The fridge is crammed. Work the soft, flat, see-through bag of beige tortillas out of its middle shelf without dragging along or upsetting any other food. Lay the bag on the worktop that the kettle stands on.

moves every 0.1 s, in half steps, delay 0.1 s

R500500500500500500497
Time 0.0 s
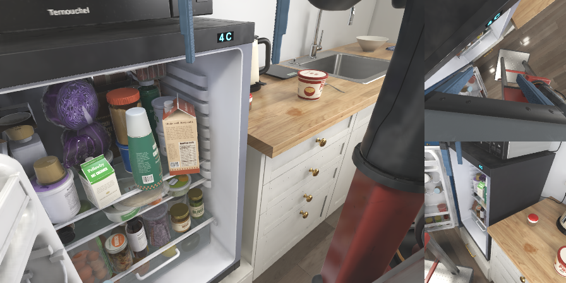C531 R504524352499600499599501487128e591455293

R494514497501500502500
R485534492502500504491
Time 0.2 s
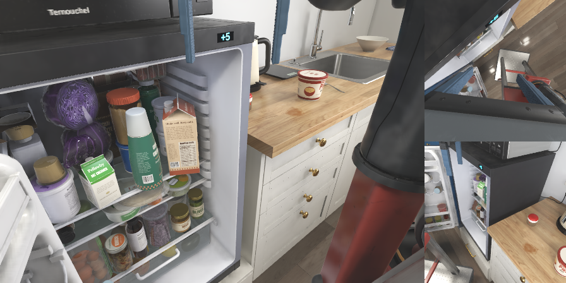C531 R504524352499600499599501487128e591455293

R474560489504500507500
R465580485504502512493
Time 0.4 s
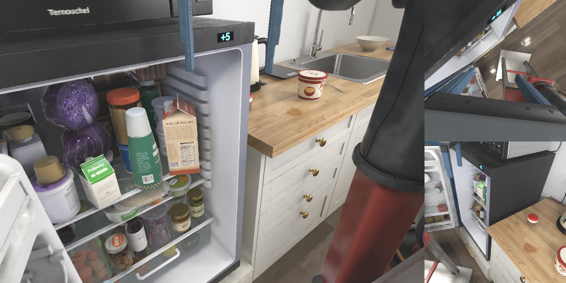C531 R502529351498600500599502487119e591455293

R459592483506502515500
R458598484507502519493
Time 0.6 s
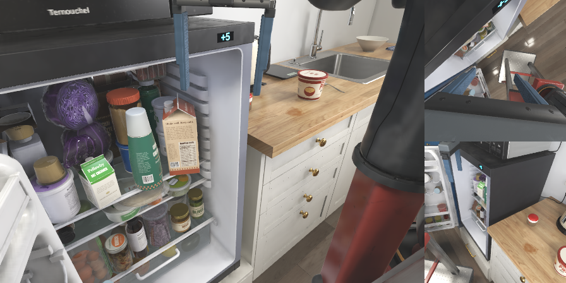C531 R497540349492600503599508486112e592455293

R456600489508504520500
R453600493508506523493
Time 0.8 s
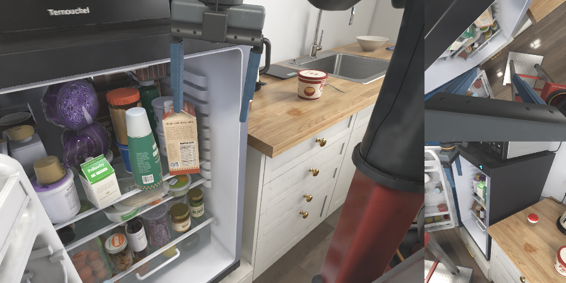C531 R493548348487599505598513486105e592455294

R451598501509508525500
R450594508508508528492
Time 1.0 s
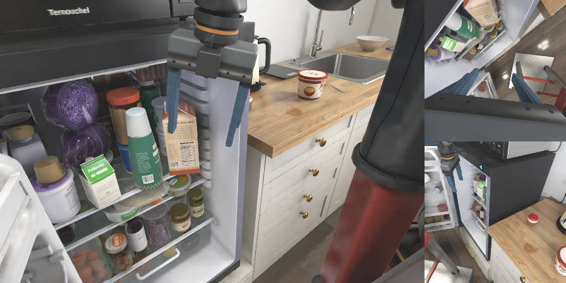C531 R488559348480598508596521483098e591455295

R447594514509508529500
R442594519510510531493
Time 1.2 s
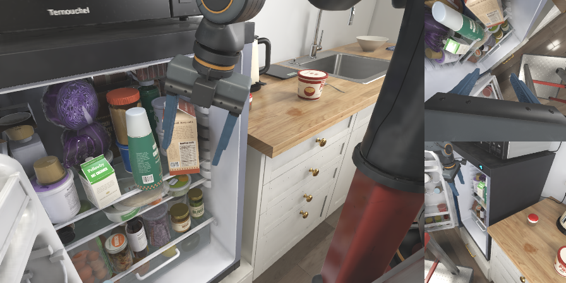C531 R481572349469594513592533481090e586454298

R442590523510510528500
R440586527510512528492
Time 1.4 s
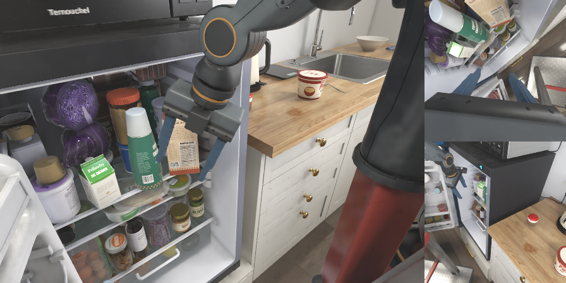C531 R475582352460590518588543478083e579454301

R439584530510512528500
R440584532510512528491
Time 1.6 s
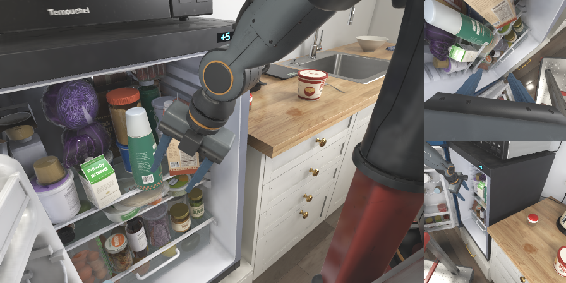C531 R471588354454586521583550477075e574454304

R441586533510512528500
R443584534513514529492
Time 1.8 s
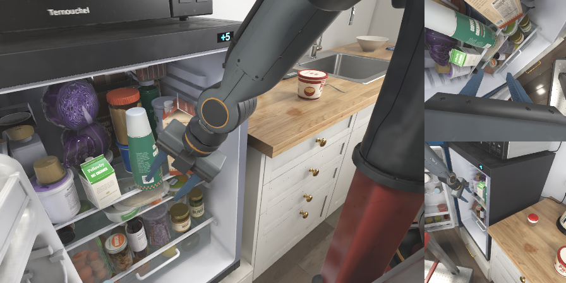C531 R463600359446579528575561475066e556457312

R450582533514514531500
R457578529517514532492
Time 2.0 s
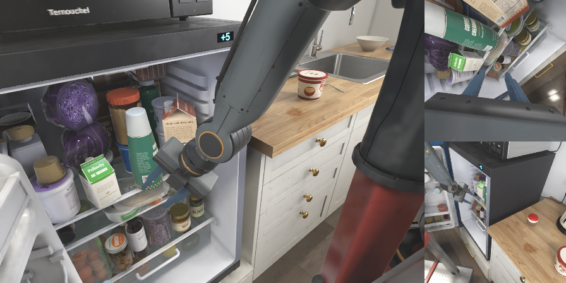C531 R458606362441574533569567474058e549459316

R467568524517514532500
R478560518517516532495
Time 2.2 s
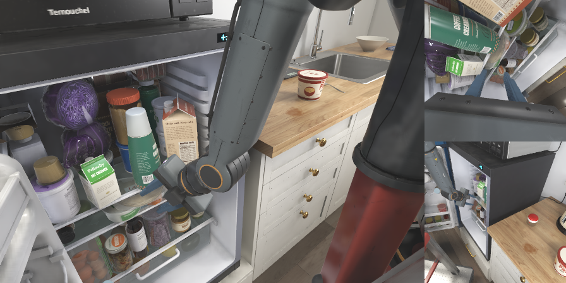C531 R454616365434562542558578475050e527470324

R490548515517516532500
R497542511518516534500
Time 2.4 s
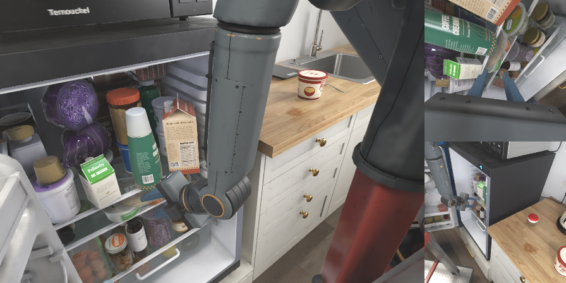C531 R453621367431552550547585477045e514479327

R503534510519514533500
R509530509518514531500
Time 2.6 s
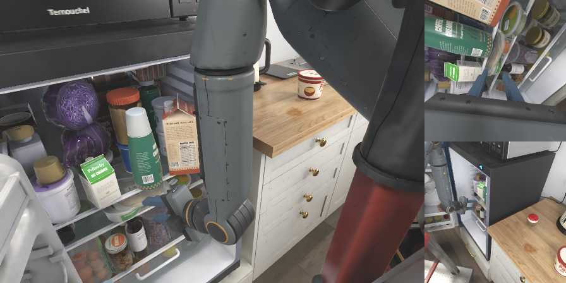C531 R453624367429544555539590479045e509485328

R512524510518514531500
R514520509519514533500
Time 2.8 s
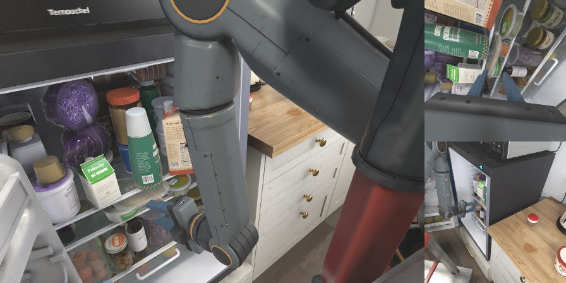C531 R454627368427532561528595484045e498496328

R514518506518514531500
R518516504519512528500
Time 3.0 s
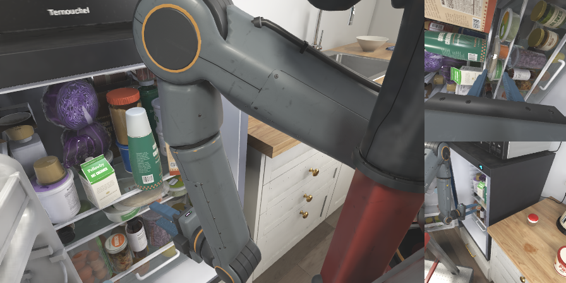C531 R455629369428519566517598489045e490509328

R516512501517508525500
R515510499512506519500
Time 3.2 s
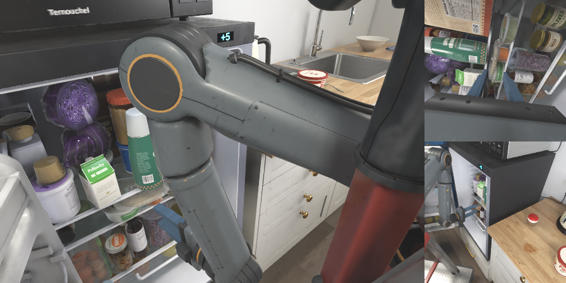C531 R457631369429508570507600495045e484520327

R510506497508504511500
hold
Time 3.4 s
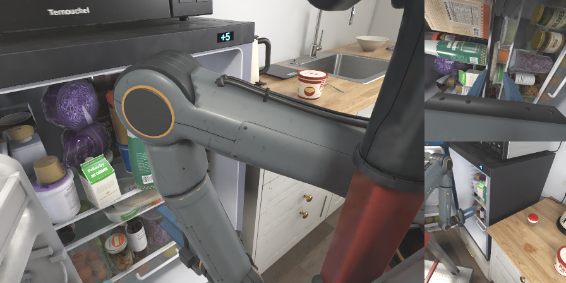C531 R459631369430501571501600499045e481528326

R501500502
hold
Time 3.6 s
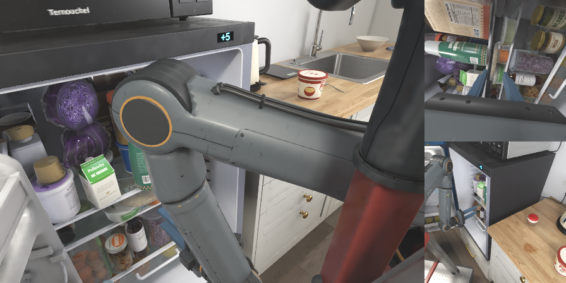C531 R459632369430500571500600500045e480531325

R500500500500500500494
R493500508500498500500
R480498522500494500487
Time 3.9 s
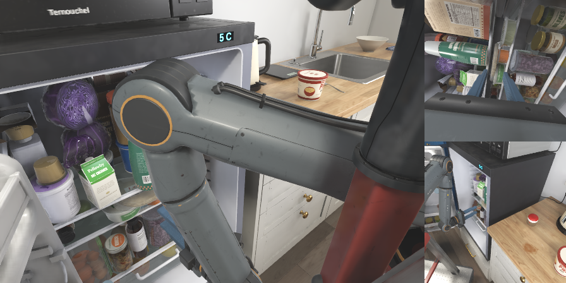C531 R459632369430500571500600500045e480530326

R467496535500492500500
R459494542500490500496
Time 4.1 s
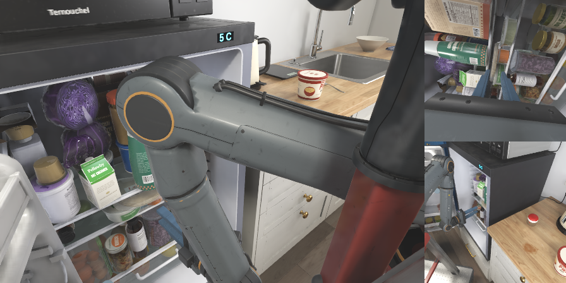C531 R457632371429500570500600500032e481530329

R456494541500490500500
R460496537499492498500
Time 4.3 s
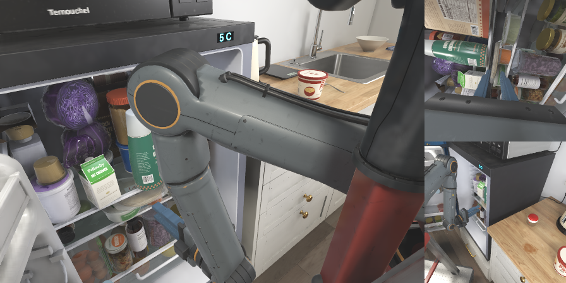C531 R452631375427499568500600500028e484528335

R467498531
R469500527
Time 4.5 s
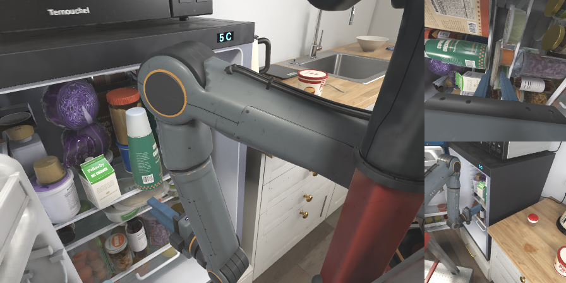C531 R448631380425500566500600500028e486527340

R475500522500498500500
R478500518
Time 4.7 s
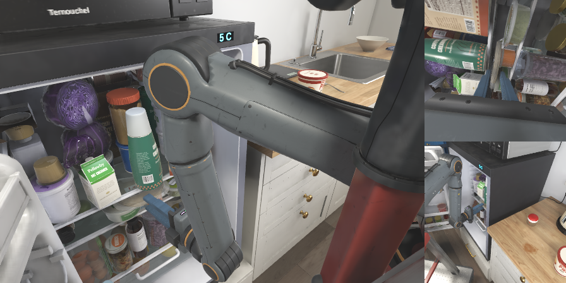C531 R445631383424500565500600500028e487526342

R486500512
R494500505
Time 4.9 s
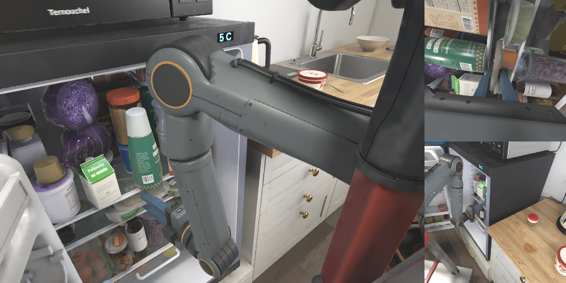C531 R442631385424500565500600500028e488526343

hold
R500500500500500500472
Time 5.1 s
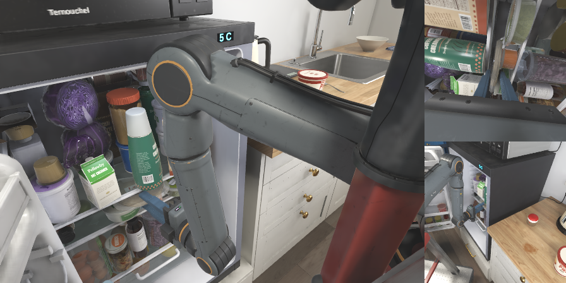C531 R442631385424500565500600500028e488526343

hold
hold
hold
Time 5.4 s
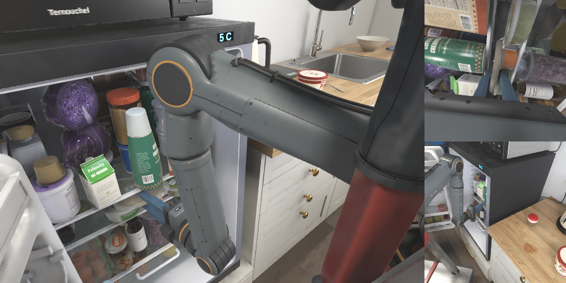C531 R441631385424500565500600500028e488526343

hold
hold
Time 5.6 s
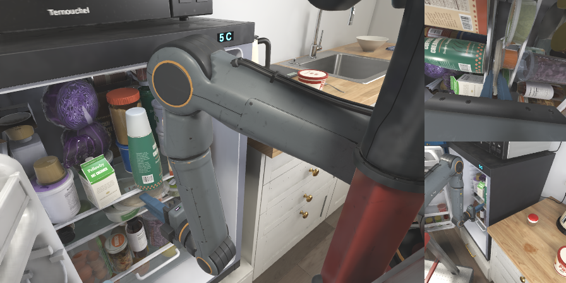C531 R442630385424500565500600500006e488526343

hold
hold
R500490500503500496500
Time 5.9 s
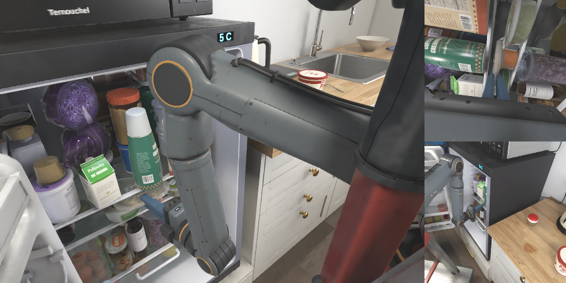C531 R442631385424500565500600500005e488526343

R497480499508500494500
R488480490511502494500
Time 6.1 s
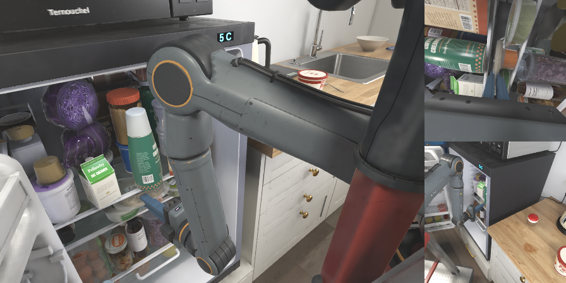C531 R442629385424500565502600502005e488523343

R478488484512502496500
R474494480512502496500
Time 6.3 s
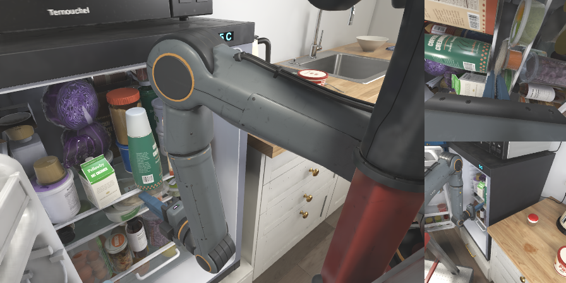C531 R441628385424499565503600505005e488523342

R477498483510502497500
R486498487
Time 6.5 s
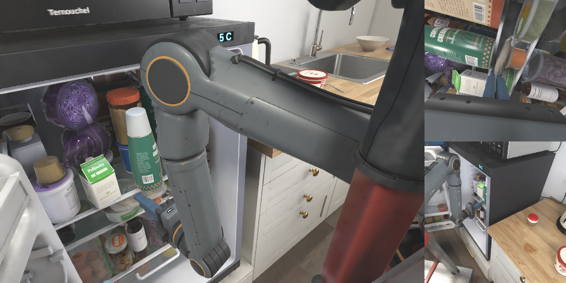C531 R437627382425497566505599510004e486524337

R495498496
R499498498500498500500
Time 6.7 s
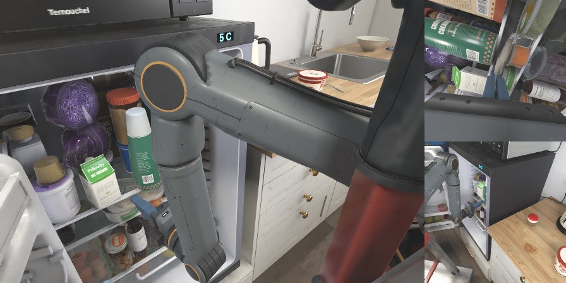C531 R436627381425497566505599511004e485524336

hold
hold
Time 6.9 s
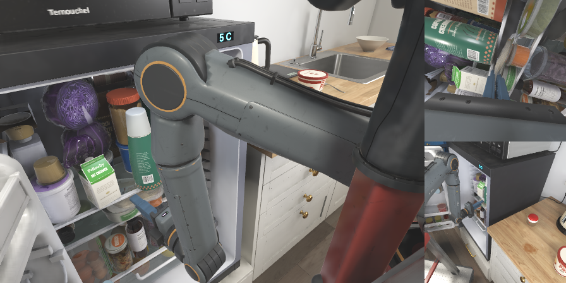C531 R436627381425497566506599511004e485524336

R493500495503494501500
R486500491506490499500
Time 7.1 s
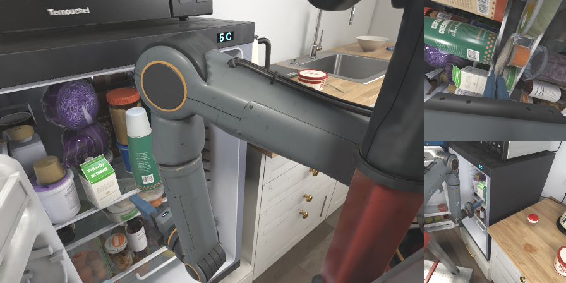C531 R436627381425497566505599511004e486524336

R485500490506488499500
R488498490504490500500
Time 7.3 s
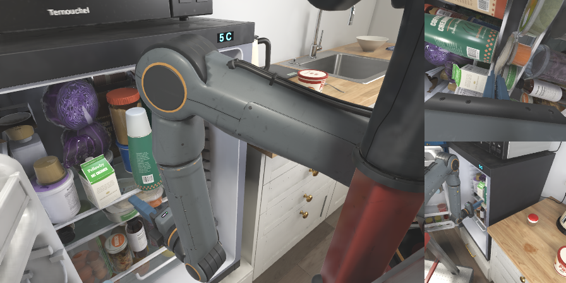C531 R435627380423496563505599513004e486525337

R492498493502492499500
R496500497502496499500
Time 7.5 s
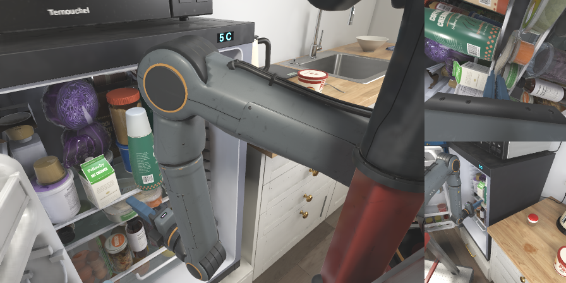C531 R433627379421495561505599515004e486525338

hold
R500500500
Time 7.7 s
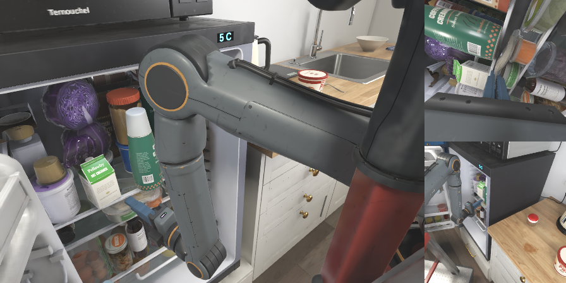C531 R433627379420495559505599516004e486525339

hold
R495500496500496500500
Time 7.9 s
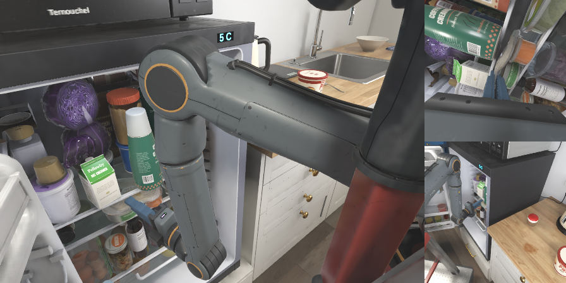C531 R433627379420495560505599516004e486525339

R486500487500492500500
R482500482500492500500
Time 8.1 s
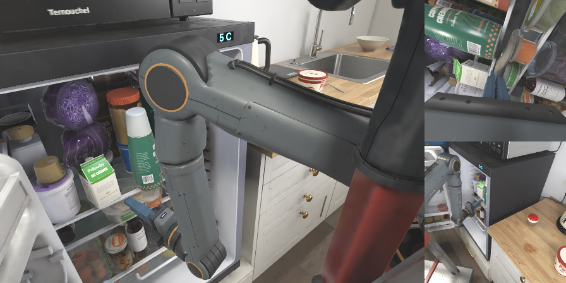C531 R432627378419495558505599516004e486525339

R482498482500492500500
R487498489500492500500
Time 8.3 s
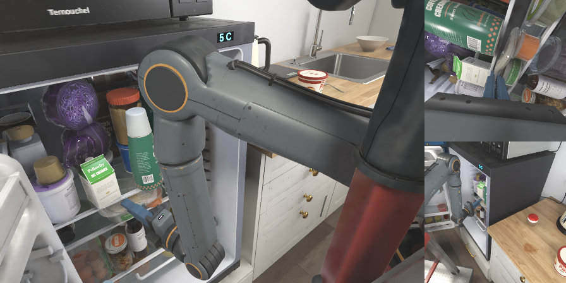C531 R430627377418495556505599516004e486525338

hold
hold
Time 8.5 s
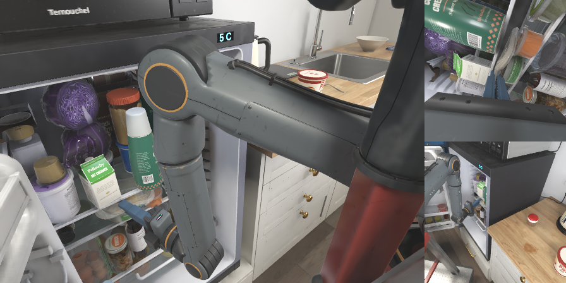C531 R429627376416495554504599516004e486525338

hold
R499498489
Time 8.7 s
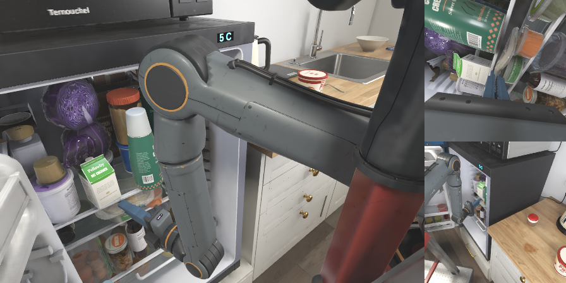C531 R429627376416495554504599516004e486525339

R497498481499500503500
R499498480500500504500
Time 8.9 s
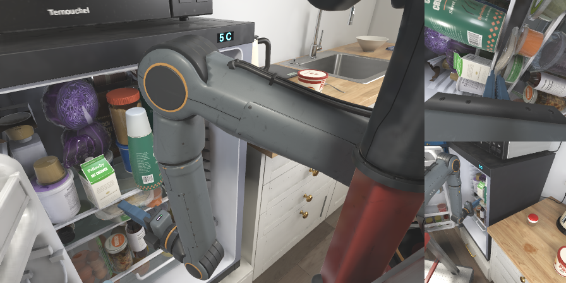C531 R429627374416495554504599516004e485525337

R499500485500498504500
R500500491
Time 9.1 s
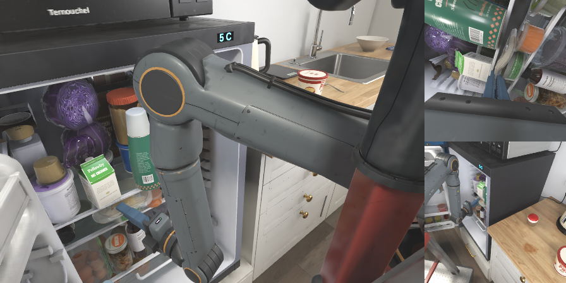C531 R429627372416493554502599516004e484526336

hold
R502498499500500500500
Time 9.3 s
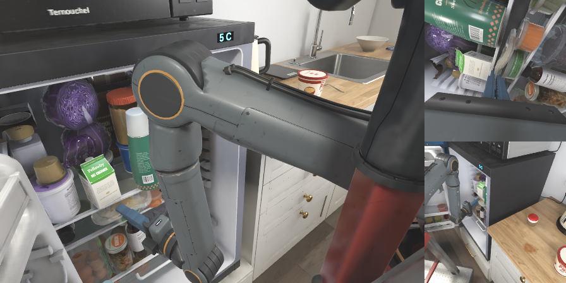C531 R429627372416493554502599516004e484526335

hold
hold
hold
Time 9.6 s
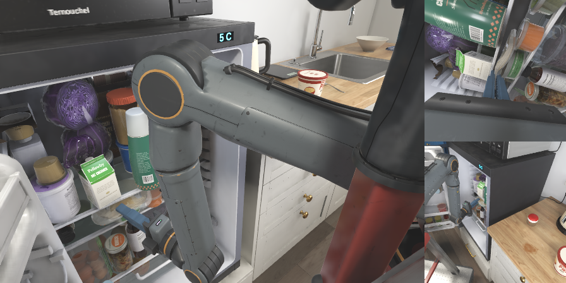C531 R429627372416493554502599516004e484526335

R508498485500504504500
R515496472500508509500
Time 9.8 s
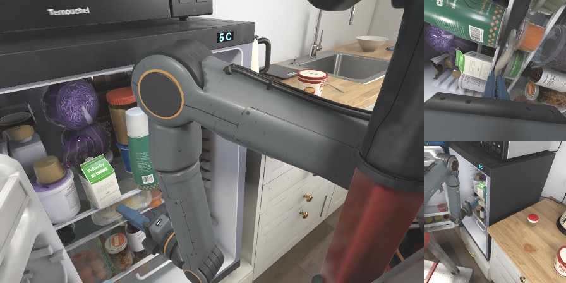C531 R429627372416493554502599515004e484526335

R518496466500510509500
R517498473500508509500
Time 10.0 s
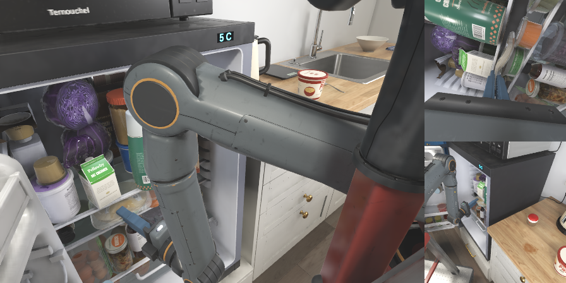C531 R431626368418490557499599515004e483528331

R510500484
R504500495501502502500
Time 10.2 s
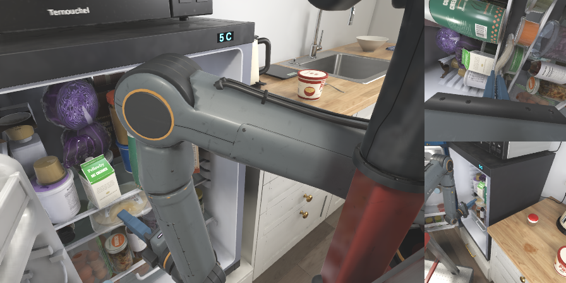C531 R433626365420488559497599515004e481529327

hold
hold
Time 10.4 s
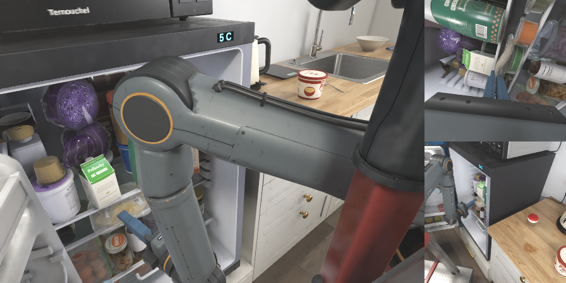C531 R433626365420488559497599516004e480530326

R510496481
R521492462
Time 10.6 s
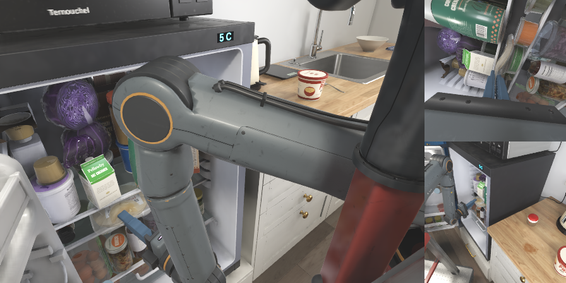C531 R433626365420488559497599516004e480530325

R528490449498500501500
R529490448497498499500
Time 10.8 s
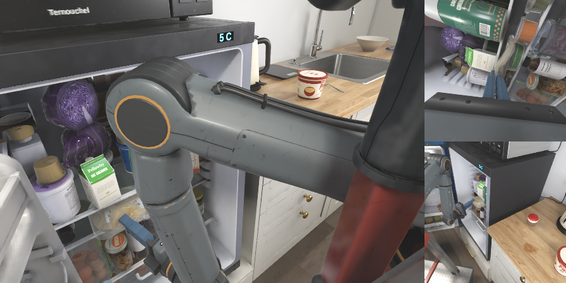C531 R435625360420488559497599515004e480529322

R533490442493494495500
R534488439487492493500
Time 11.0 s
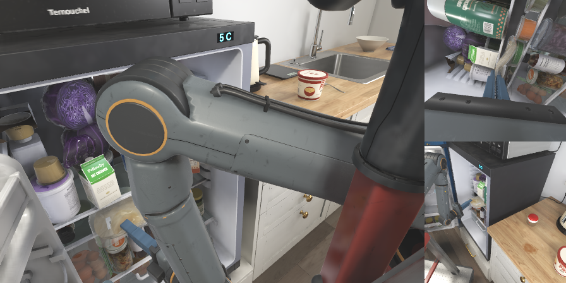C531 R439625354419490558498599514004e479528317

R532486440482488491500
R530488446481484490500
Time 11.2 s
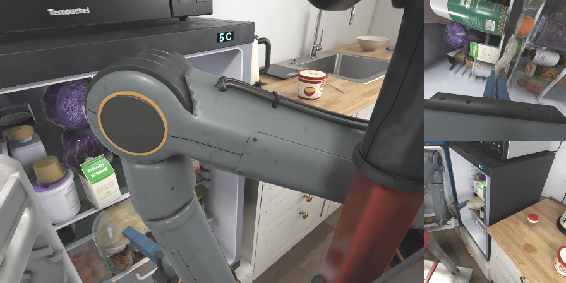C531 R442623348417496556500600508004e480524311

R527500461479486486500
R521514480477490483500
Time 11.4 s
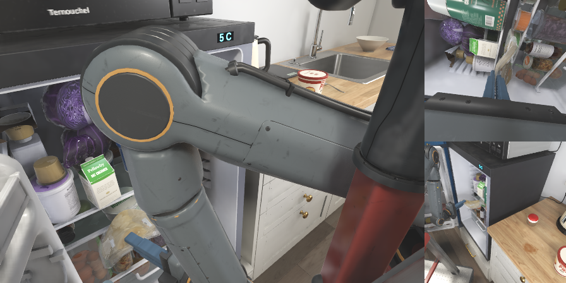C531 R445622342414504551505600501004e482518308

R516532501475494477500
R515542515474498473500
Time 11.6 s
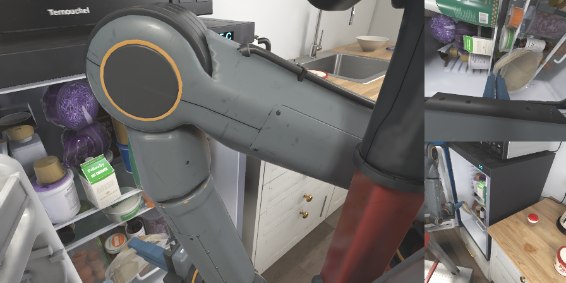C531 R447625341413514548512599492004e484513309

R516546521475502470500
R518544522477504469500
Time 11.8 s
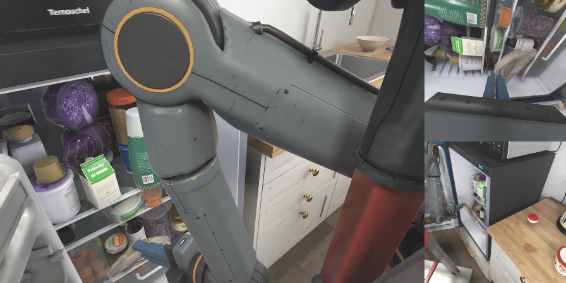C531 R449630343415527546521596483004e487508313

R521540523477504469500
R525532525477504469500
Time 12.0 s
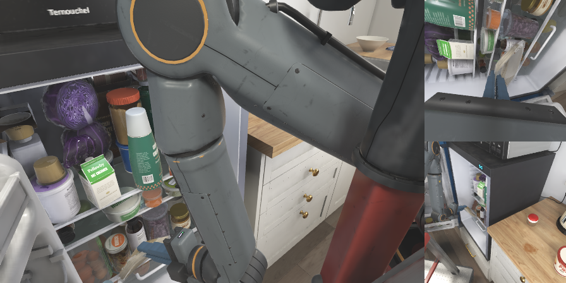C531 R451635345420540544531591474004e490503316

R527520531479506468500
R532512535480506465500
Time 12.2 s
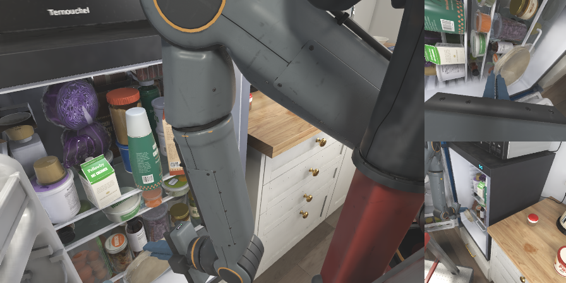C531 R454638349427555541543583464004e498494322

R538498539481506465500
R545484542481508465500
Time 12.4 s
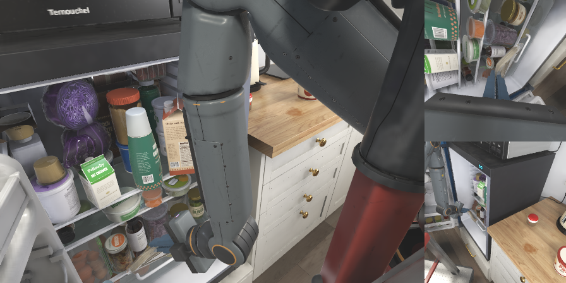C531 R458639353436566538552574458004e507486325

R554466542482508466500
R562454542481508467500
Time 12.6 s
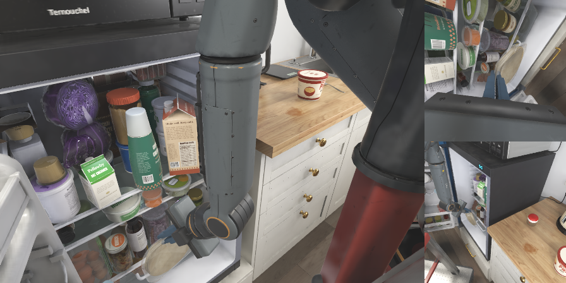C531 R463636357445576535559564451004e517477327

R572440539482506469500
R580432533481506472500
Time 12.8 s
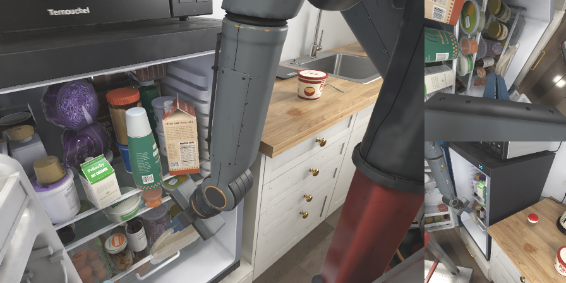C531 R469632361453582531563556447004e524473327

R585428524483506475500
R587428520483506477500
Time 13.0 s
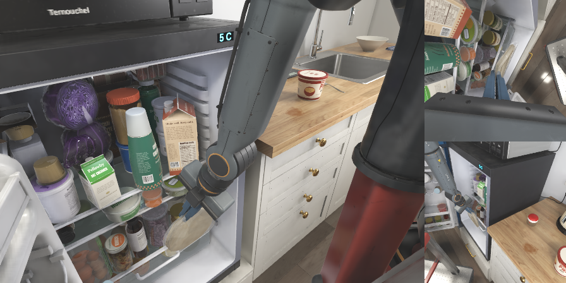C531 R480622364463590525567544441004e543462323

R589428514483504480500
R593430514484502483500
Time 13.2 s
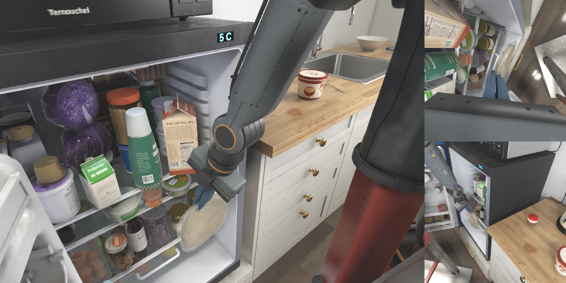C531 R489614365470593519569535437004e555458319

R594434512485504485500
R593434510485504485500
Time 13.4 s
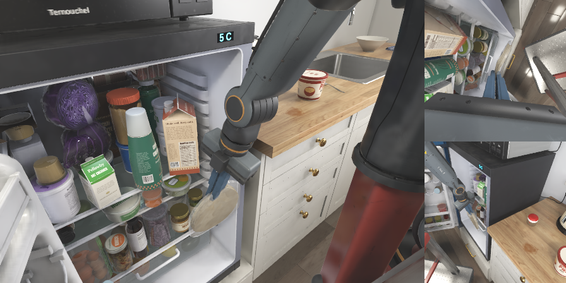C531 R496609366473595516570531436004e560456316

R591434511486504487500
R590432512485504490500
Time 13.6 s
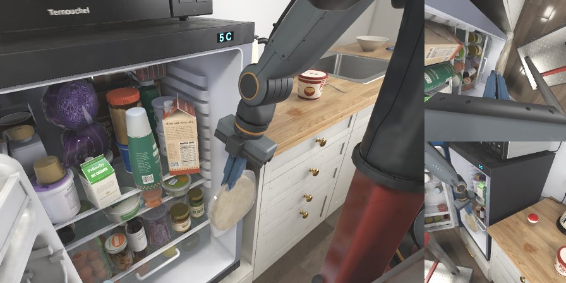C531 R506602366477597510571524433004e569454311

R587430515486502491500
R584430519487502493500
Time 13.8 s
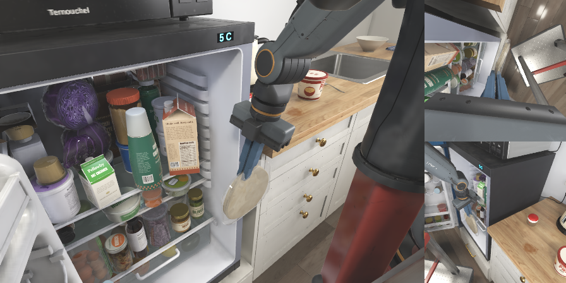C531 R515595368480598505570518431004e576454304

R581428521490504494500
R578426525491504496500
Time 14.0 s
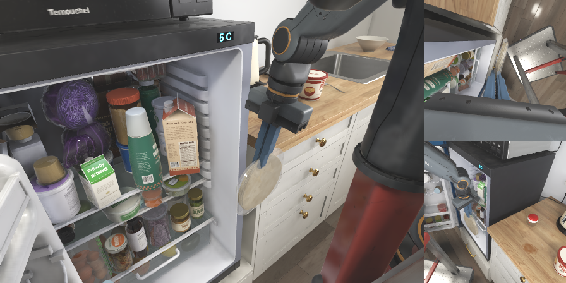C531 R526585370482598501570514430004e582454295

R577424530493504499500
R573422536496504502500
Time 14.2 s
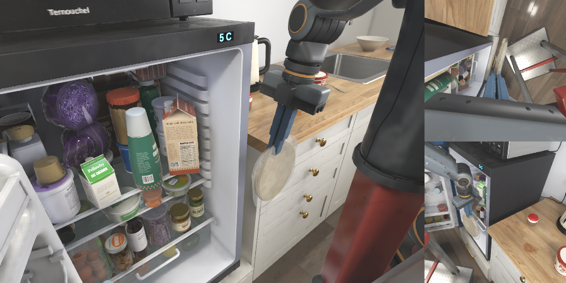C531 R532579372482598499569512429004e583454292

R570422543499504503500
R566424549503504505500
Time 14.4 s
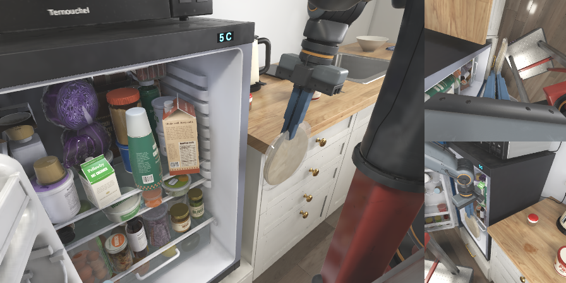C531 R542569377479598498568513428004e583455286

R559428557506504508500
R555430566510504511500
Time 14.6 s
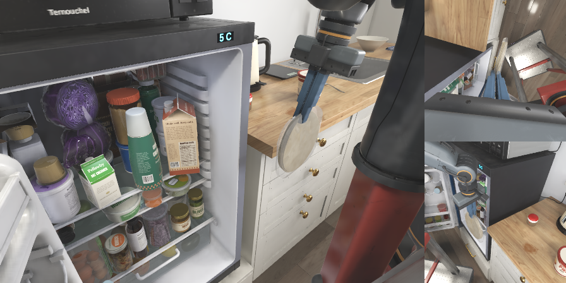C531 R547563381477597499567515427004e582455285

R551436580515504512500
R543442590521504514500
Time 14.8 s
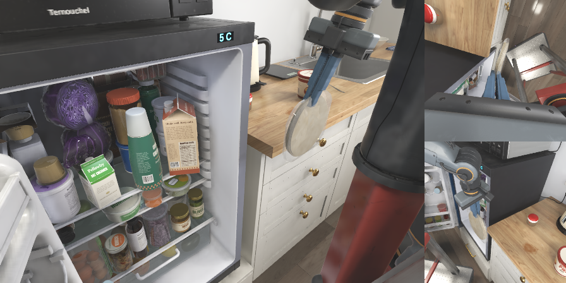C531 R554554390471596505564523427004e579455286

R534452600525504514500
R525462609528504515500
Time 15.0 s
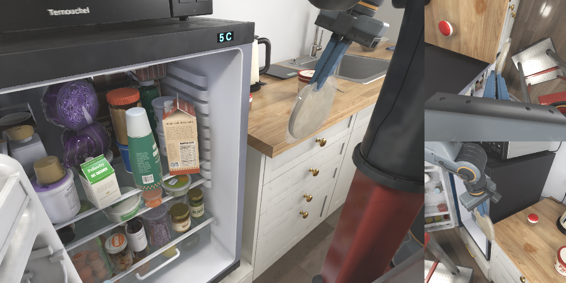C531 R558549400467593513562533429004e578454289

R516472616530504514500
R507480621532504515500
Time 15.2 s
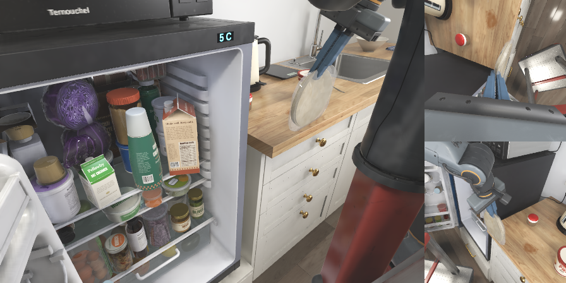C531 R560546412462590523559543432004e578454295

R499490623532506515500
R492498619531508516500
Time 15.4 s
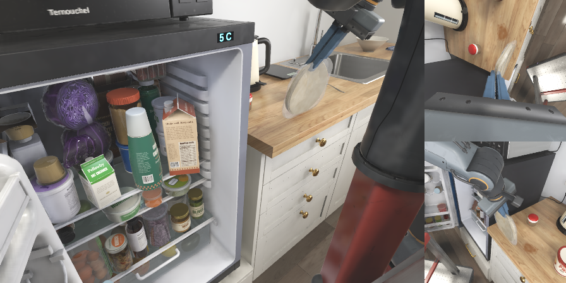C531 R560545422459586530557550435004e578454298

R488506619530508514500
R489514617527510513500
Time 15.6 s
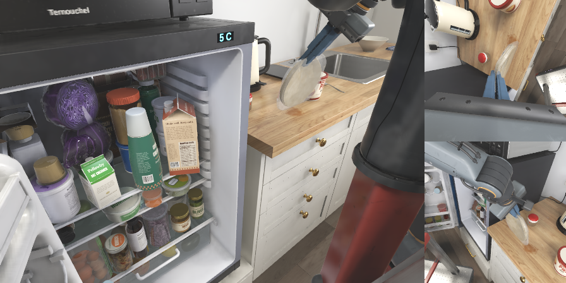C531 R559545434455580540552560439004e579454305

R490522611524512512500
R492526601523512510500
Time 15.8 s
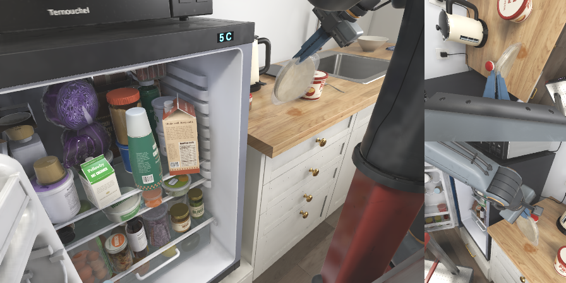C531 R558546446454574548548567443004e580454313

R495526577517512507500
R498518548511510503500
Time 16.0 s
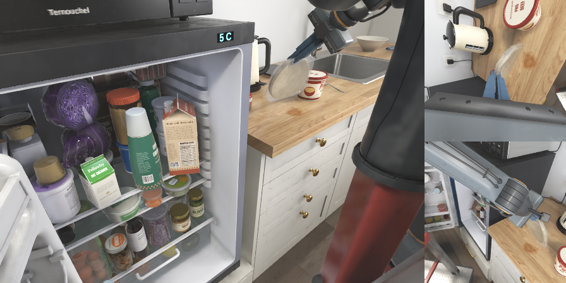C531 R558550458454569556542573446004e581456323

R500510525
hold
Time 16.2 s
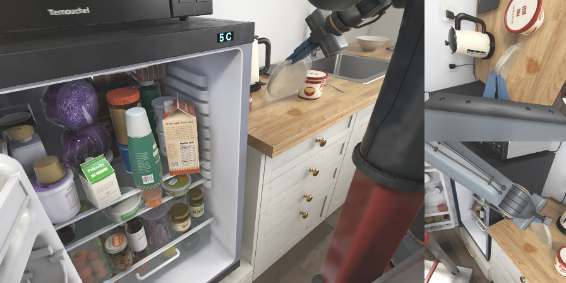C531 R558552461455567558541574447004e581456325

hold
hold
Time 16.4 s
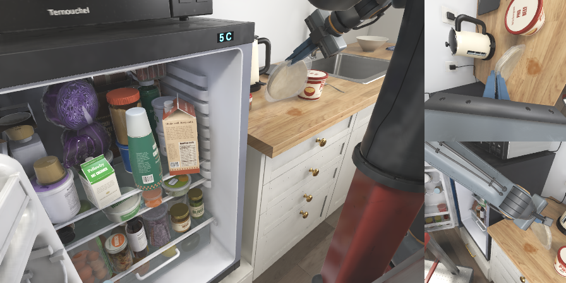C531 R558552461455567559541574447004e581456325

hold
hold
hold
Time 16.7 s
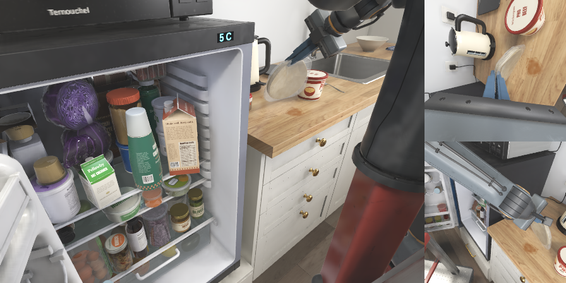C531 R558552461455567559541574447004e581456325

hold
hold
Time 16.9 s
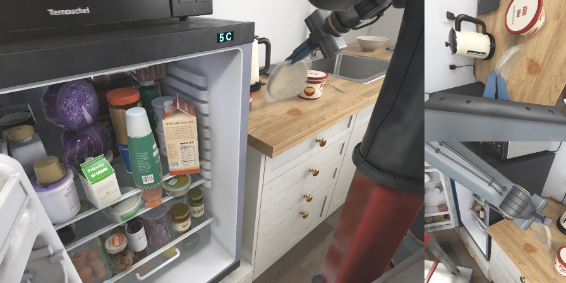C531 R558552461455567559541574447004e581456325

hold
hold
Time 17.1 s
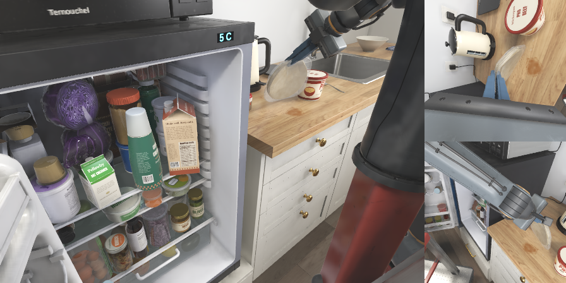C531 R558552461455567559541574447004e581456325

hold
hold
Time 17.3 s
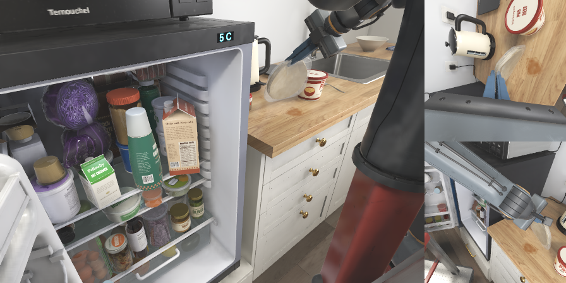C531 R558552461455567559541574447004e581456325

hold
R492516511504500503500
R483534520507500505500
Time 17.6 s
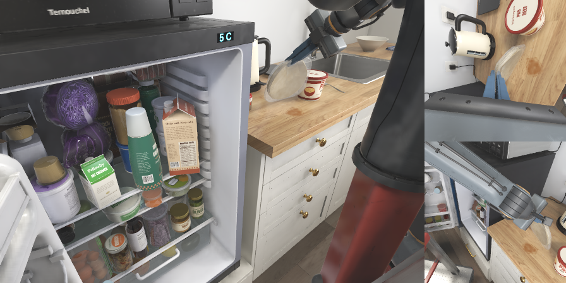C531 R558552461455567559541574447004e581456325

R484556517511500508500
R496564502515500510500
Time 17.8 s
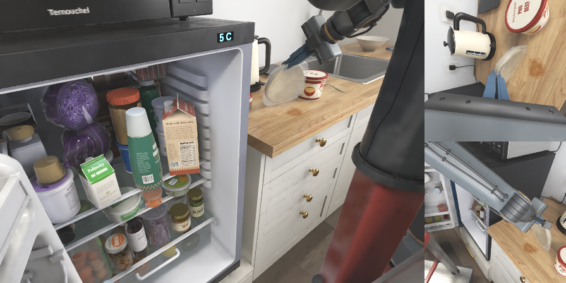C531 R555557464453564560539576449004e581457329

R518566482512500510500
R531562461511500508500
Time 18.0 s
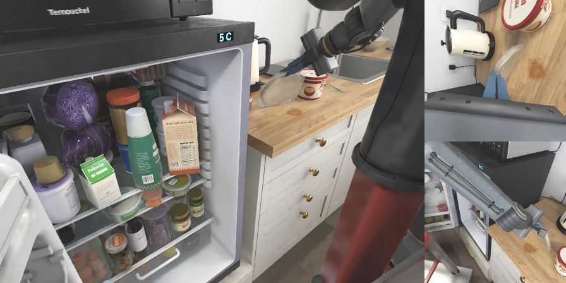C531 R556564463451560564536580453004e582459333

R533556456510500506500
R531556459508500507500
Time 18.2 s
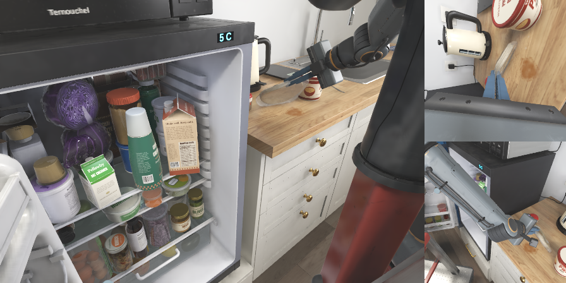C531 R560572458449555567534584457004e584459335

R527552466505500506500
R524548469507500505500
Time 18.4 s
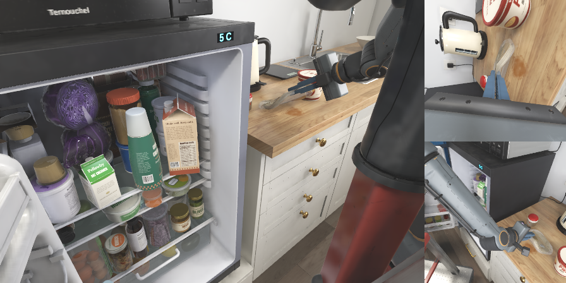C531 R563576455448553567532585458004e585460337

R521546471507500505500
R520546474507500505500
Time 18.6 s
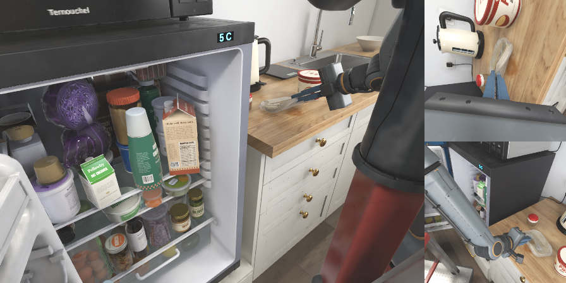C531 R565581451447550569531587461004e588461340

R517540476505500504500
R513530482505500504500
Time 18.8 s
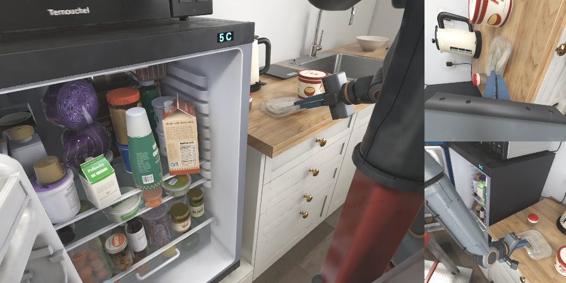C531 R567586449446547570529588463004e590463343

R508516489
hold
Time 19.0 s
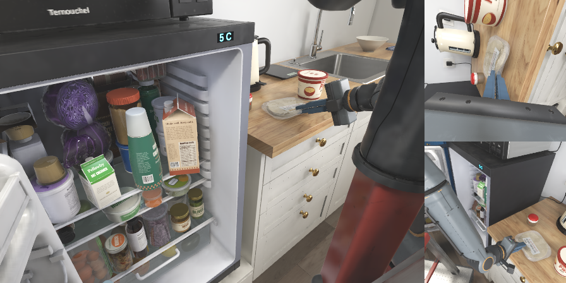C531 R569589447446545571528589464004e592465346

hold
hold
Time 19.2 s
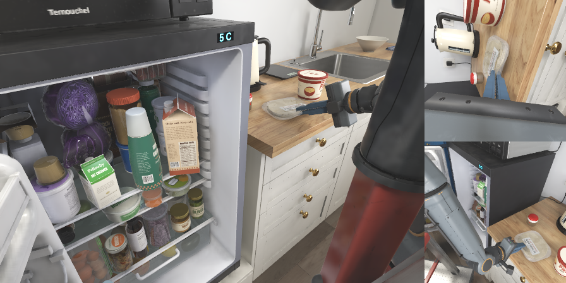C531 R569589447446545571528589464004e593465347

R500496500500500500529
R503492496
R514488484
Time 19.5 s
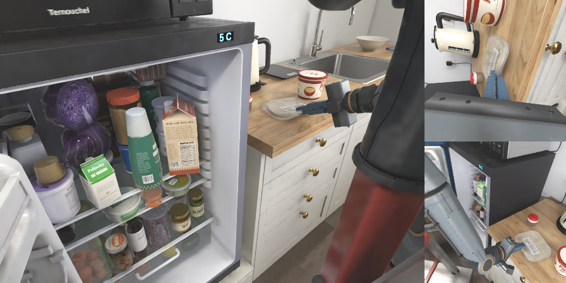C531 R569589447446545571528589464004e592465347

R525484466500500500540
R535474455500500500540
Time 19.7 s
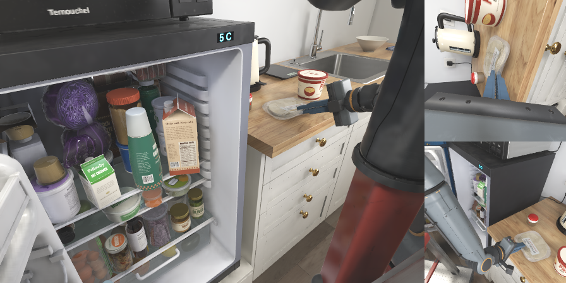C531 R570588445446545571527589464004e593463343

R538462451500500500540
R535446455500500500540
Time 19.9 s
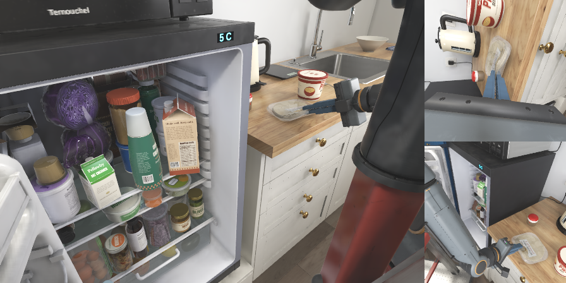C531 R574584439446545571527589464004e593461337

R528436463500500500540
R518442475500500500540
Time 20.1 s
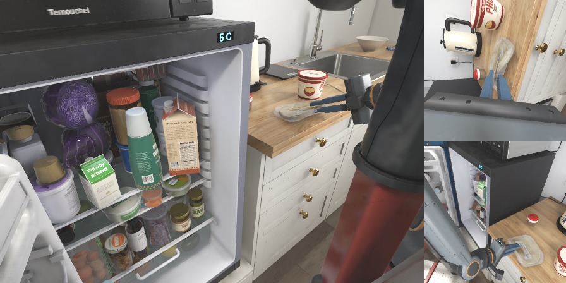C531 R578578435446545571527589464033e591458328

R512460485499498498537
R505478493
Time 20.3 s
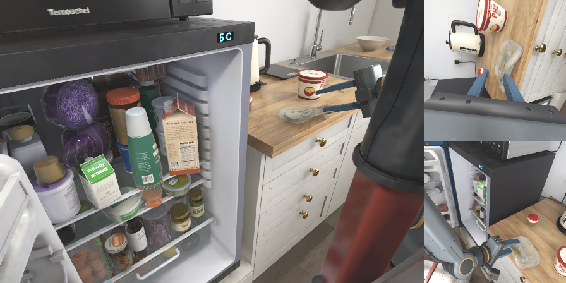C531 R579574433446545571527589464056e590457325

R502492499500500500500
hold
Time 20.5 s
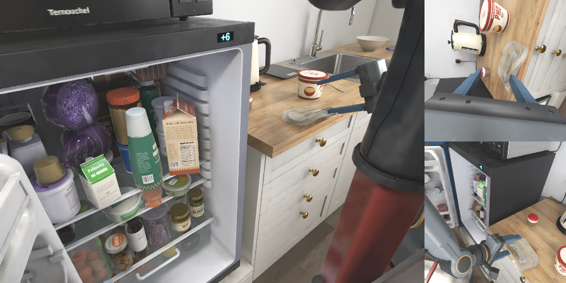C531 R580571432446546571528589464080e589456322

hold
hold
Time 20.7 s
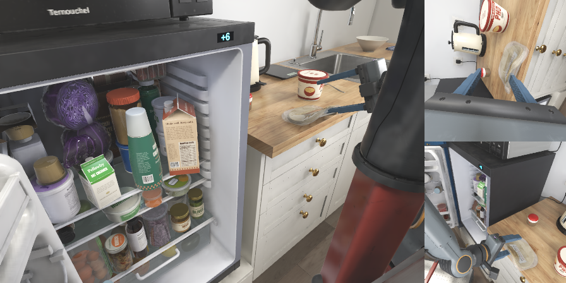C531 R580571432446546571528589464080e589456322

hold
R497504504500500500482
R495510507500500500465
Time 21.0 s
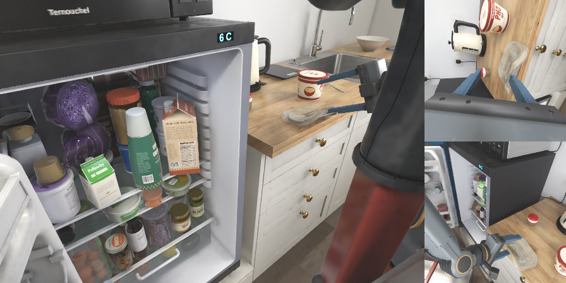C531 R580571432446545571528589464080e589456322

R493518508
R495524507500500500460
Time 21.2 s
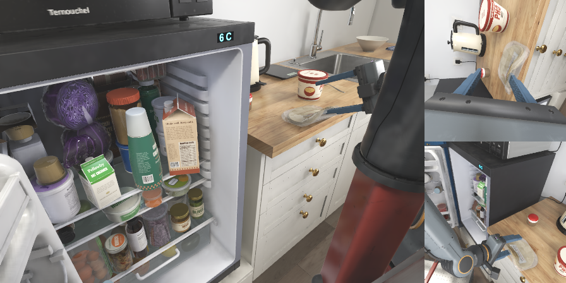C531 R579573433446546571528589464080e590457325

R493528508500500500460
R493528508500500500460
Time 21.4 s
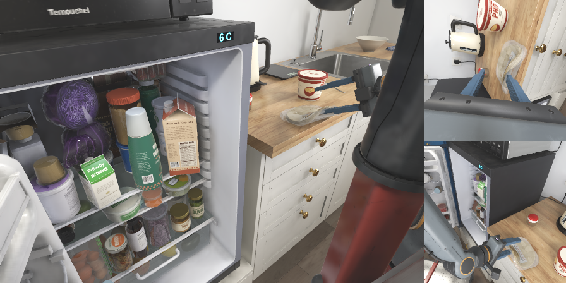C531 R579576434446546571528589464041e591458328

R495526507500500500472
R497524506500500500486
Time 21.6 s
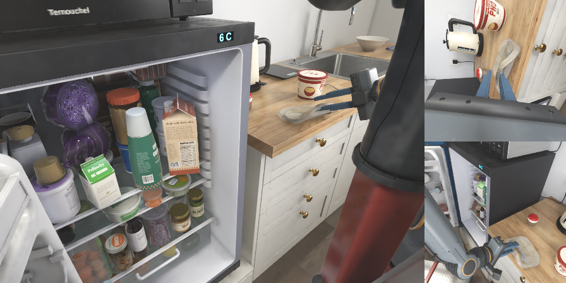C531 R578578435446546571528589464014e592458329

R498524501
R502520499
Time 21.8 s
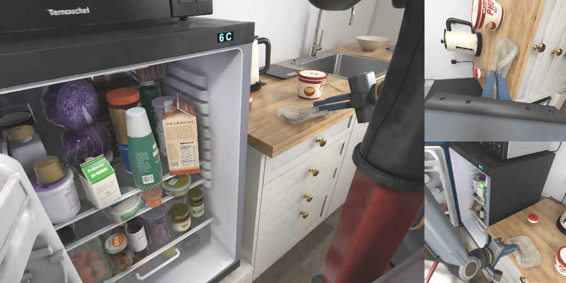C531 R578581435446546571528589464007e593460333

R502512499
R500504500
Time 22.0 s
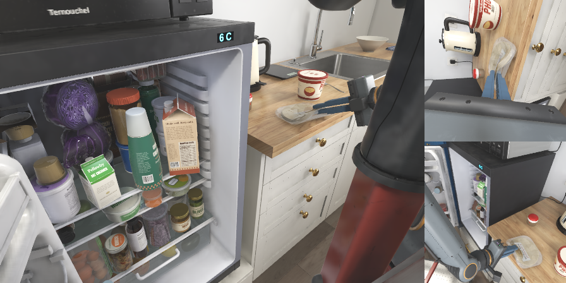C531 R578583435446546570528589464007e594460334

hold
R500500500501500502495
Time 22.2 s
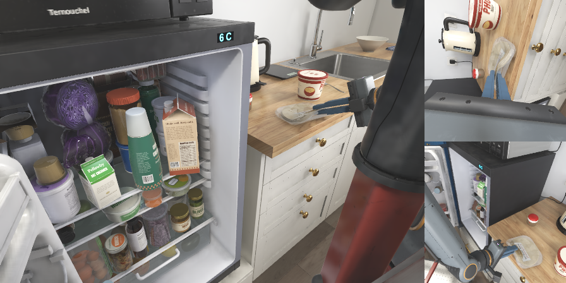C531 R578583435446546571528589464007e594460335

hold
R500500500500500500500
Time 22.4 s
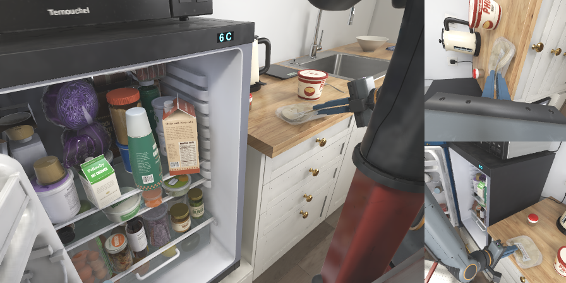C531 R578583435446545571527589464007e594460335

hold
hold
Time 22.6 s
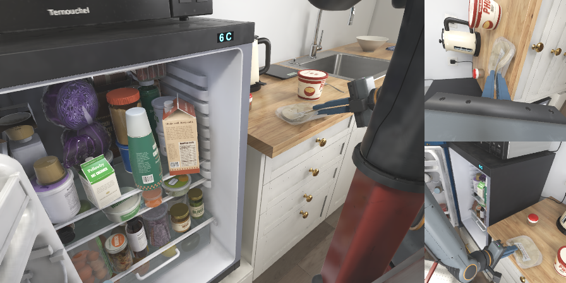C531 R578583435446545571528589464004e594460335

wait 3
R486506516
R472512533499500498500
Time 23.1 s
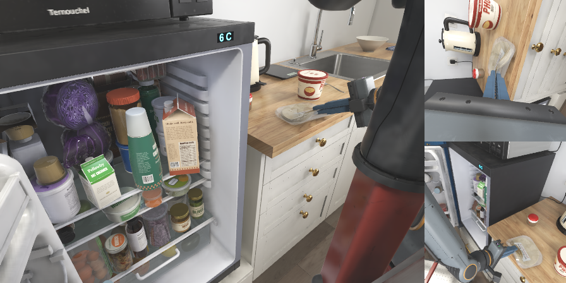C531 R578583435446545571528589464003e594460335

R463518542496500497500
R464516539
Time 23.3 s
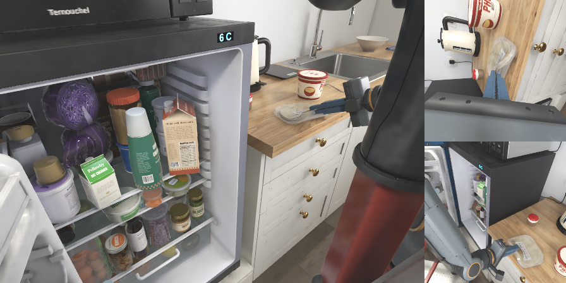C531 R574585439446546570528589463003e593462339

R468516537499500498500
R475512529499500498529
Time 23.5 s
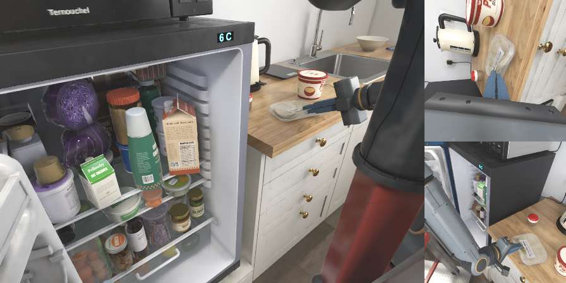C531 R571586443446547570529588462003e592462341

R486506516
hold
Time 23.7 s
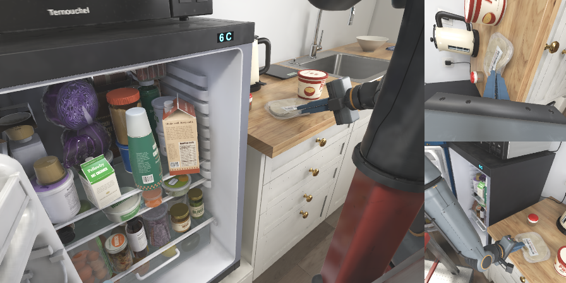C531 R568588446446548570529588462003e591463344

hold
R500500500
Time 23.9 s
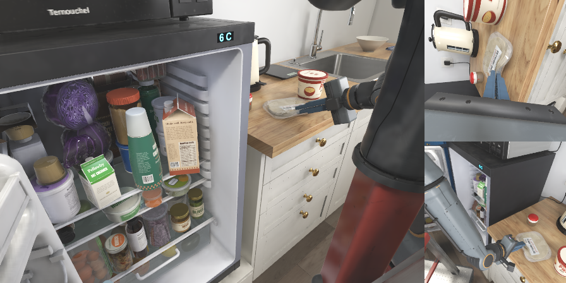C531 R568588446447548569529588462003e591464344

hold
hold
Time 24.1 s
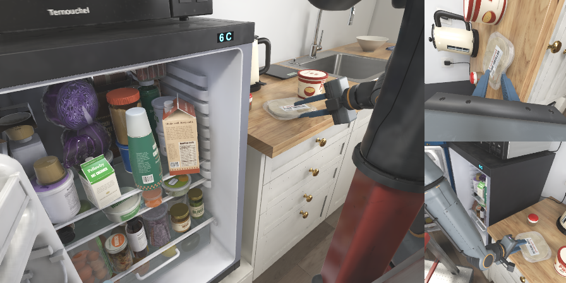C531 R568588446447548569529588462032e591464344

hold
R512498485
R524498469
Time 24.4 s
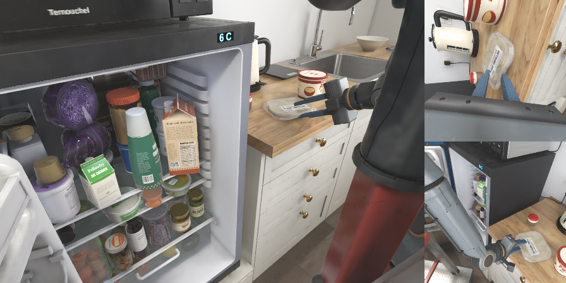C531 R568588446447548569529588462032e591464344

R528498463
R524500469
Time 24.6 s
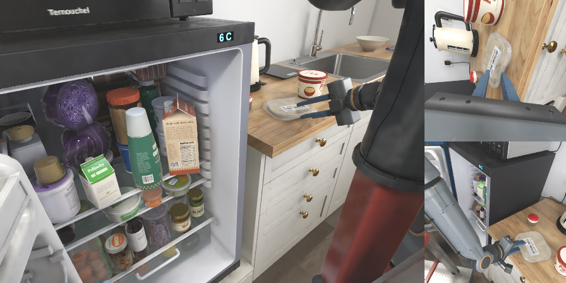C531 R570588443447548570529588462032e592463342

R513500482
R503500494
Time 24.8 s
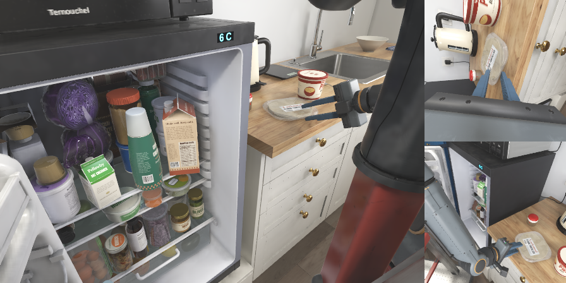C531 R573588440447548570529588462032e593462340

hold
hold
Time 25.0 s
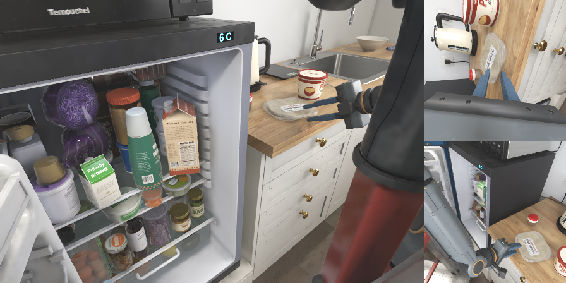C531 R573588439447548570529588462032e593462340

R506482495
R513462486499500498517
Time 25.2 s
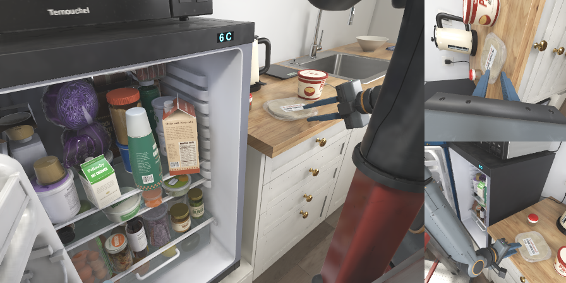C531 R573588439446548569529588462032e593462340

R517442477
R518432475500500500540
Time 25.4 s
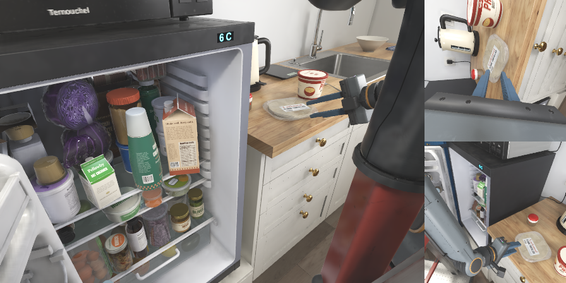C531 R576581436447549570530587462032e591459332

R518426475500500500540
R516430478498500501540
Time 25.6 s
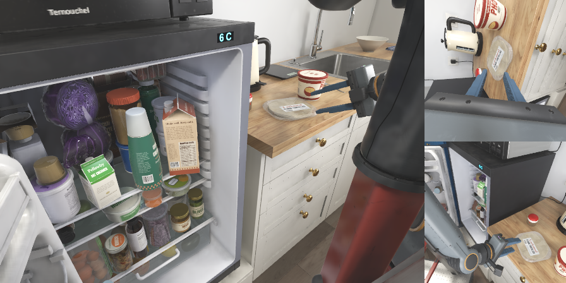C531 R578573434447548570530588462070e588456323

R512444485498500501520
R509464491
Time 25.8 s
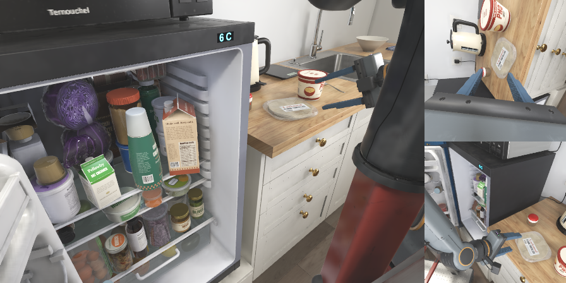C531 R579566432447549569529587461072e586455317

R504482495
hold
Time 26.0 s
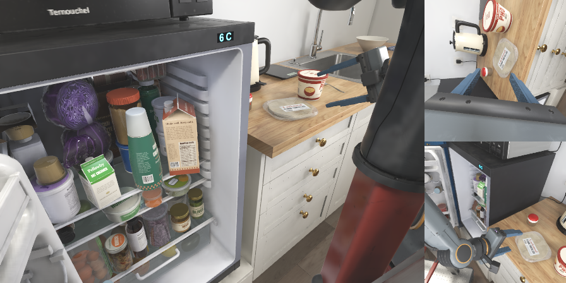C531 R579564431447549569529587461090e585455314

hold
hold
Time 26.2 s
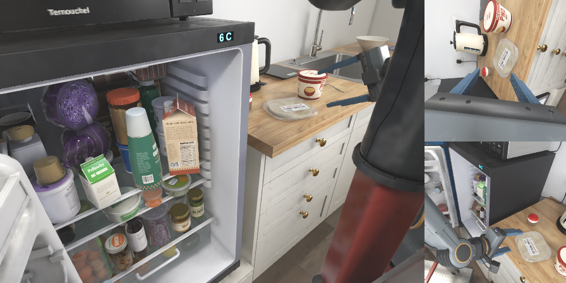C531 R580564431447549569529587461090e585455314

hold
hold
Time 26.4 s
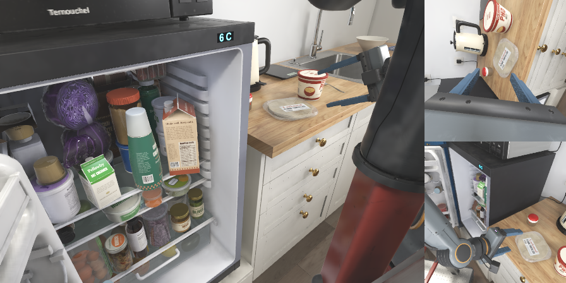C531 R580564431447549569529587461090e585455315

hold
hold
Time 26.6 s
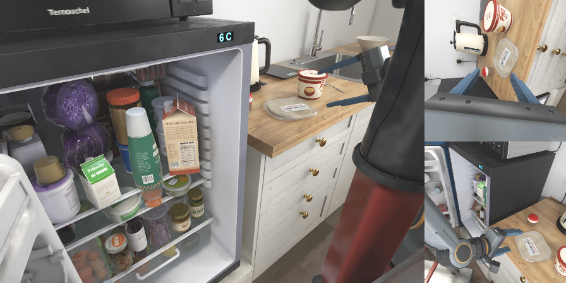C531 R580564431447549569529587461090e585455315

hold
hold
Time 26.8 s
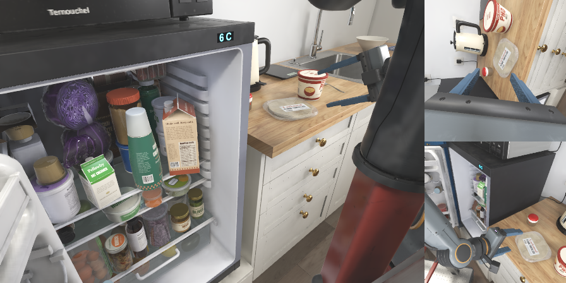C531 R580564431447549569529587461090e585455315

done
